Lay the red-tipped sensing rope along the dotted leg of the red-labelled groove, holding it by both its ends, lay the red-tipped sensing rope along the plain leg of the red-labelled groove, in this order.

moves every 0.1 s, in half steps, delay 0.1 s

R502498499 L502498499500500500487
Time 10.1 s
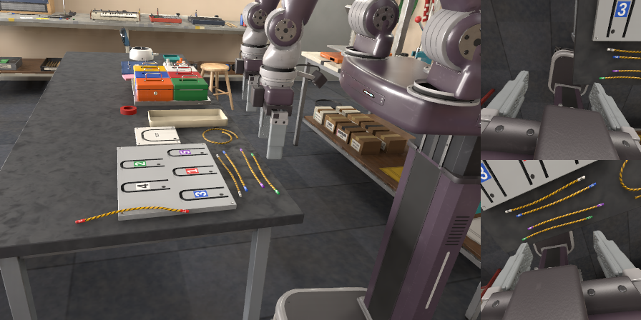C526 R511580505499600500490500599094e547464513 L519578428499600500490500599094e553459429

L486504502499500502500
L464514504500498506474
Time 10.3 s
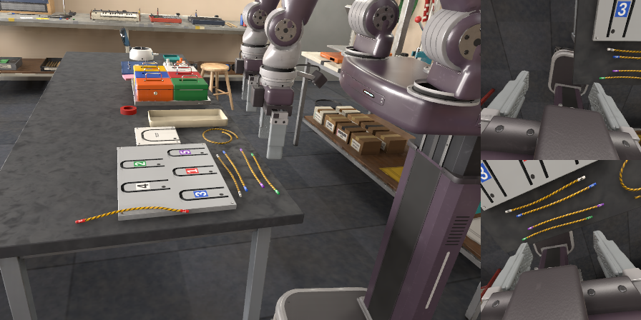C526 R511580505499600500490500599094e547464513 L519578428499600500490500599081e553459429

L441526505498496509500
L425530506497496511487
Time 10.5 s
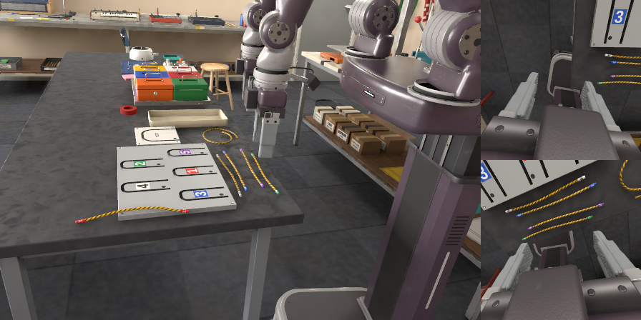C526 R511580505499600500490500599094e547464513 L512581429496600499488500599067e549463429

L413536509498496513500
L405538511498496513486
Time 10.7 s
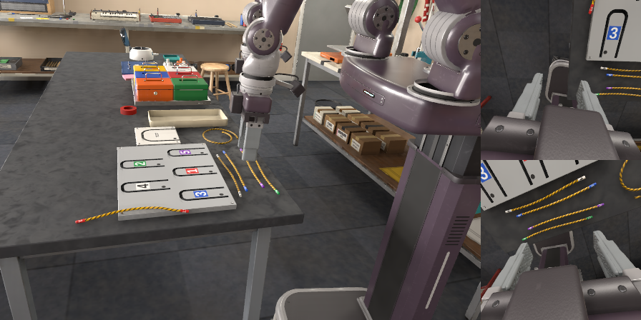C526 R511580505499600500490500599094e547464513 L506583429493600498487501599054e546465430

L401542511498494513500
L397544510498494513487
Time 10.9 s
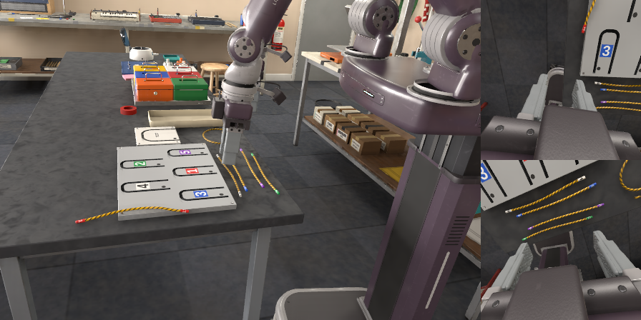C526 R511580505499600500490500599094e547464513 L496588430489599497486501599040e541471431

L394548509498496515500
L394548509496496516491
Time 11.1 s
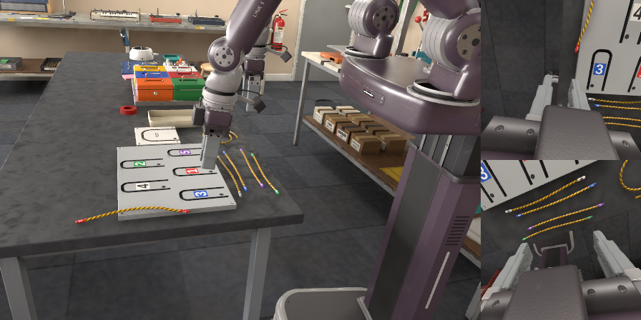C526 R511580505499600500490500599094e547464513 L485593431486599496483501599027e536478432

L398548509496496516500
L403546510498496515500
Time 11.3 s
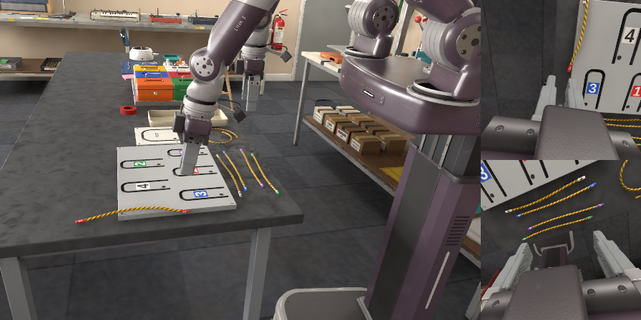C526 R511580505499600500490500599094e547464513 L474598432481598495482502598018e531486432

L411544510499496517500
L419542507499496517500
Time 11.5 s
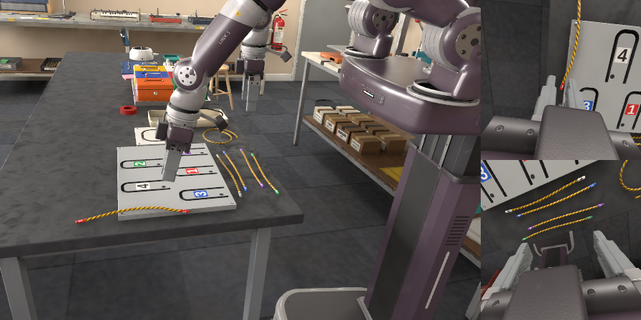C526 R511580505499600500490500599094e547464513 L464603433477597494480501598018e527495433

L429540507498496515500
L441536505498494515500
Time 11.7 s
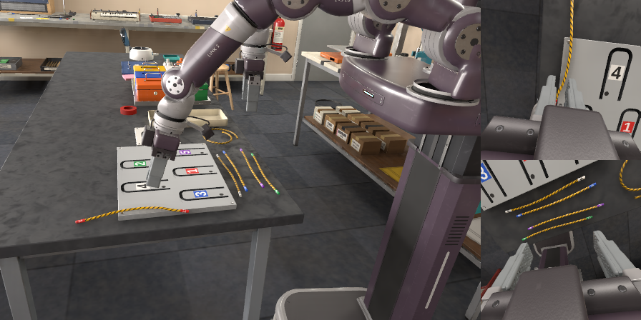C526 R511580505499600500490500599094e548464513 L456608434473596493479501598018e524504434

L454532505498496515500
L466526504498496513500
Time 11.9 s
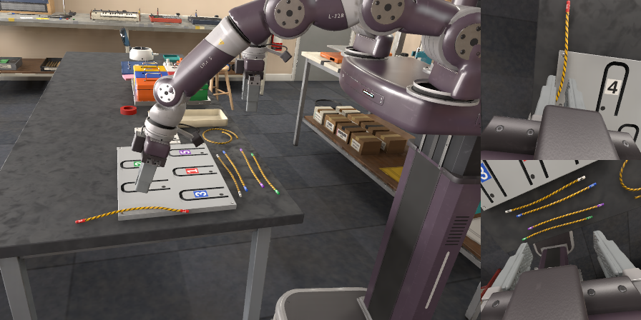C526 R511580505499600500490500599094e548464513 L450612434469595492477501597018e523512435

L480516502499498511500
hold
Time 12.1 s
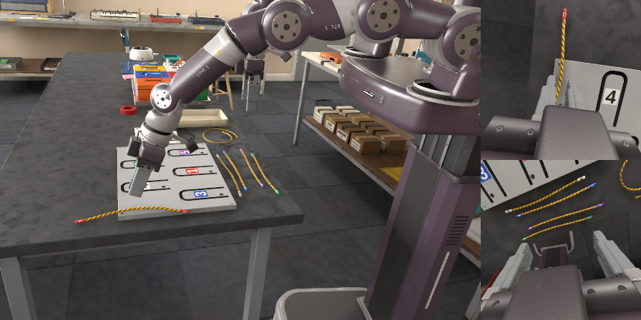C526 R511580505499600500490500599094e548464513 L447614434465593491475501597018e523518435

hold
L502498499
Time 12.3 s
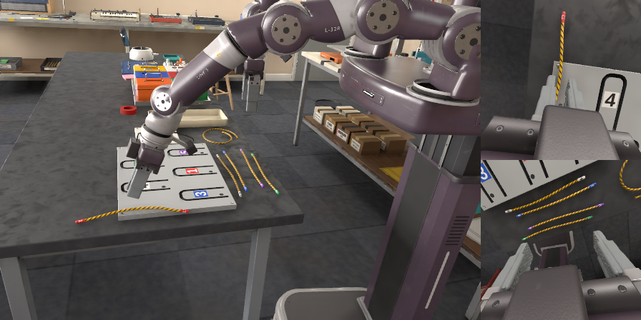C526 R511580505499600500490500599094e548464513 L446615434464593491476500597018e523520435

hold
L500508500
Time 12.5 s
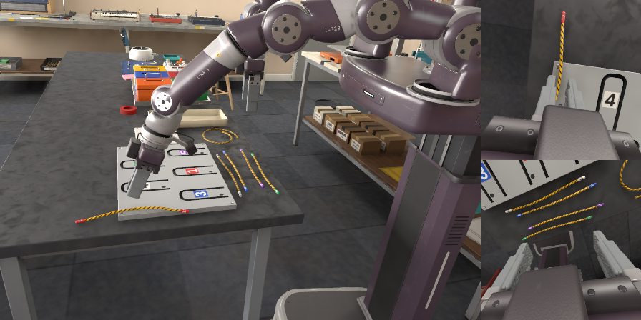C526 R511580505499600500490500599094e547464513 L446615434464593491476500597018e523519435

L496524499
L495536497
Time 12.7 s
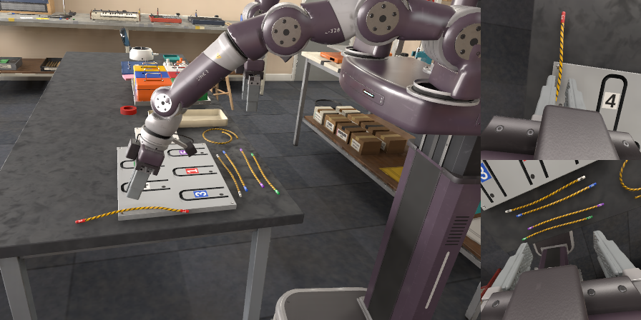C526 R511580505499600500490500599094e547464513 L445617434464593491475500597018e523523435

L495536497
L495528497
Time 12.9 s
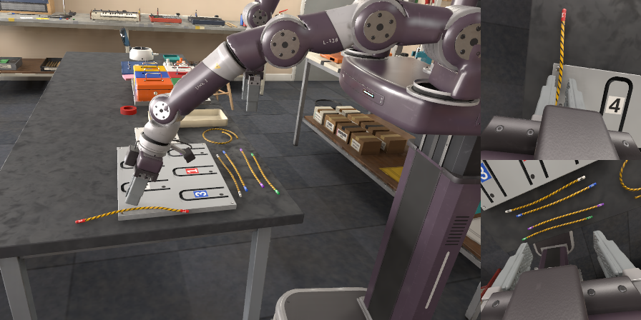C526 R511580505499600500490500599094e547464513 L445621434464593491476500597018e523528435

L498522499
L498514499
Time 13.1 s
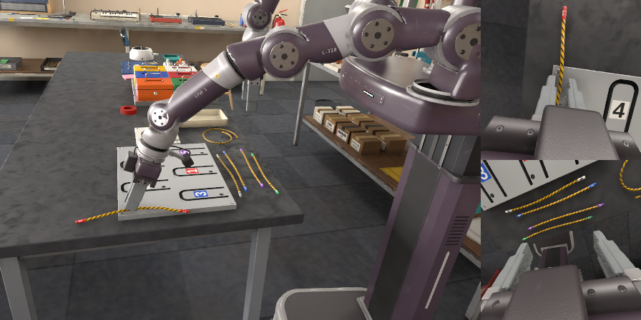C526 R511580505499600500490500599094e547464513 L444623434464593491475500597018e523531435

L500508500
L502502499
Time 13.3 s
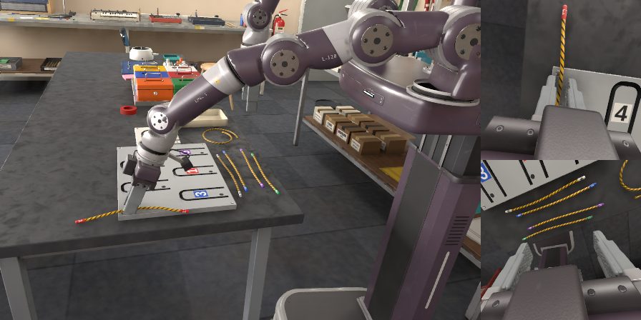C526 R511580505499600500490500599094e548464513 L444625434464593491475500597018e524534435

hold
hold
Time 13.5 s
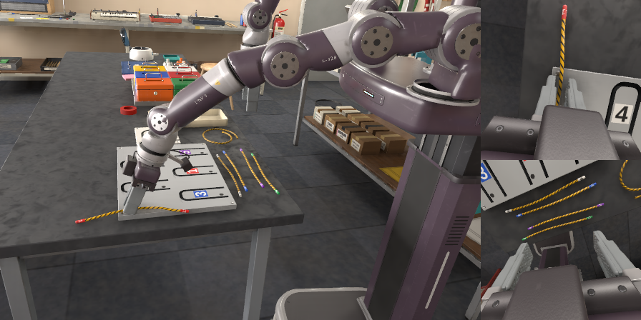C526 R511580505499600500490500599094e547464513 L444625434464593491476500597018e524535435

L502500499500502500482
hold
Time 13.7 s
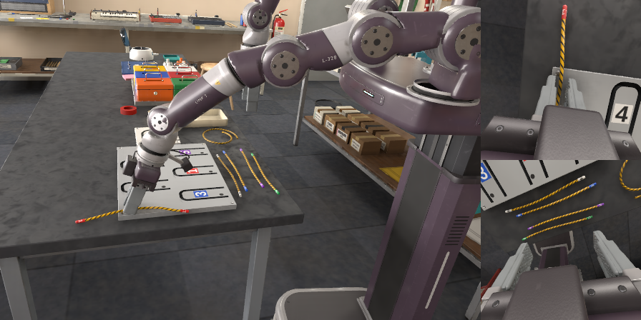C526 R511580505499600500490500599094e547464513 L444625434464593491476500597017e524535435

L504500501500500500500
hold
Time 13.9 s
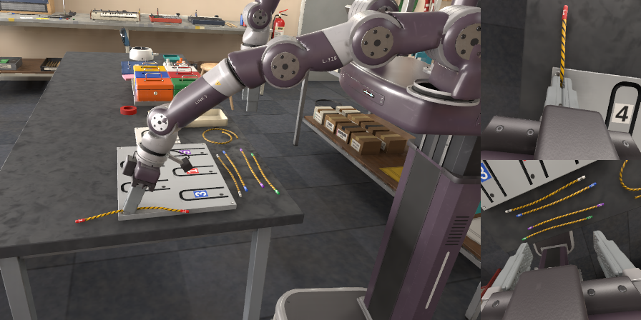C526 R511580505499600500490500599094e547464513 L444625434464593491476500597005e524535435

hold
hold
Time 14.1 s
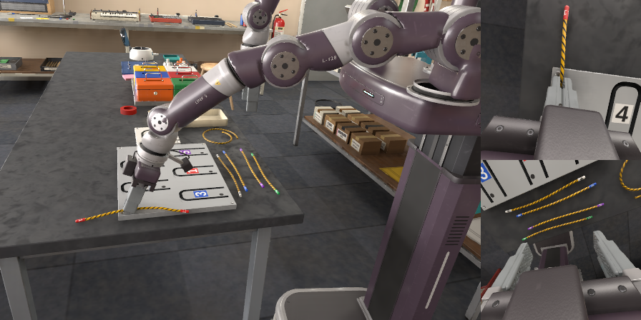C526 R511580505499600500490500599094e547464513 L444625434463593491476500597005e524535435

hold
hold
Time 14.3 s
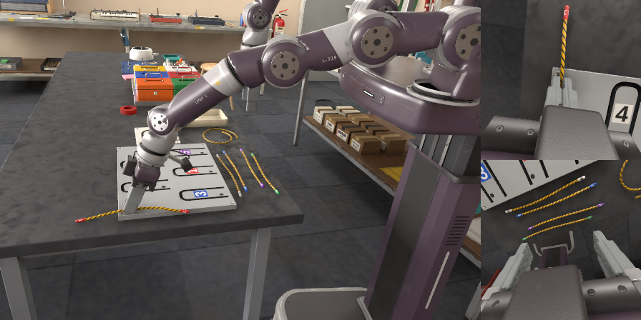C526 R511580505499600500490500599094e547464513 L444625434463593491476500597005e524535435

L504486501
L504468501
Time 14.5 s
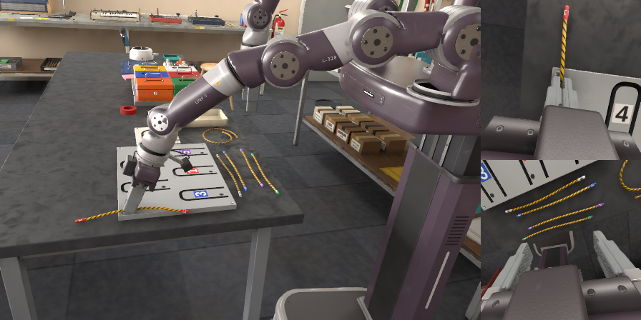C526 R511580505499600500490500599094e547464513 L444625434464593491476500597005e524534435

L507442502500502500500
L512428505500504500500
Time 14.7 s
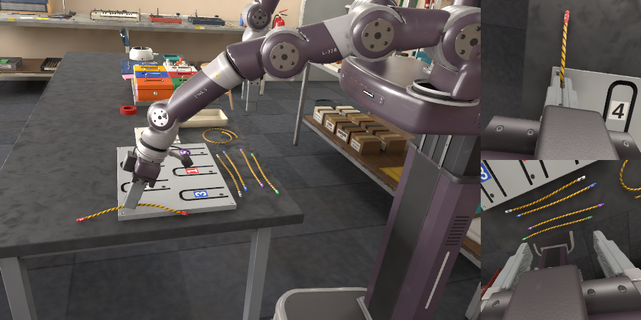C526 R511580505499600500490500599094e547464513 L444621434463593491476500597005e523531435

L520424511499510498500
R502500501500498500491 L530434516501518496500
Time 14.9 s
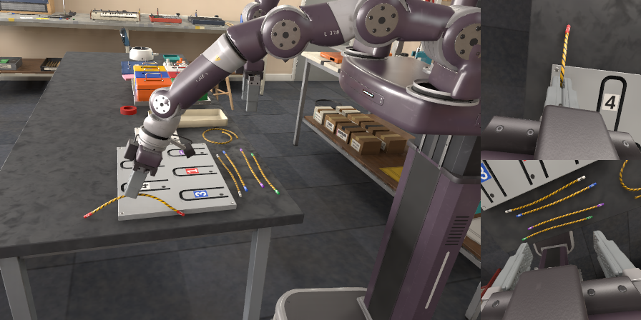C526 R511580505500600500490500599094e547464513 L445614435463592492478500598005e523521435

R495504504498490501500 L543452525501528496500
R487510506496478499491 L551470533501536496500
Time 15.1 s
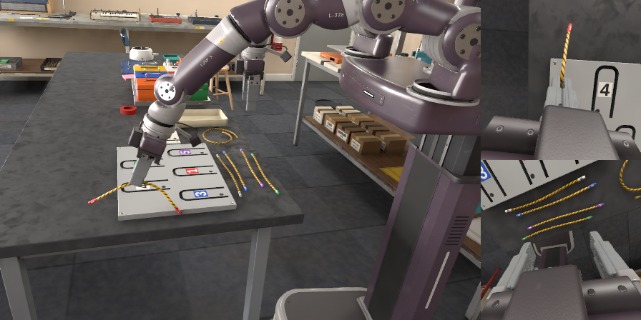C526 R511580506500600500488500599085e547464513 L448608437463593495486500599005e523512435

R479514508494468500500 L561482543500540494500
R476518509494464500490 L565488550500540494500
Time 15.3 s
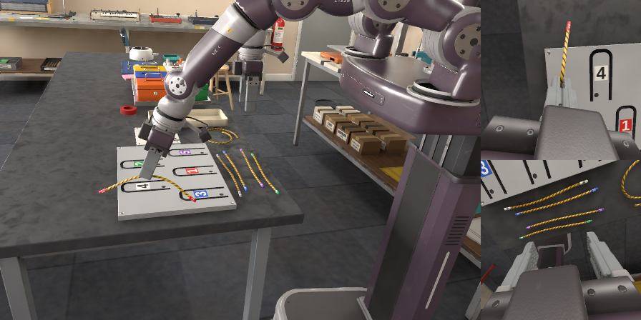C526 R509582506500600498479502598076e546465514 L454605440464593499499500600005e525505436

R474520512494462500500 L568492555500540494500
R474522512492462500491 L570496559501540496500
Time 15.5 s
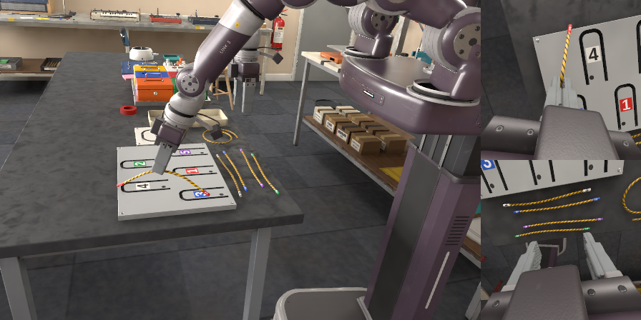C526 R505585508501600495463505593066e542469516 L462604447466594505517501599005e527498439

R470524511492462502500 L569498563501540496500
R470526511492460502490 L566500566501540498500
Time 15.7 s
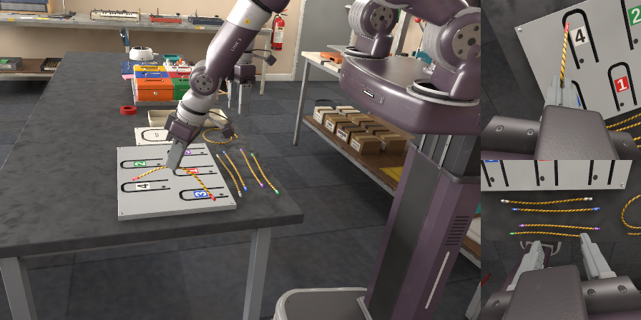C526 R503587509502600493454507588057e540470517 L467604452468594509527500596005e528496440

R467526510492460502500 L564500567502540499500
R467528508493462504491 L561500565502540501500
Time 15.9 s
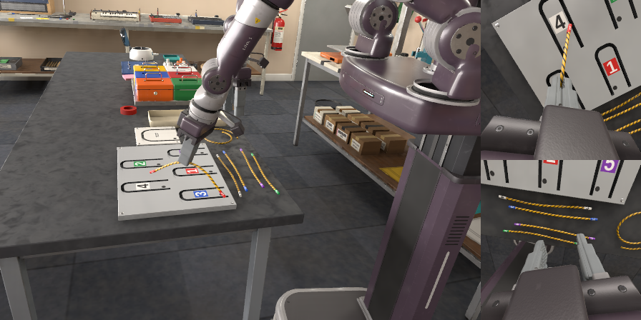C526 R499590510503599490441510580047e537474518 L474604459470594513540500591005e531494443

R466528506493462504500 L554500561503540503500
R466528504493462504490 L548500557503542503500
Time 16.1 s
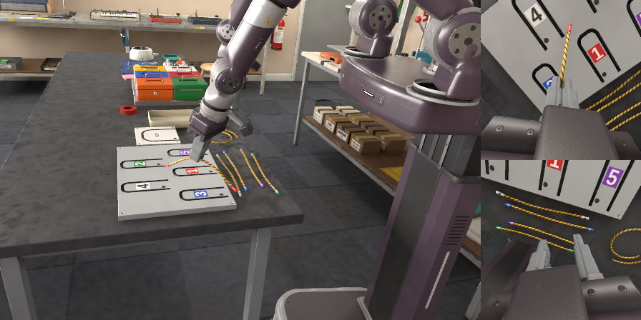C526 R496593511504599488431511571038e534478519 L480604466471594518553500585005e534493445

R467530501491462505500 L542502550505542503500
R468530499492462507491 L535504546505540503500
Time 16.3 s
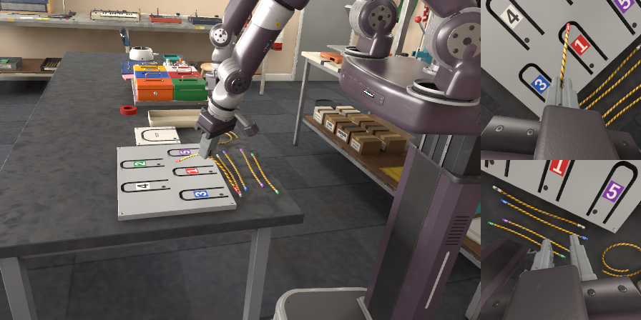C526 R492596511504599486421512560028e531482520 L484605471473594522565501576005e538494447

R470530496492462507500 L524510539504540501500
R469530495492462507500 L517514530502540501500
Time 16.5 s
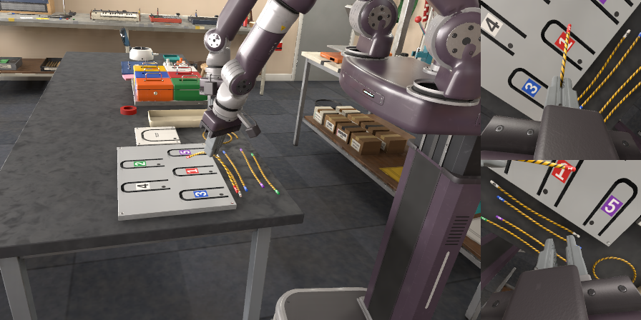C526 R488599511505599483413512548019e528486521 L488605476476593527575500566005e541495447

R471530492492462507500 L508522519502540501500
R474528489492462507500 L501528512502538499500
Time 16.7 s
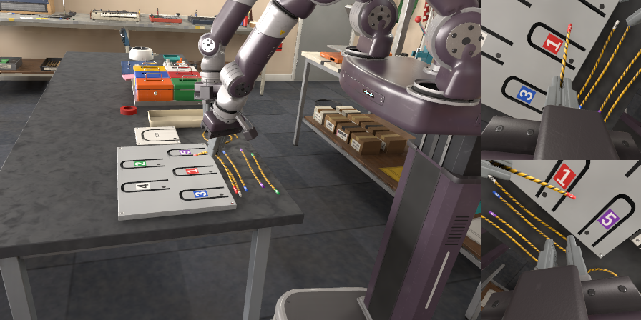C526 R485603510506598481407512535019e526491522 L489607479480593531584500555005e541498448

R478526488492462507500 L493536504502536499500
R480526487490462507500 L487542500501532502500
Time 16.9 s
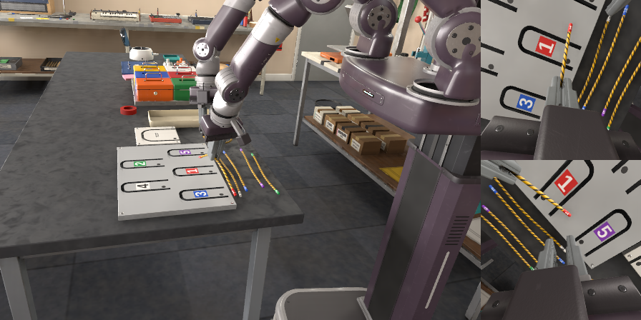C526 R482606509507598479403511522019e524495522 L488611480485593534590499543005e540502448

R480524487490464509500 L484546496501520502500
R483522486490464509500 L484546494501510502500
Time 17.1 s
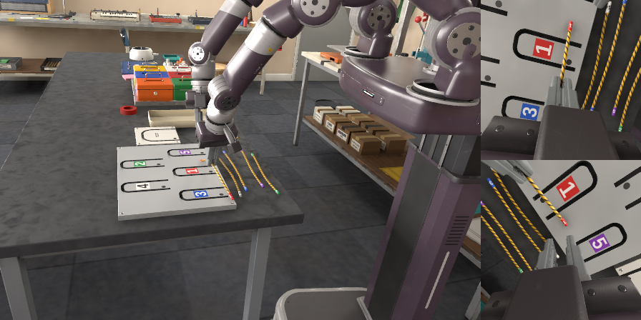C526 R480609508507597476401510508019e522500522 L487616480488593535595500532005e538508447

R487520485490464509500 L486538494
R490518486490464509500 L490530495
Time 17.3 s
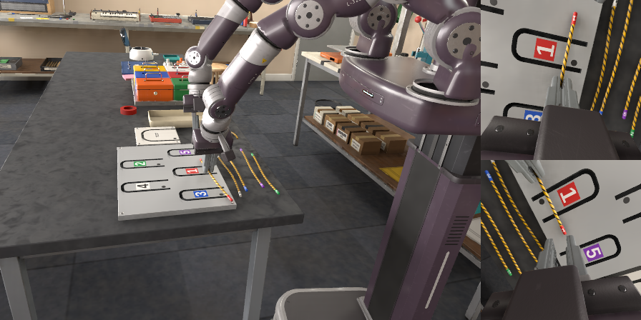C526 R477612506508596474401506491019e520505522 L485622479489593536596500530005e535516446

R493516490490468509500 L493520498
R496512493492474507500 L498512499
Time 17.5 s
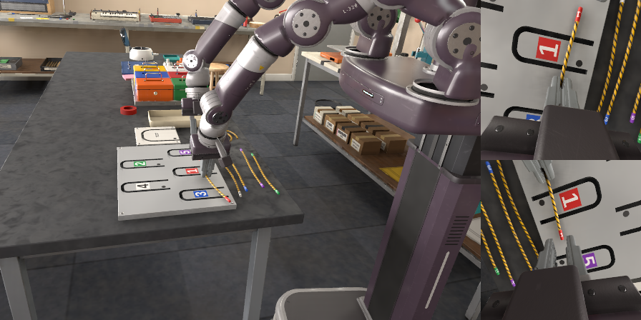C526 R477613506509596472402503481019e520507522 L484624479489593536595500530005e535517446

R499506496495484506500 L499504498500500500500
hold
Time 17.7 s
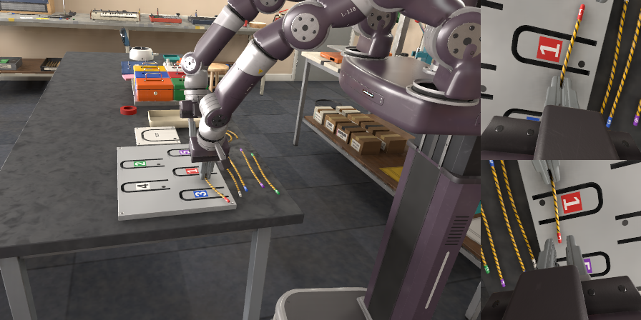C526 R476615505509595470404501473019e519510522 L483625479489593536595500530005e535519446

hold
L504498499
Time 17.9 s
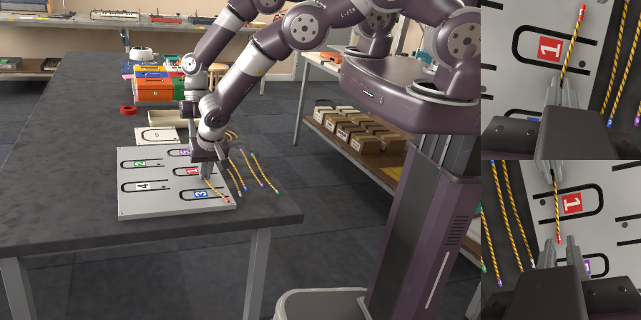C526 R476615505509595470404500472019e519510523 L483625479489593536595500530005e535519446

hold
hold
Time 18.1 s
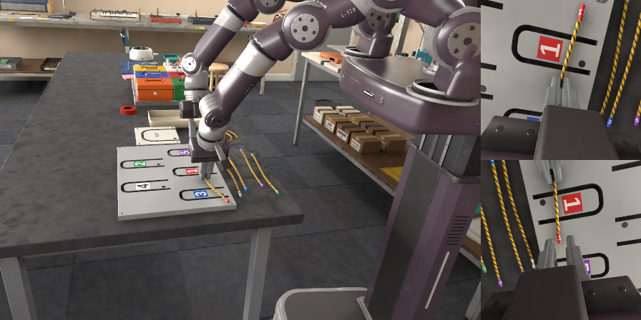C526 R476615505509595470404500472019e519510523 L483625479489593536595500530005e535519446

L504498499
R503496497 L504496499
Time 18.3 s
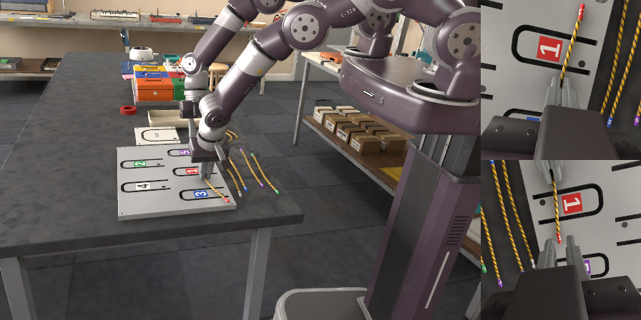C526 R476615505509595470404500472019e519510523 L483625479489593536595500530005e535519446

L504496499
hold
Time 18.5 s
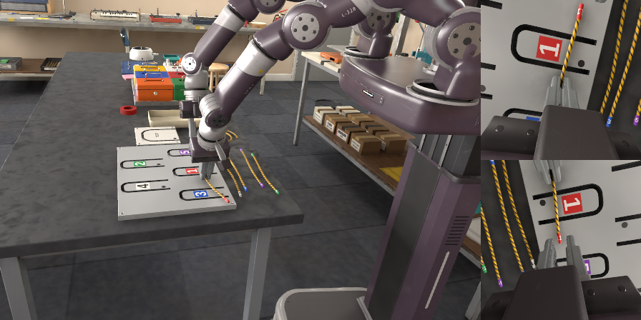C526 R476615505508595470404500472019e519510522 L484625479489593536595500530005e535519446

hold
hold
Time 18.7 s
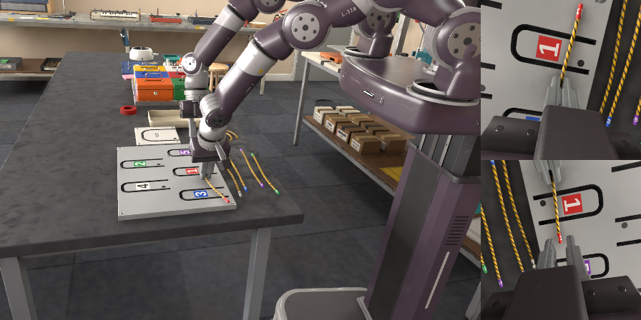C526 R476614505508595470404500472019e519510522 L484625479489593536595500530005e535519446

L501498498500500500513
hold
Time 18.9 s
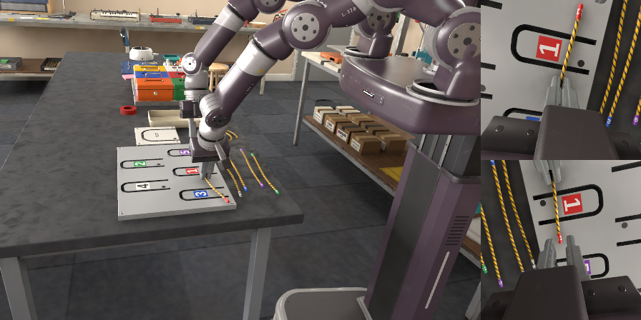C526 R476615505508595470404500472019e519510522 L484625479489593536595500530006e535519446

hold
hold
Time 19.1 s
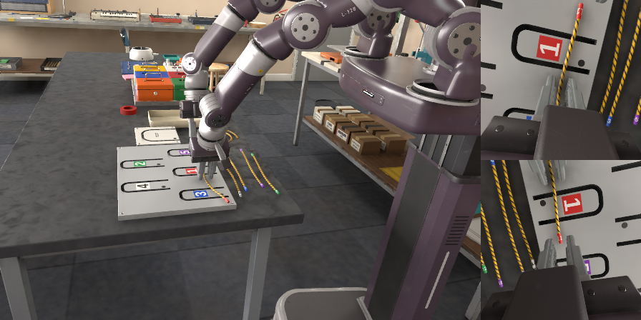C526 R476615505509595470404500472019e519510522 L484625479489593536595500530018e535519446

L505492496500498500500
L508482491500496500500
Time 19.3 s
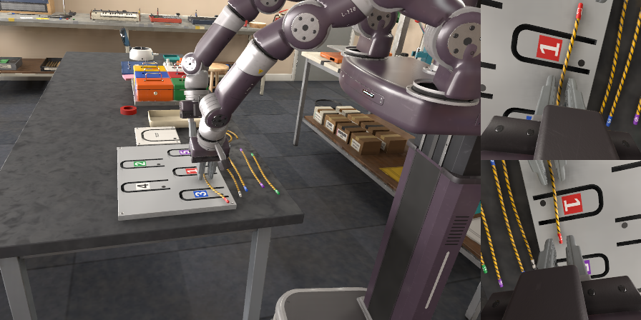C526 R476615505509595470404500472019e519510522 L484625479489593536595500530018e535519446

L515474475498490501500
L528470454496482499500
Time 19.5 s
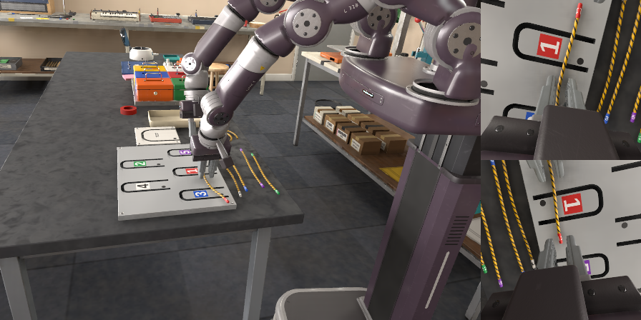C526 R476615505509595470404500472019e519510522 L484623478488593535595500532018e535517446

L538470437493474496500
L545472426493470496500
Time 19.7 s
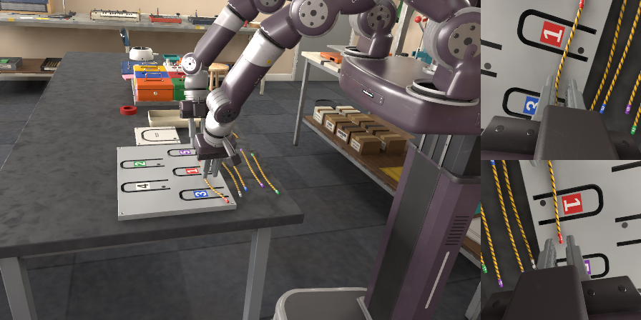C526 R476615505509595470404500472019e519510522 L488619470485594532591500542018e538509443

L548480421493470496500
L546486424492470494500
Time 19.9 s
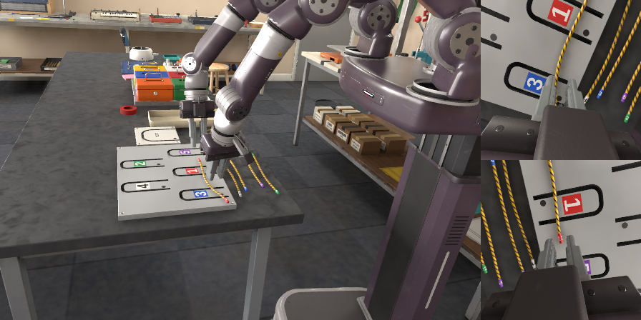C526 R476615505509595470404500472019e519510522 L493616462483595528586500551018e541504439

L539492434492474494500
L531496449494480495500
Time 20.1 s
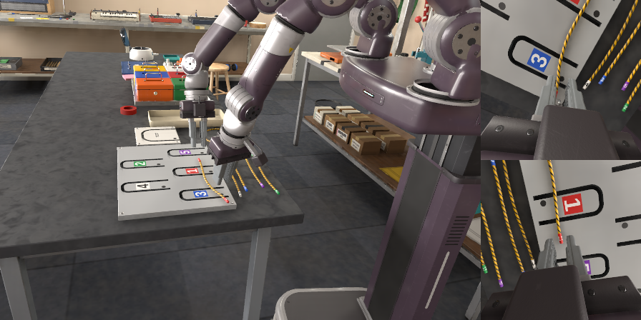C526 R476614505509595470404500472019e519510522 L496616457482595525582500558018e542502438

L520498469497486497500
L510500485
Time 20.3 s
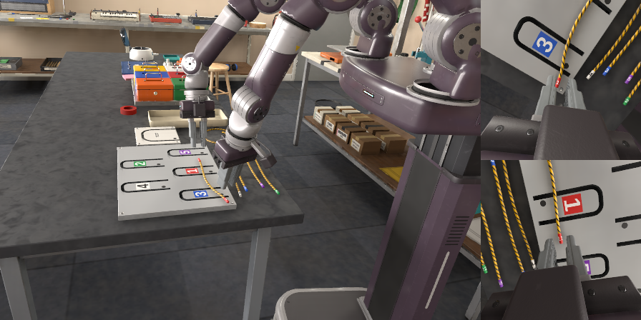C526 R476614505509595470404500472019e519510522 L499615452482596522577500564018e544500435

hold
hold
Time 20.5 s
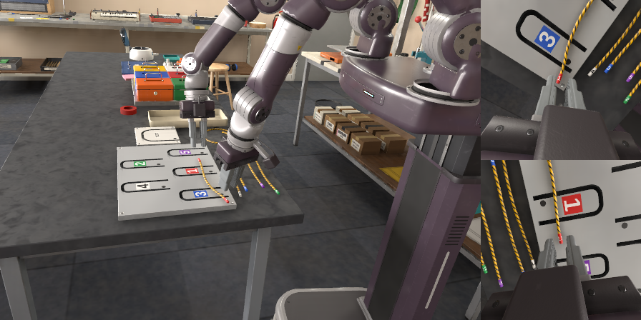C526 R476614505509595470404500472019e519510522 L499616451482596522577500564018e544500435

hold
R507512496500498500500 L502502501500516500500
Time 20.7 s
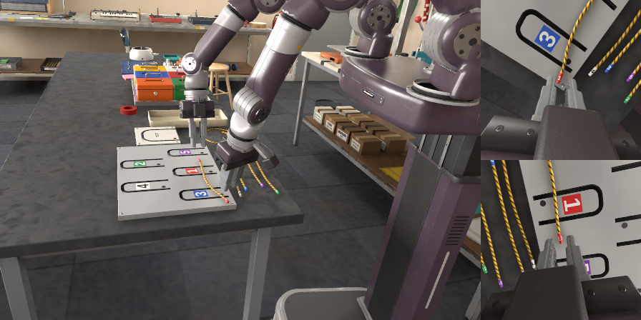C526 R476615505509595470404500472019e519510522 L499616451482596522577500564018e544500435

R512528490500496500500 L501508504500528500500
R511534488 L500518506500526500500
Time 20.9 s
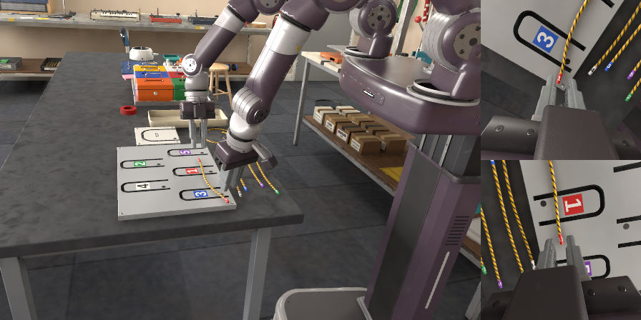C526 R477616504509595470404500471019e519510522 L499616451484596523581500559018e544500435

R508530491 L498524507500518500500
R505526494 L500530506
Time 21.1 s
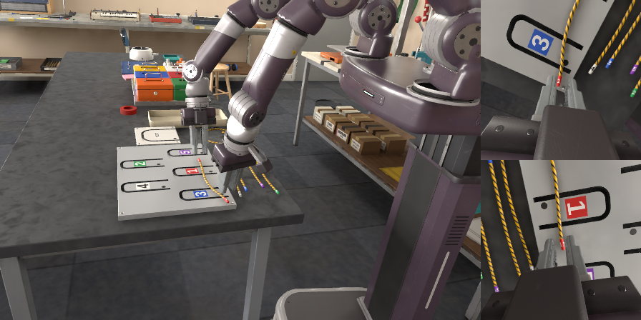C526 R478620503509595470405500470019e519513521 L499619452486596524586499552018e543502435

R503520495 L500530506
R503516497 L499526504501500502500
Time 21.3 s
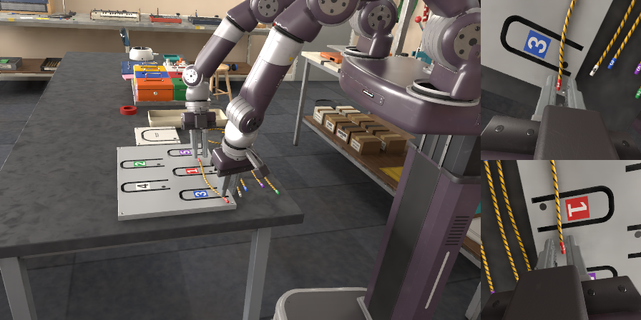C526 R478623502509595470405500470019e519516521 L499622453487596524587499549018e542506435

R503510497 L499518502
R504506499 L501512502
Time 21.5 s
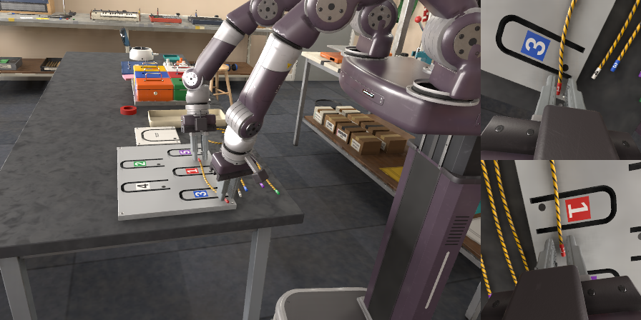C526 R478625502509595470405500470019e519518521 L498625453487596524587500549018e541509435

R502502499 L502506501
L502502499
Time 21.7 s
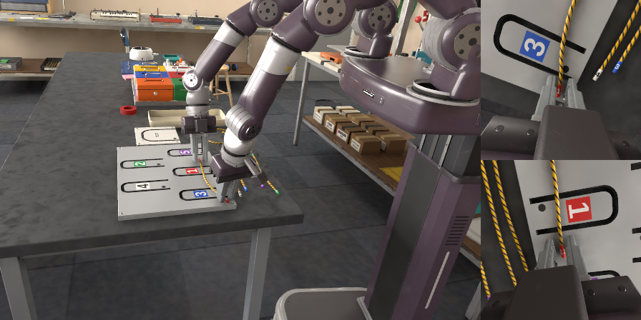C526 R478625502509595470405500470019e519518521 L498626454487596524587500549018e541510436

hold
hold
R502500499500500500481 L502500499500500500483
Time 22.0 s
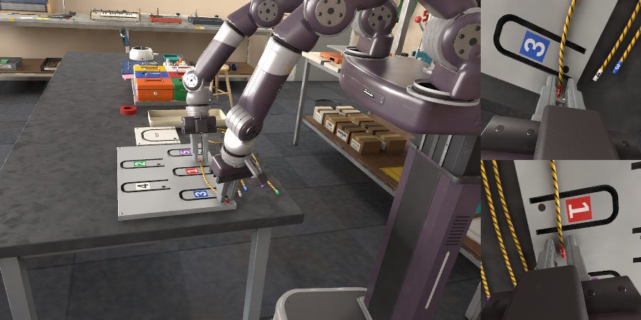C526 R478625502509595470405500470019e519519521 L498626454486596524587500549017e541510436

hold
hold
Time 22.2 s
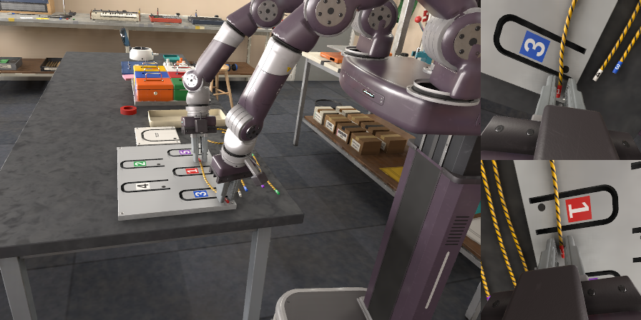C526 R478625502509595470405500470006e519519521 L498626454486596524587500549014e541510436

hold
R502498499
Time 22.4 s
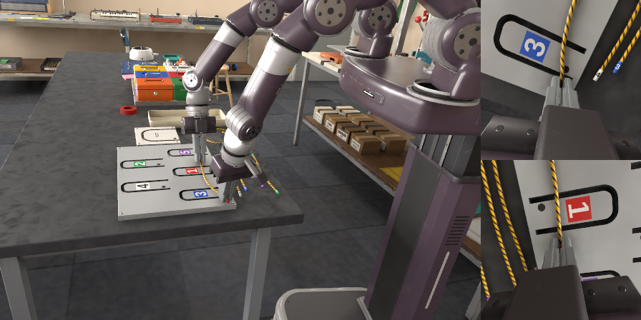C526 R478625502509595470405500470005e519519521 L498626454486596524587500549006e541510436

hold
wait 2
R502480499504506499500 L502482499499496498500
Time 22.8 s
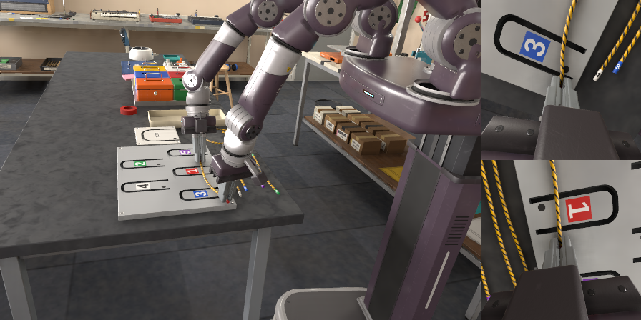C526 R478625502509595470405500470005e519519521 L498626454486596524587500549006e541510436

R501462502506512498500 L502464499496490495500
R499454504510522499500 L498454501493480492500
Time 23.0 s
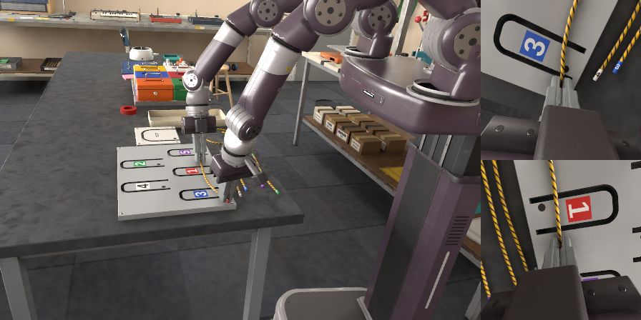C526 R478623502509595471404501473005e519515520 L498624454487596523586500551006e541507436

R500460506513530496500 L499460502492474488500
R500466506515534495500 L495466506492470486500
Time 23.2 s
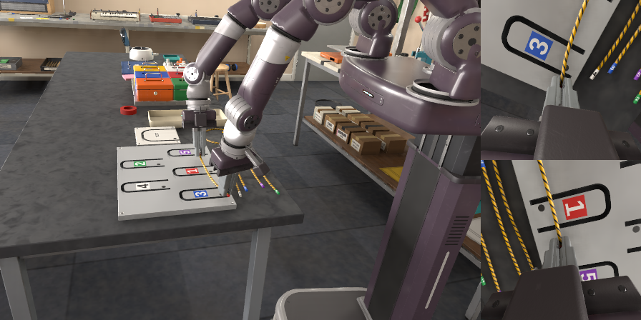C526 R478619503507596474402502482005e520510519 L498619454488597520582498558006e538502438

R497470505517536493500 L494472508494470485500
R498476507517536493500 L493476511494470485500
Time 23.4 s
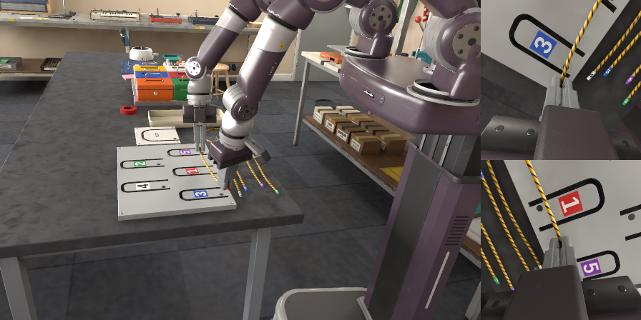C526 R478616503506597477400504491005e520508519 L497617454490598517577496564006e537500439

R500480506515536494500 L493478512494470485500
R500482506512536492500 L492482515495468485500
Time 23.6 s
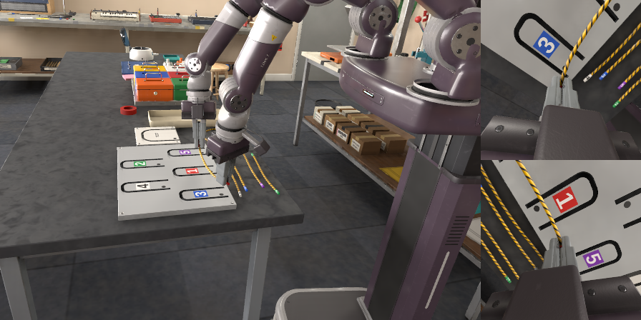C526 R477614504506598482400507505005e520505518 L496614455494599514569494572006e535498441

R500484508512536492500 L492486517498468486500
R500488508512536490500 L491490519499470488500
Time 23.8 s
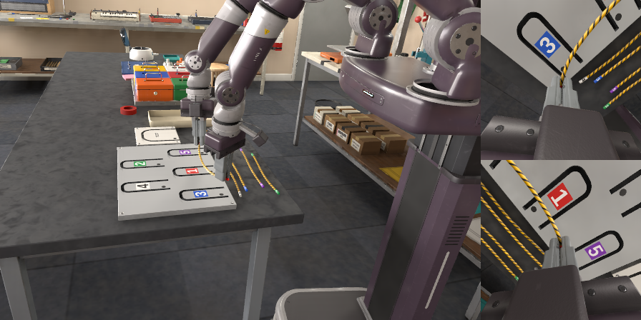C526 R477612505506599487403509521005e520503516 L495612457499599512557491581006e533497443

R498490507510536491500 L491492519499470488500
R500494506510536491500 L491494519499470488500
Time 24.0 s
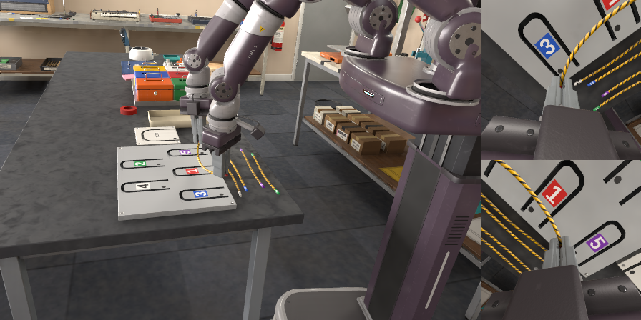C526 R477611506507599489406511531005e520503516 L494611459501599511550490586006e533497444

R500496506508536491500 L492496521500468487500
R501500504508536491500 L490498524501468489500
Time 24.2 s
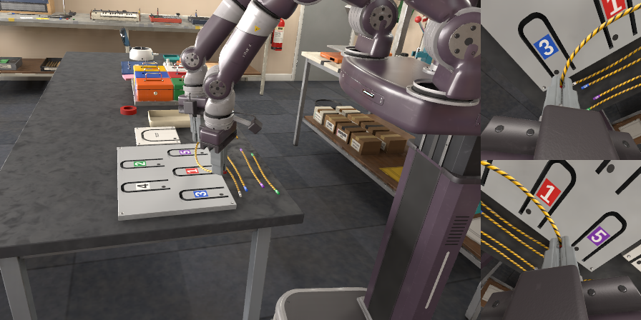C526 R476610506510599491411513544005e519503516 L493611461505599511540488591006e532499445

R501500504506536492500 L490500524502470491500
R502502501506536492500 L490502524502470491500
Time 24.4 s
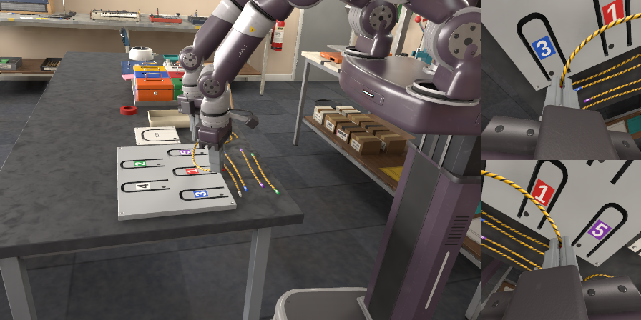C526 R476610507512599492418514555005e519504516 L492611463508599512529487595006e531500446

R502504501504536493500 L490504524502470493500
R504506499504536493500 L489506526503470495500
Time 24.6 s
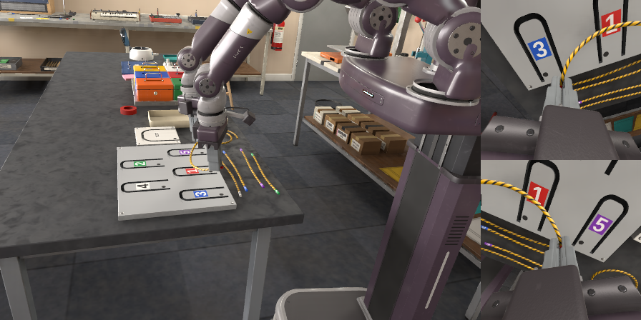C526 R476611507514599493426515566005e518505516 L491611466510599513518486597006e530502447

R505508496503536495500 L491508528503470495500
R506508492501536496500 L490508530503470495500
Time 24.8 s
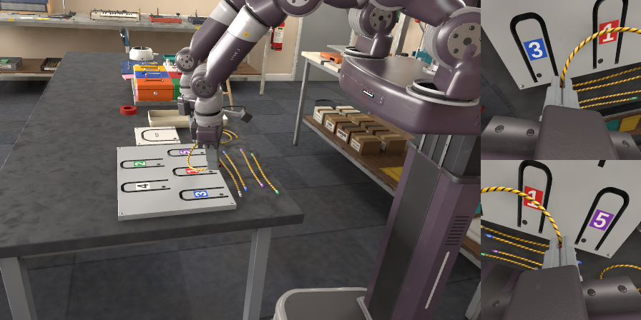C526 R476612507516598492436516575005e518507516 L490612469510598515507485599006e529504448

R507510488501536496500 L490510530503470495500
R508512485501536496500 L490512530503470497500
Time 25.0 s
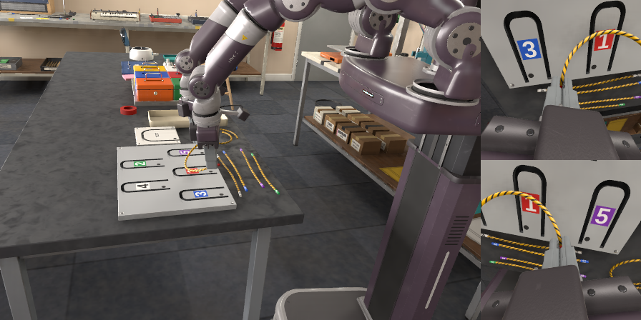C526 R477613507516598491447517583005e517508516 L488613472511598516496484599006e529507449

R508514483499534498500 L490514530502470499500
R508518483500530500500 L491518528502474501500
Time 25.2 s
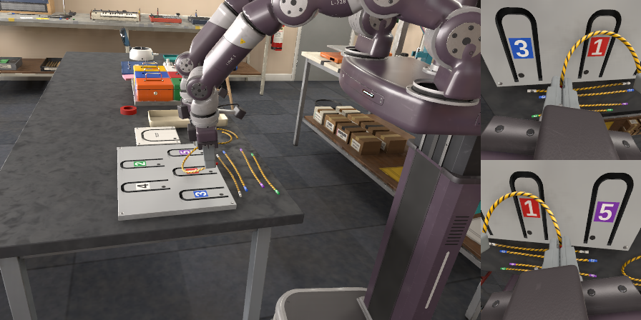C526 R477614505516598489459517589005e517509516 L487615475511598518485483597006e529509450

R508518483500524500500 L494520523502478501500
R507512489500514500500 L498512513
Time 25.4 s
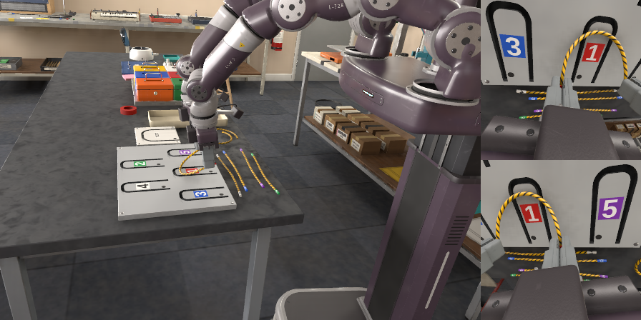C526 R478616503515598487469517593005e517510516 L486617478509598520475483595006e529512452

R503502495500506500500 L499502504500496500500
L502498499
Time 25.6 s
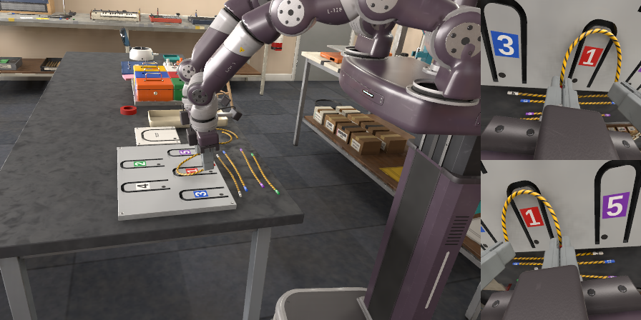C526 R478618502515598486475517595005e517511515 L485618480508598521470482594006e529513452

hold
hold
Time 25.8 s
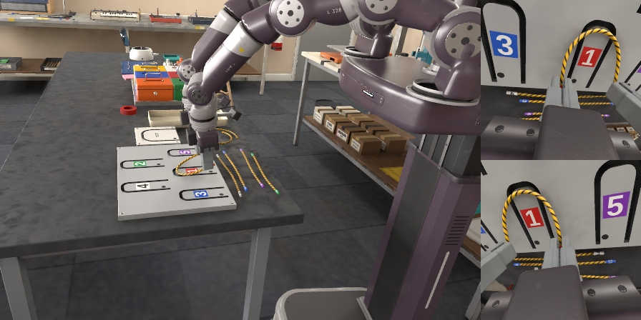C526 R478618502515598486475517595005e517511515 L485618480508598521470483594006e529514453

R501498496 L499498498500498500500
R498498494 L498498499
R498498494 L498498499
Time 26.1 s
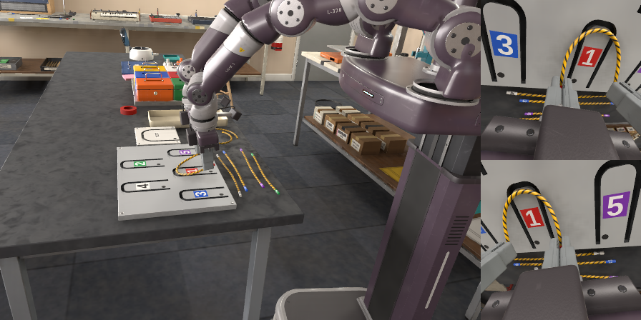C526 R478618502515598486475517595005e517511515 L485618480508598521469483593006e528514452

R499498496498500501500 L498496499502500501500
R499498496 L498496499
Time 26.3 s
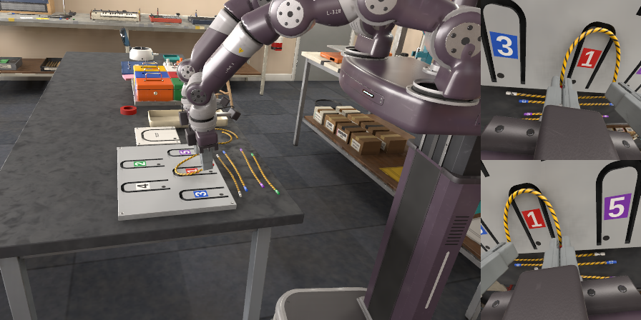C526 R478618501515598486475517595005e517511515 L485618480508598521469483593006e528514452

R499496496498502501500 L496496501502500501500
R500494492498502499500 L497496503504498501500
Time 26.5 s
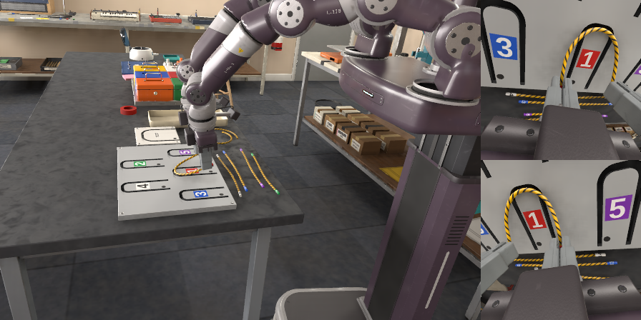C526 R477618501515598485475518595005e517512515 L484618480507597522469482593006e528514452

R501494489496500499500 L496494507504498501500
R506494484491498498500 L497494511509502502500
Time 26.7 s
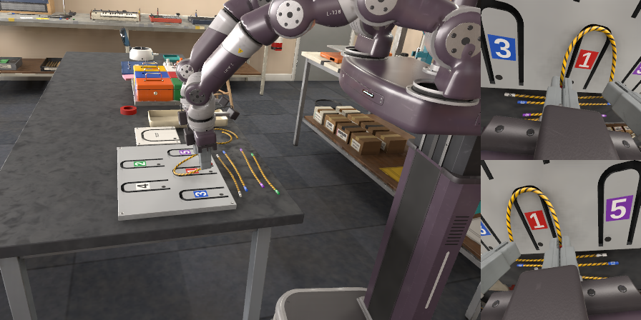C526 R477617501515598484476519595005e517512515 L484618480507597523469480593006e528514452

R508496483489496497500 L498494515511504503500
R509496483488496495500 L498496515512504505500
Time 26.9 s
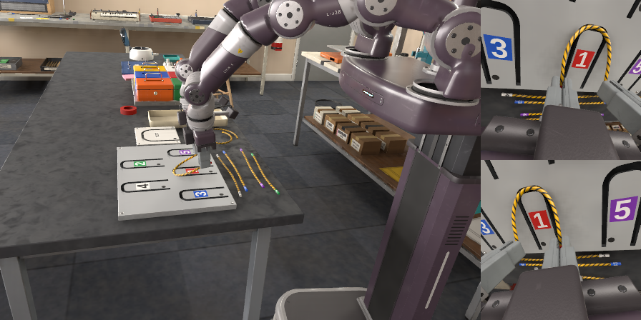C526 R477617499515597482476522595005e517512515 L483618482507597525469478592006e528515452

R508498485488494495500 L499498517511506503500
R508498485491494497500 L500498515509506502500
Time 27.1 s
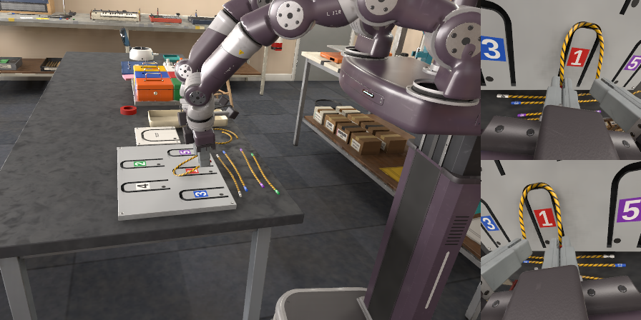C526 R478617497518596478475526593005e517512515 L483617483506596529471474592006e528515451

R507500489493496498500 L501498510507504502500
R508500493495498504500 L504502505504502505500
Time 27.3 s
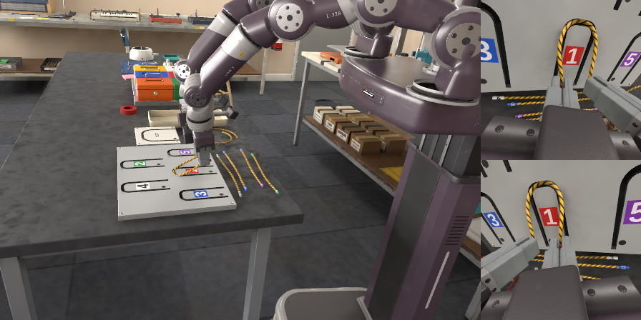C526 R479617496519595475473530592005e517513515 L482617485506595532473471592006e528516451

R510504497496498507500 L505504503503502510500
R510510499495500510500 L509510503500500513500
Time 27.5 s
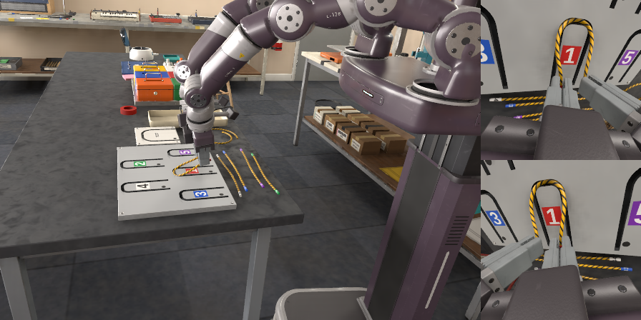C526 R479617495519594473472531591005e517513515 L482618486505594533474469592006e528516451

R511516501491500513500 L509516503498500515500
R509518503488504514500 L513520500492500515500
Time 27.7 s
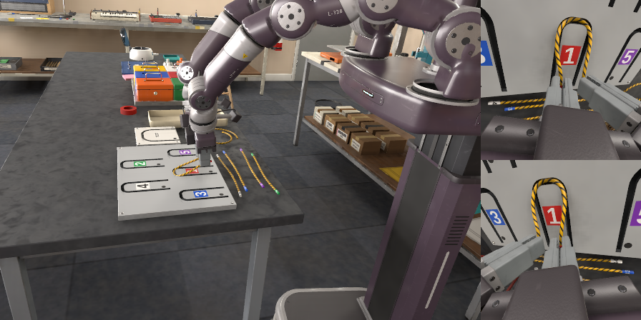C526 R480618495516595472471532590005e517513516 L483619486501594534476468591006e529515452

R508516506483510511500 L512522499485498513500
R508512506478514502500 L512520499479496506500
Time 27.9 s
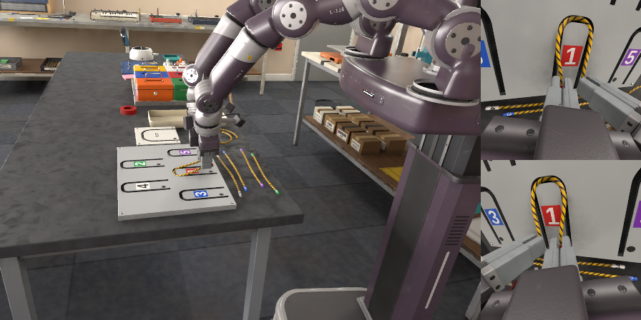C526 R481620495511594467470534589005e518513518 L484621486496595532478468592006e530515453

R506506505474518495500 L510518497475494499500
R502500501472520491500 L505514496473492493500
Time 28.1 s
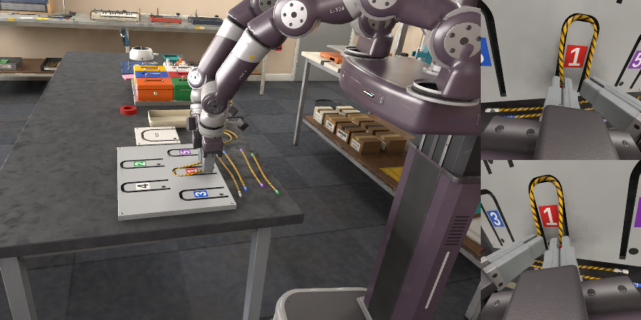C526 R481622496508591460473541587005e519514521 L485624486493597525477474594006e531515456

R502498499472518491500 L503512497474492491500
R502498499477514492500 L503508495479494492500
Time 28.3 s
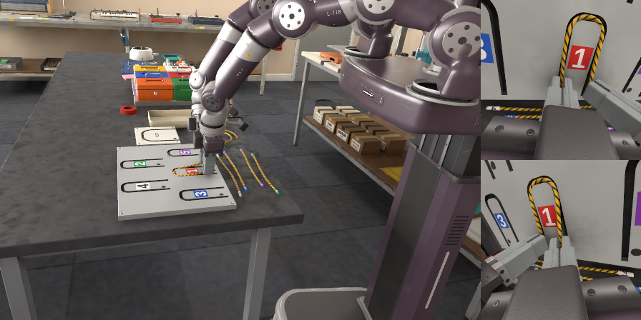C526 R481623497507587451481550585005e519517524 L485625486495599516474483595006e531516459

R502498499484510494500 L503504495484496496500
L503500497491498498500
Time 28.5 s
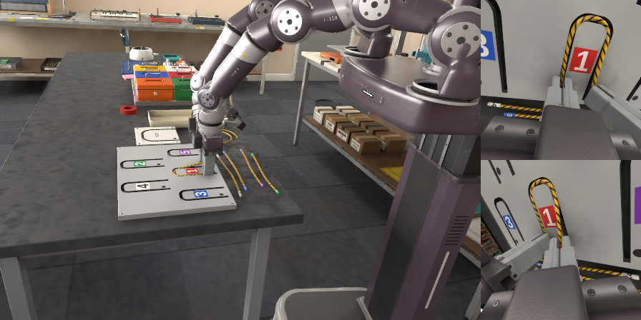C526 R481623497507582443487557581005e519520527 L485626486498600508471492595006e531519461

L501500498
R503498497500500500500
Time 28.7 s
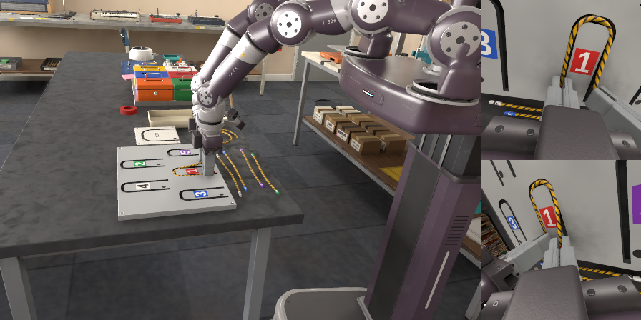C526 R481622497507580440489560579005e519521528 L485627486498600504470496595006e531520462

hold
hold
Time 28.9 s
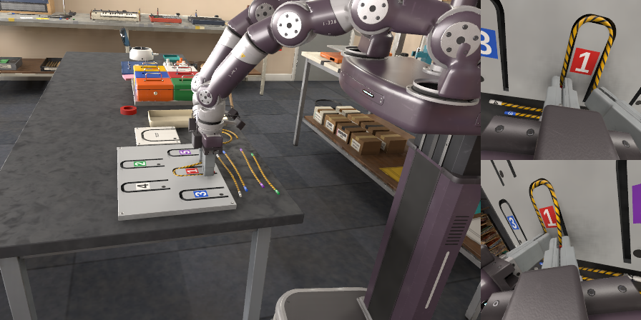C526 R481622497507580440489560579005e519521528 L485627486498600504470496595006e531520462

R502498499
L501500498498500501510
L501500498498500501508
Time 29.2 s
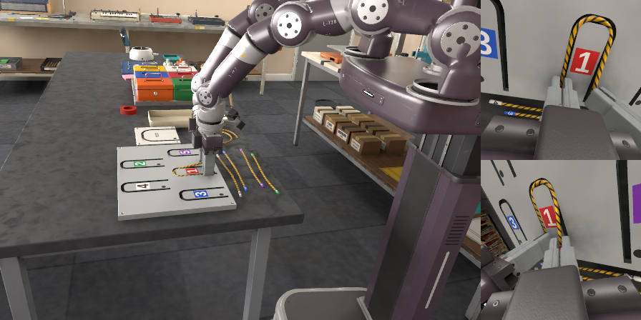C526 R481622497507580440489560579005e519521528 L485627486498600504470496595006e531520462

hold
hold
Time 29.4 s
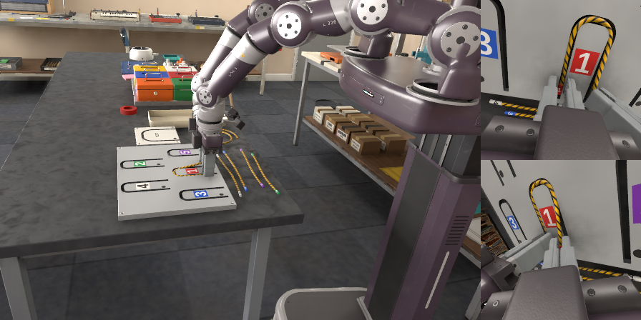C526 R481622497507580440489560579005e519521528 L485627486498600503470497595014e531521463

R502498499504500501500 L506492498505500503500
R502500499511498503500 L510478497512498505500
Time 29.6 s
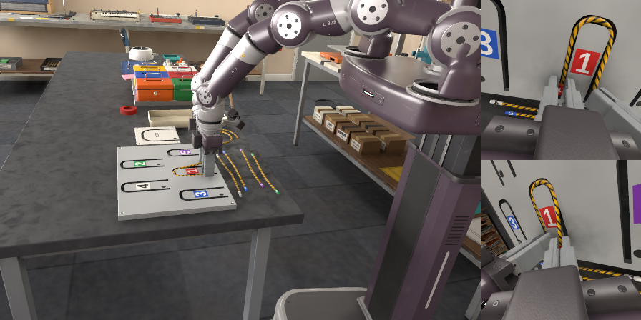C526 R481622497507580440489560579005e519521528 L485627486498600503470497595014e531521463

R504502499523494506500 L514460492516496506500
R504504499531492507500 L522448481516496504500
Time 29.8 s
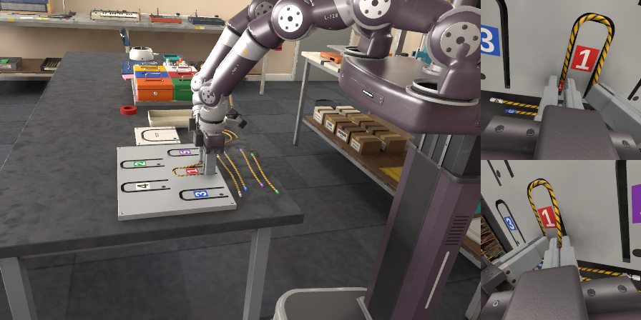C526 R481623497506583444488556582005e519520527 L486624486496600508469491595014e531517462

R504504499536492508500 L529444472513496500500
R504506499538492509500 L536444466
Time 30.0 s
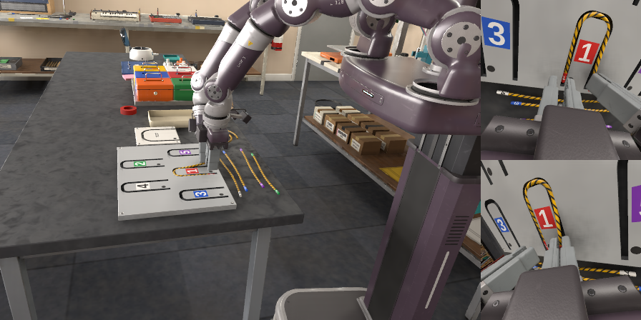C526 R481624497506589454484546587005e519517524 L488619483495599513468486594014e532509459

R502506499538492509500 L537448464501500496500
R502506499538492509500 L537454464498502492500
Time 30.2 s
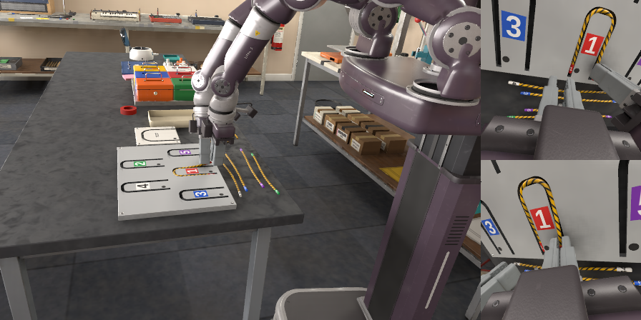C526 R482625497503594467480533592005e519514520 L492613480495599515468484593014e533502457

R502506499536492508500 L532464468
R502506499534492509500 L526474474496502495500
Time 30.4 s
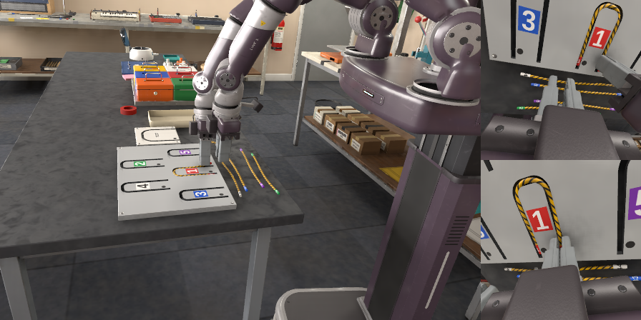C526 R482626497501598482476517596005e519511512 L496608476497599514468486594014e535494454

R502504499526494509500 L518484482
hold
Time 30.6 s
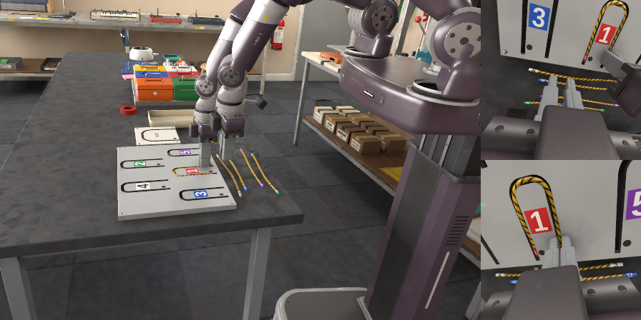C526 R482626497498600492473507596005e520510509 L498606474499599513468487594014e536492453

R502498499504500501500
hold
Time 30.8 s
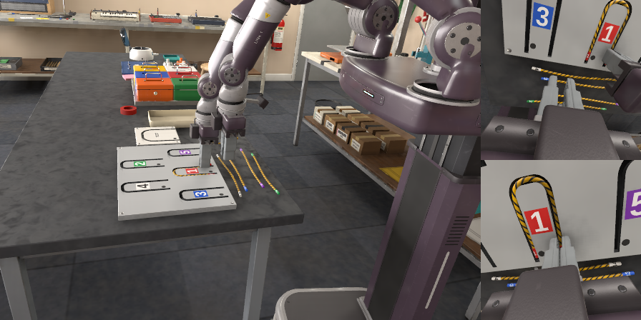C526 R482626497497600494473505596005e520510508 L498606473499599513468487594014e536492453

hold
hold
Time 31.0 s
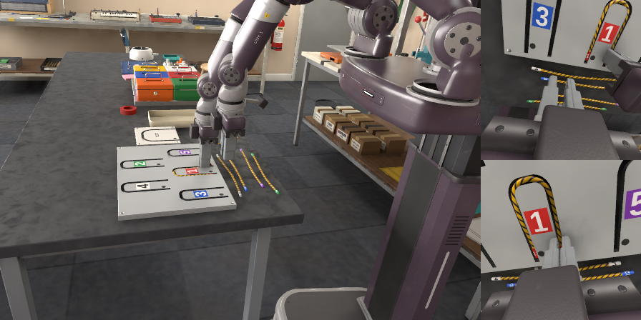C526 R482626497498600494473505596005e520510508 L498606474499599513468488594014e536492453

R502498499500500500510
R502498499500500500508
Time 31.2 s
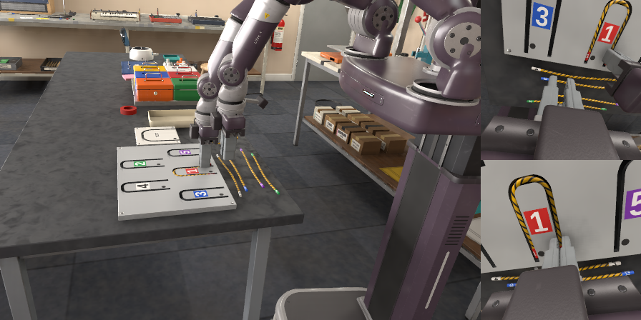C526 R482626497498600494473505596010e520510508 L498606473499599513468488594014e536492453

hold
hold
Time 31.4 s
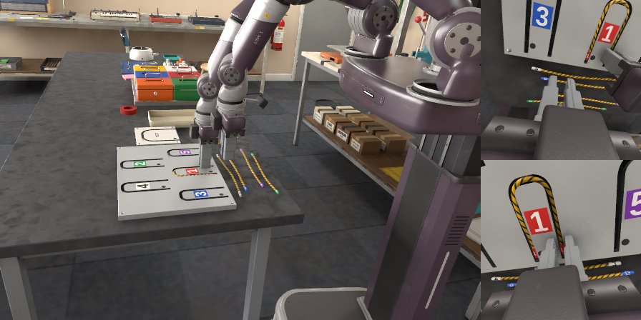C526 R482626497498600494473505596013e520510508 L498606473499599513468488594014e536492453

R504492501496500501500
R506478505491502498500
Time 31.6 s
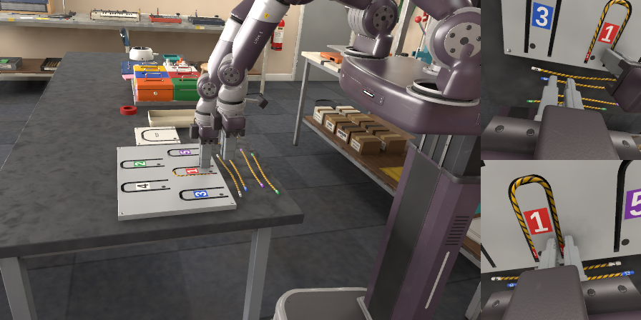C526 R482626497498600494473505596013e520510508 L498606474499599513468488594014e536492453

R508462512489504497500
R511450522486504496500 L502498499498500501500
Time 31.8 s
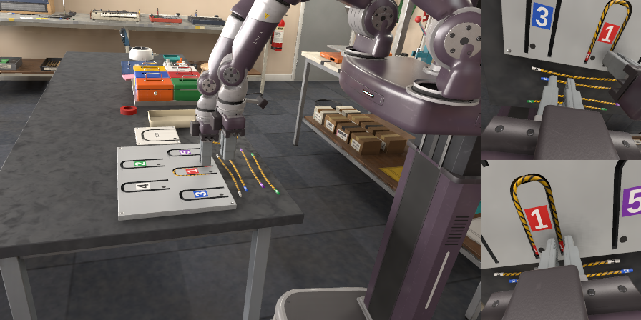C526 R482623498498600490474509596013e520508509 L498606473499599513468488594014e536492453

R512446534490504495500
R513446544
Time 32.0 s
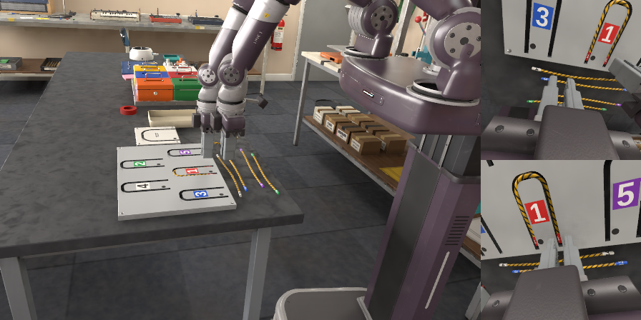C526 R483618500499599486476514596013e521504512 L498606473499599512468488594014e536492453

R512450547501500496500
R512454547505498494500
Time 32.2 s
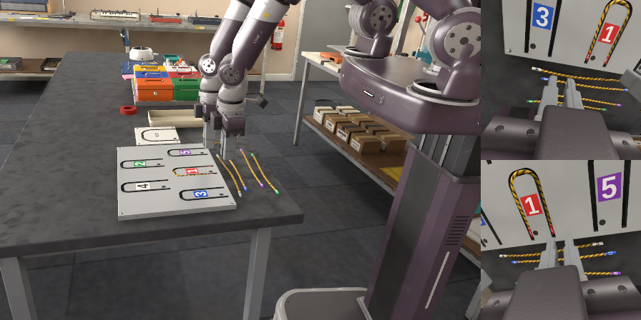C526 R484613505500599485476515596013e522499516 L498606474499599512468488594014e536492453

R511464543
R508474533506498498500
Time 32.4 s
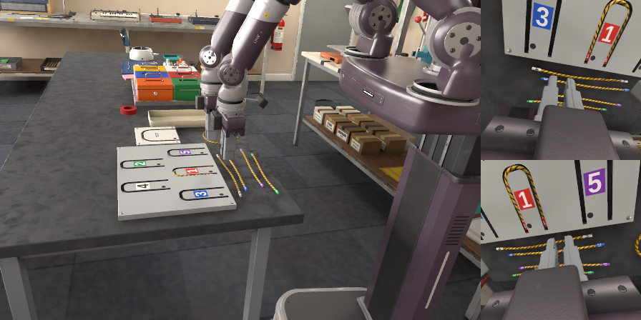C526 R485608510502599486476514596013e523495519 L498606474499599512468488594014e536492453

R504484520
R503490510
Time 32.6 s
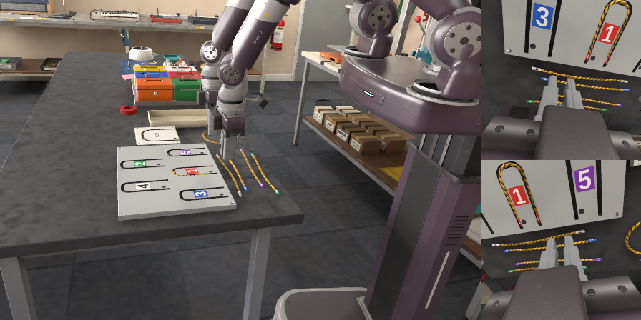C526 R486606513502599488475513596013e524492521 L498606474499599512468488594014e536492453

R502496501
hold
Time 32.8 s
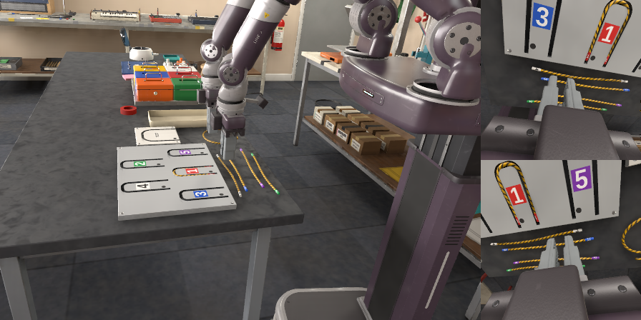C526 R486606514502599488475512596013e524491521 L498606474499599512468488594014e536492453

hold
hold
L483504505497500503487
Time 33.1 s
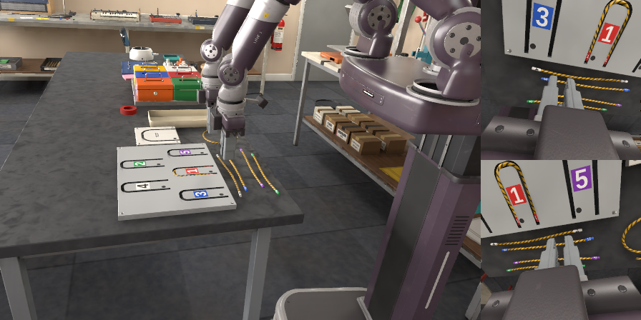C526 R486606514503599488475512596013e524492521 L498606474499599512468488594014e536492453

Re500502500 L458510513492502507500e482524518
L435520519487504512500
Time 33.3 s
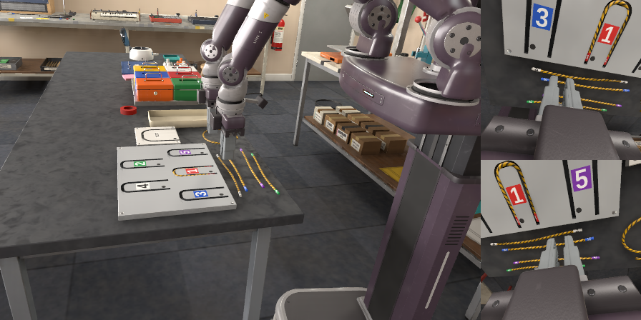C526 R486606514502599488475512596013e524492521 L497607474498599511468489594000e535492454

L418528520482504516500
L411536518480502518500
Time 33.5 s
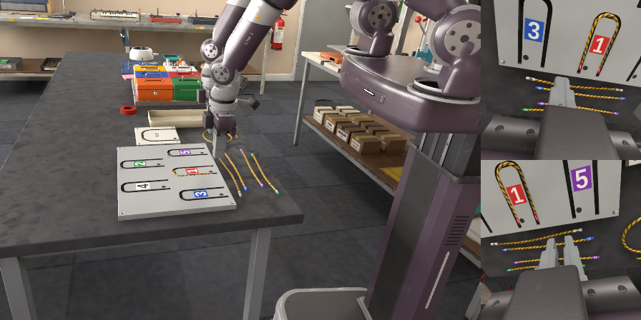C526 R486606514502599488475512596013e524491521 L490608476495600507470492595000e533496456

L407540517484502517500
L415544515491502511500
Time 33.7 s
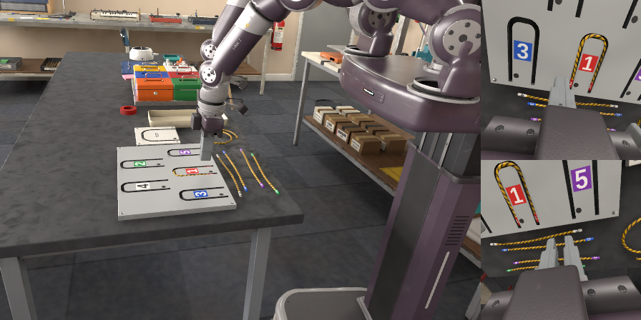C526 R486606514502599488475512596013e524492521 L481612478490599500471497596000e531505459

L430548510
L452544506
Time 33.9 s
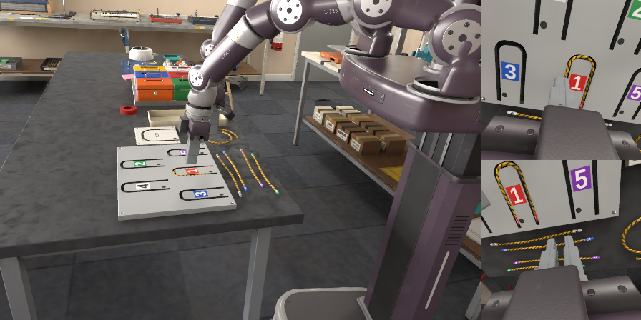C526 R486606514502599488475512596013e524492521 L472617480486599496472500596000e529516460

L470536503
L485524500e508568493
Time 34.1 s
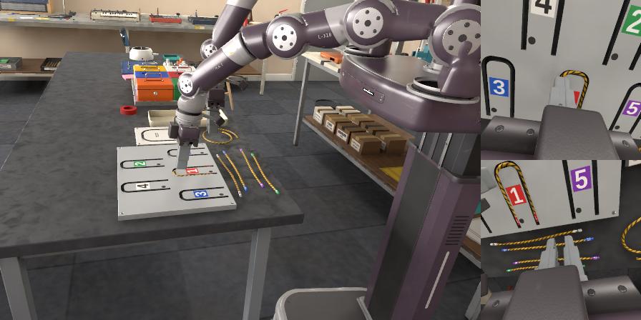C526 R486606514502599488475512596013e524491521 L466622481486599495472501596000e529529460

L498516499
L504510499
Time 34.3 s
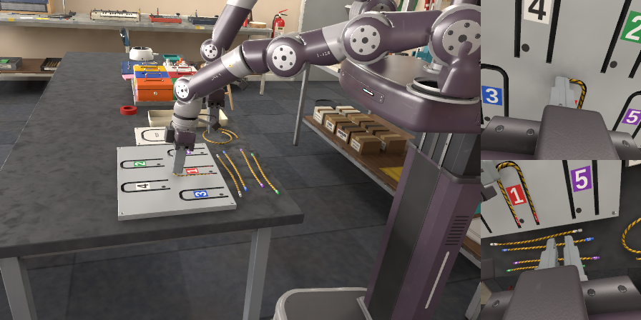C526 R486606514502599488475512596013e524492521 L464624481486599495472501596000e530537459

L508504500
L515500500
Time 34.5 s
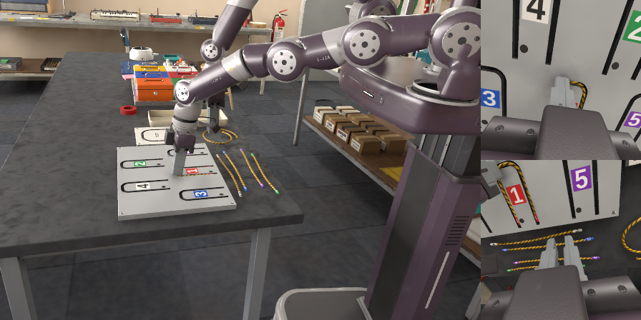C526 R486606514502599488475512596013e524492521 L464626481485599496472500596000e530538459

L521498502
L528498502
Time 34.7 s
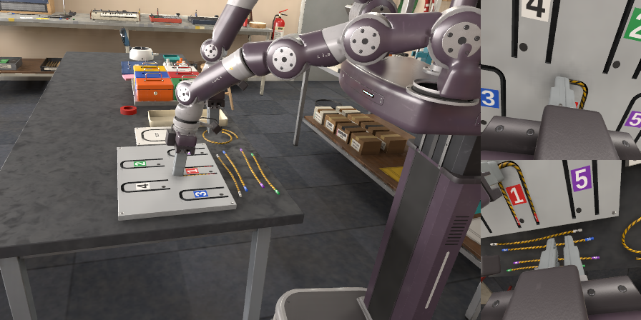C526 R486606514503599488475512596013e524492521 L465626481485599496472500596000e530536460

L530498504
L531498505
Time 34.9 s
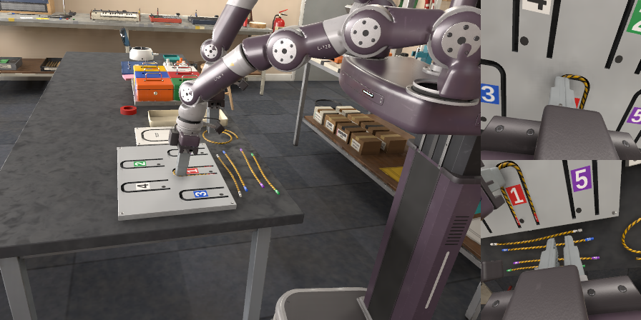C526 R486606514503599488475512596013e524492521 L467626482485599496472500596000e530532461

L529498506
L520498503
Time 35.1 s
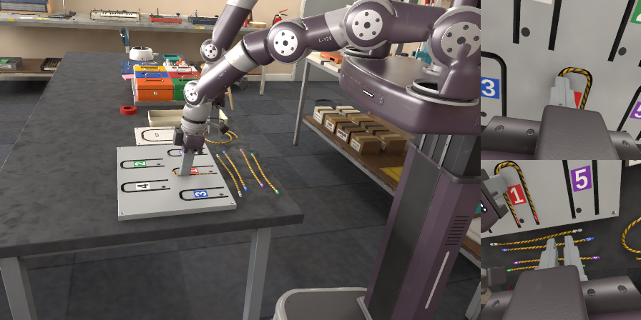C526 R486606514503599488475512596013e524492521 L470626482484599496472500596000e530528462

hold
hold
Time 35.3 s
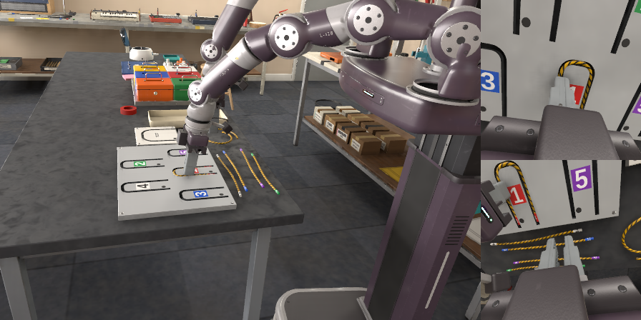C526 R486606514503599488475512596013e524492521 L472626483485599496472500596000e531526462

hold
hold
hold
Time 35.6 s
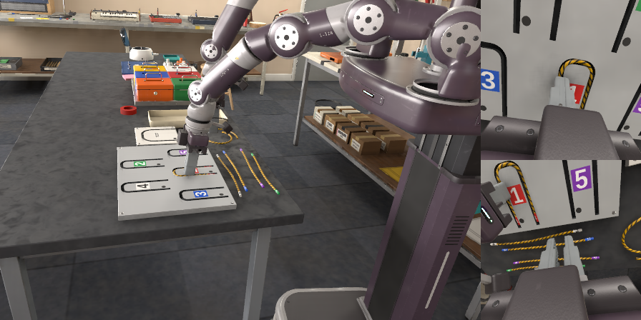C526 R486606514503599488475512596013e524492521 L472626483485599496472500596000e531526462

L501496498
hold
hold
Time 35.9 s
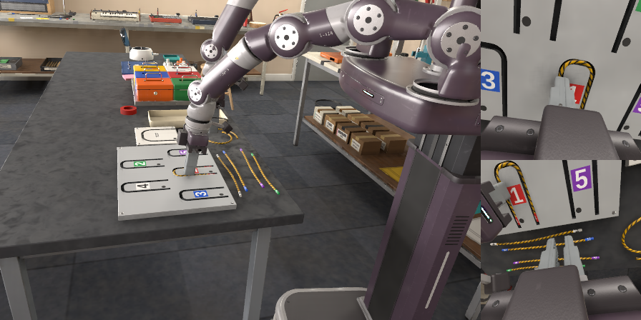C526 R486606514503599488475512596013e524492521 L472626483485599496472500596000e531526462

hold
L510486497
L517472495500500500530
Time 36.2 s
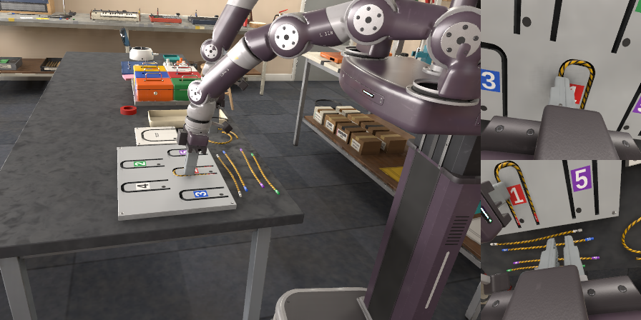C526 R486606514503599488475512596013e524492521 L472626483485599496472500596000e531526462

L528454488
L541442475
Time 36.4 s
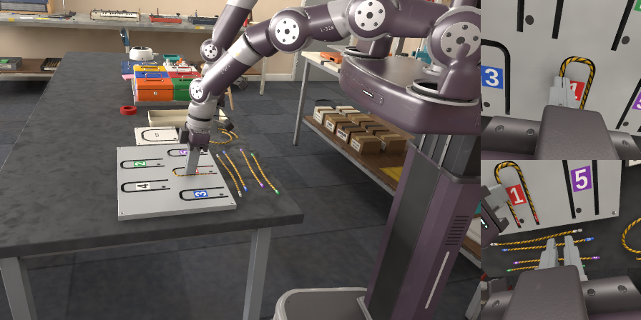C526 R486606514503599488475512596013e524492521 L473624482485599496472500596015e531522462

L552438466503498497500
L559442461507498494500
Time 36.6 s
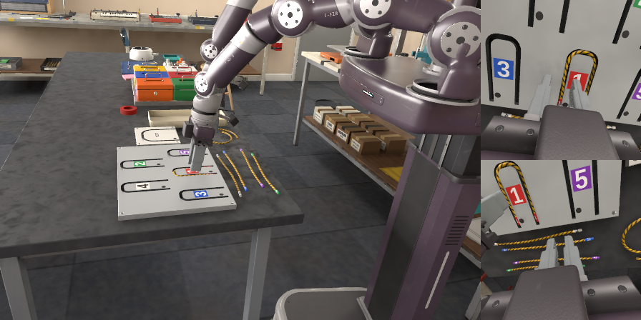C526 R486606514503599488475512596013e524492521 L477618481485599496472500596030e531513462

L565448460511496488500
L567454459514494485500
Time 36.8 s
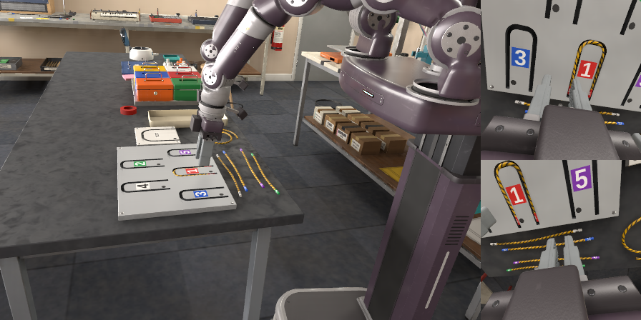C526 R486606514503599488475512596013e524492521 L483612477486599498471498596030e533503459

L546472472511496488500
L519488488
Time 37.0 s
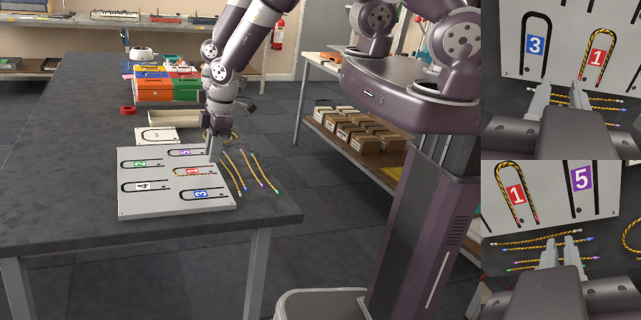C526 R486606514503599488475512596013e524492521 L490607473490599503470494595030e535495456

hold
hold
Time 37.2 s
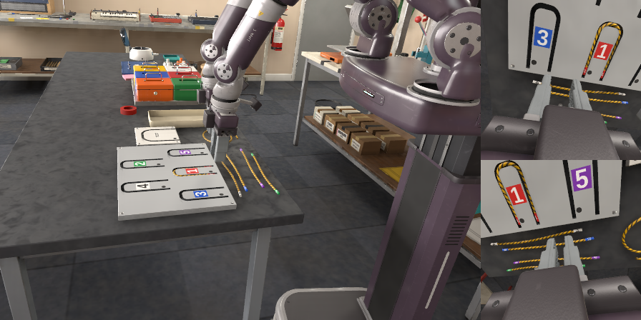C526 R486606514503599488475512596013e524492521 L492606471492600505469493595030e535493454

hold
hold
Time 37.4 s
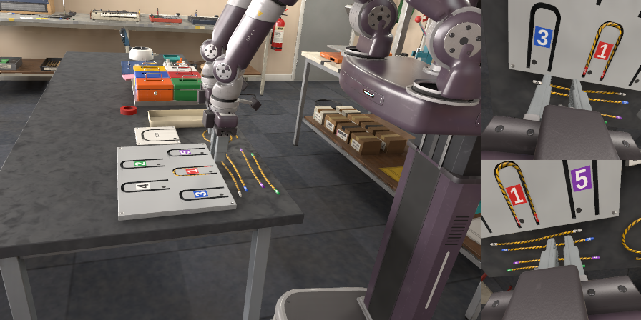C526 R486606514503599488475512596013e524492521 L492606471493600505469493595030e535493454

hold
hold
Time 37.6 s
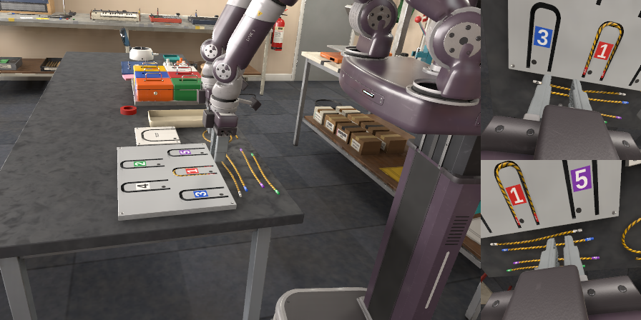C526 R486606514503599488475512596013e524492521 L492606471493600505469493595030e535493454

hold
hold
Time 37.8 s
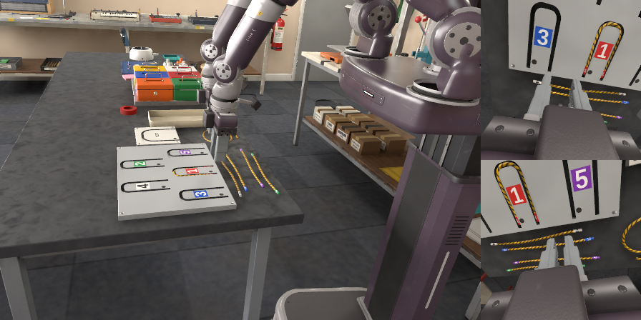C526 R486606514502599488475512596013e524492521 L492606471493600505469493595030e535493454

hold
hold
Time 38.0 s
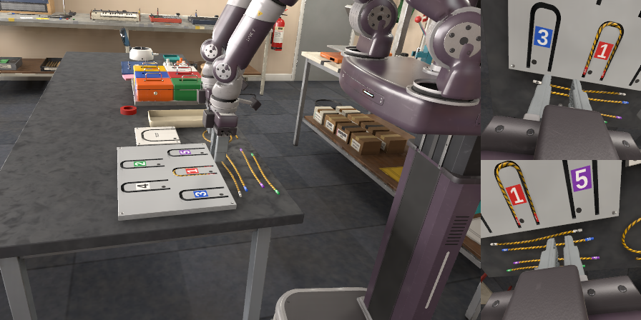C526 R486606514503599488475512596013e524492521 L492606471493600505469493595030e535493454

hold
hold
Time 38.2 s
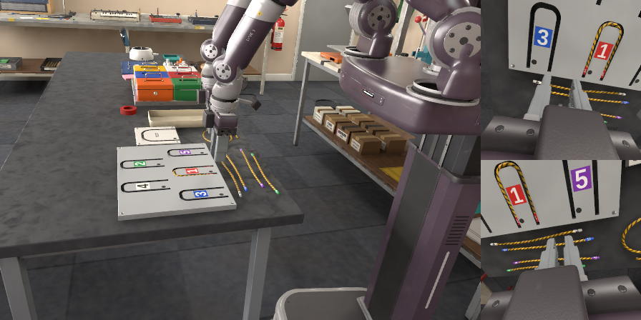C526 R486606514503599488475512596013e524492521 L492606471493600505469493595030e535493454

done
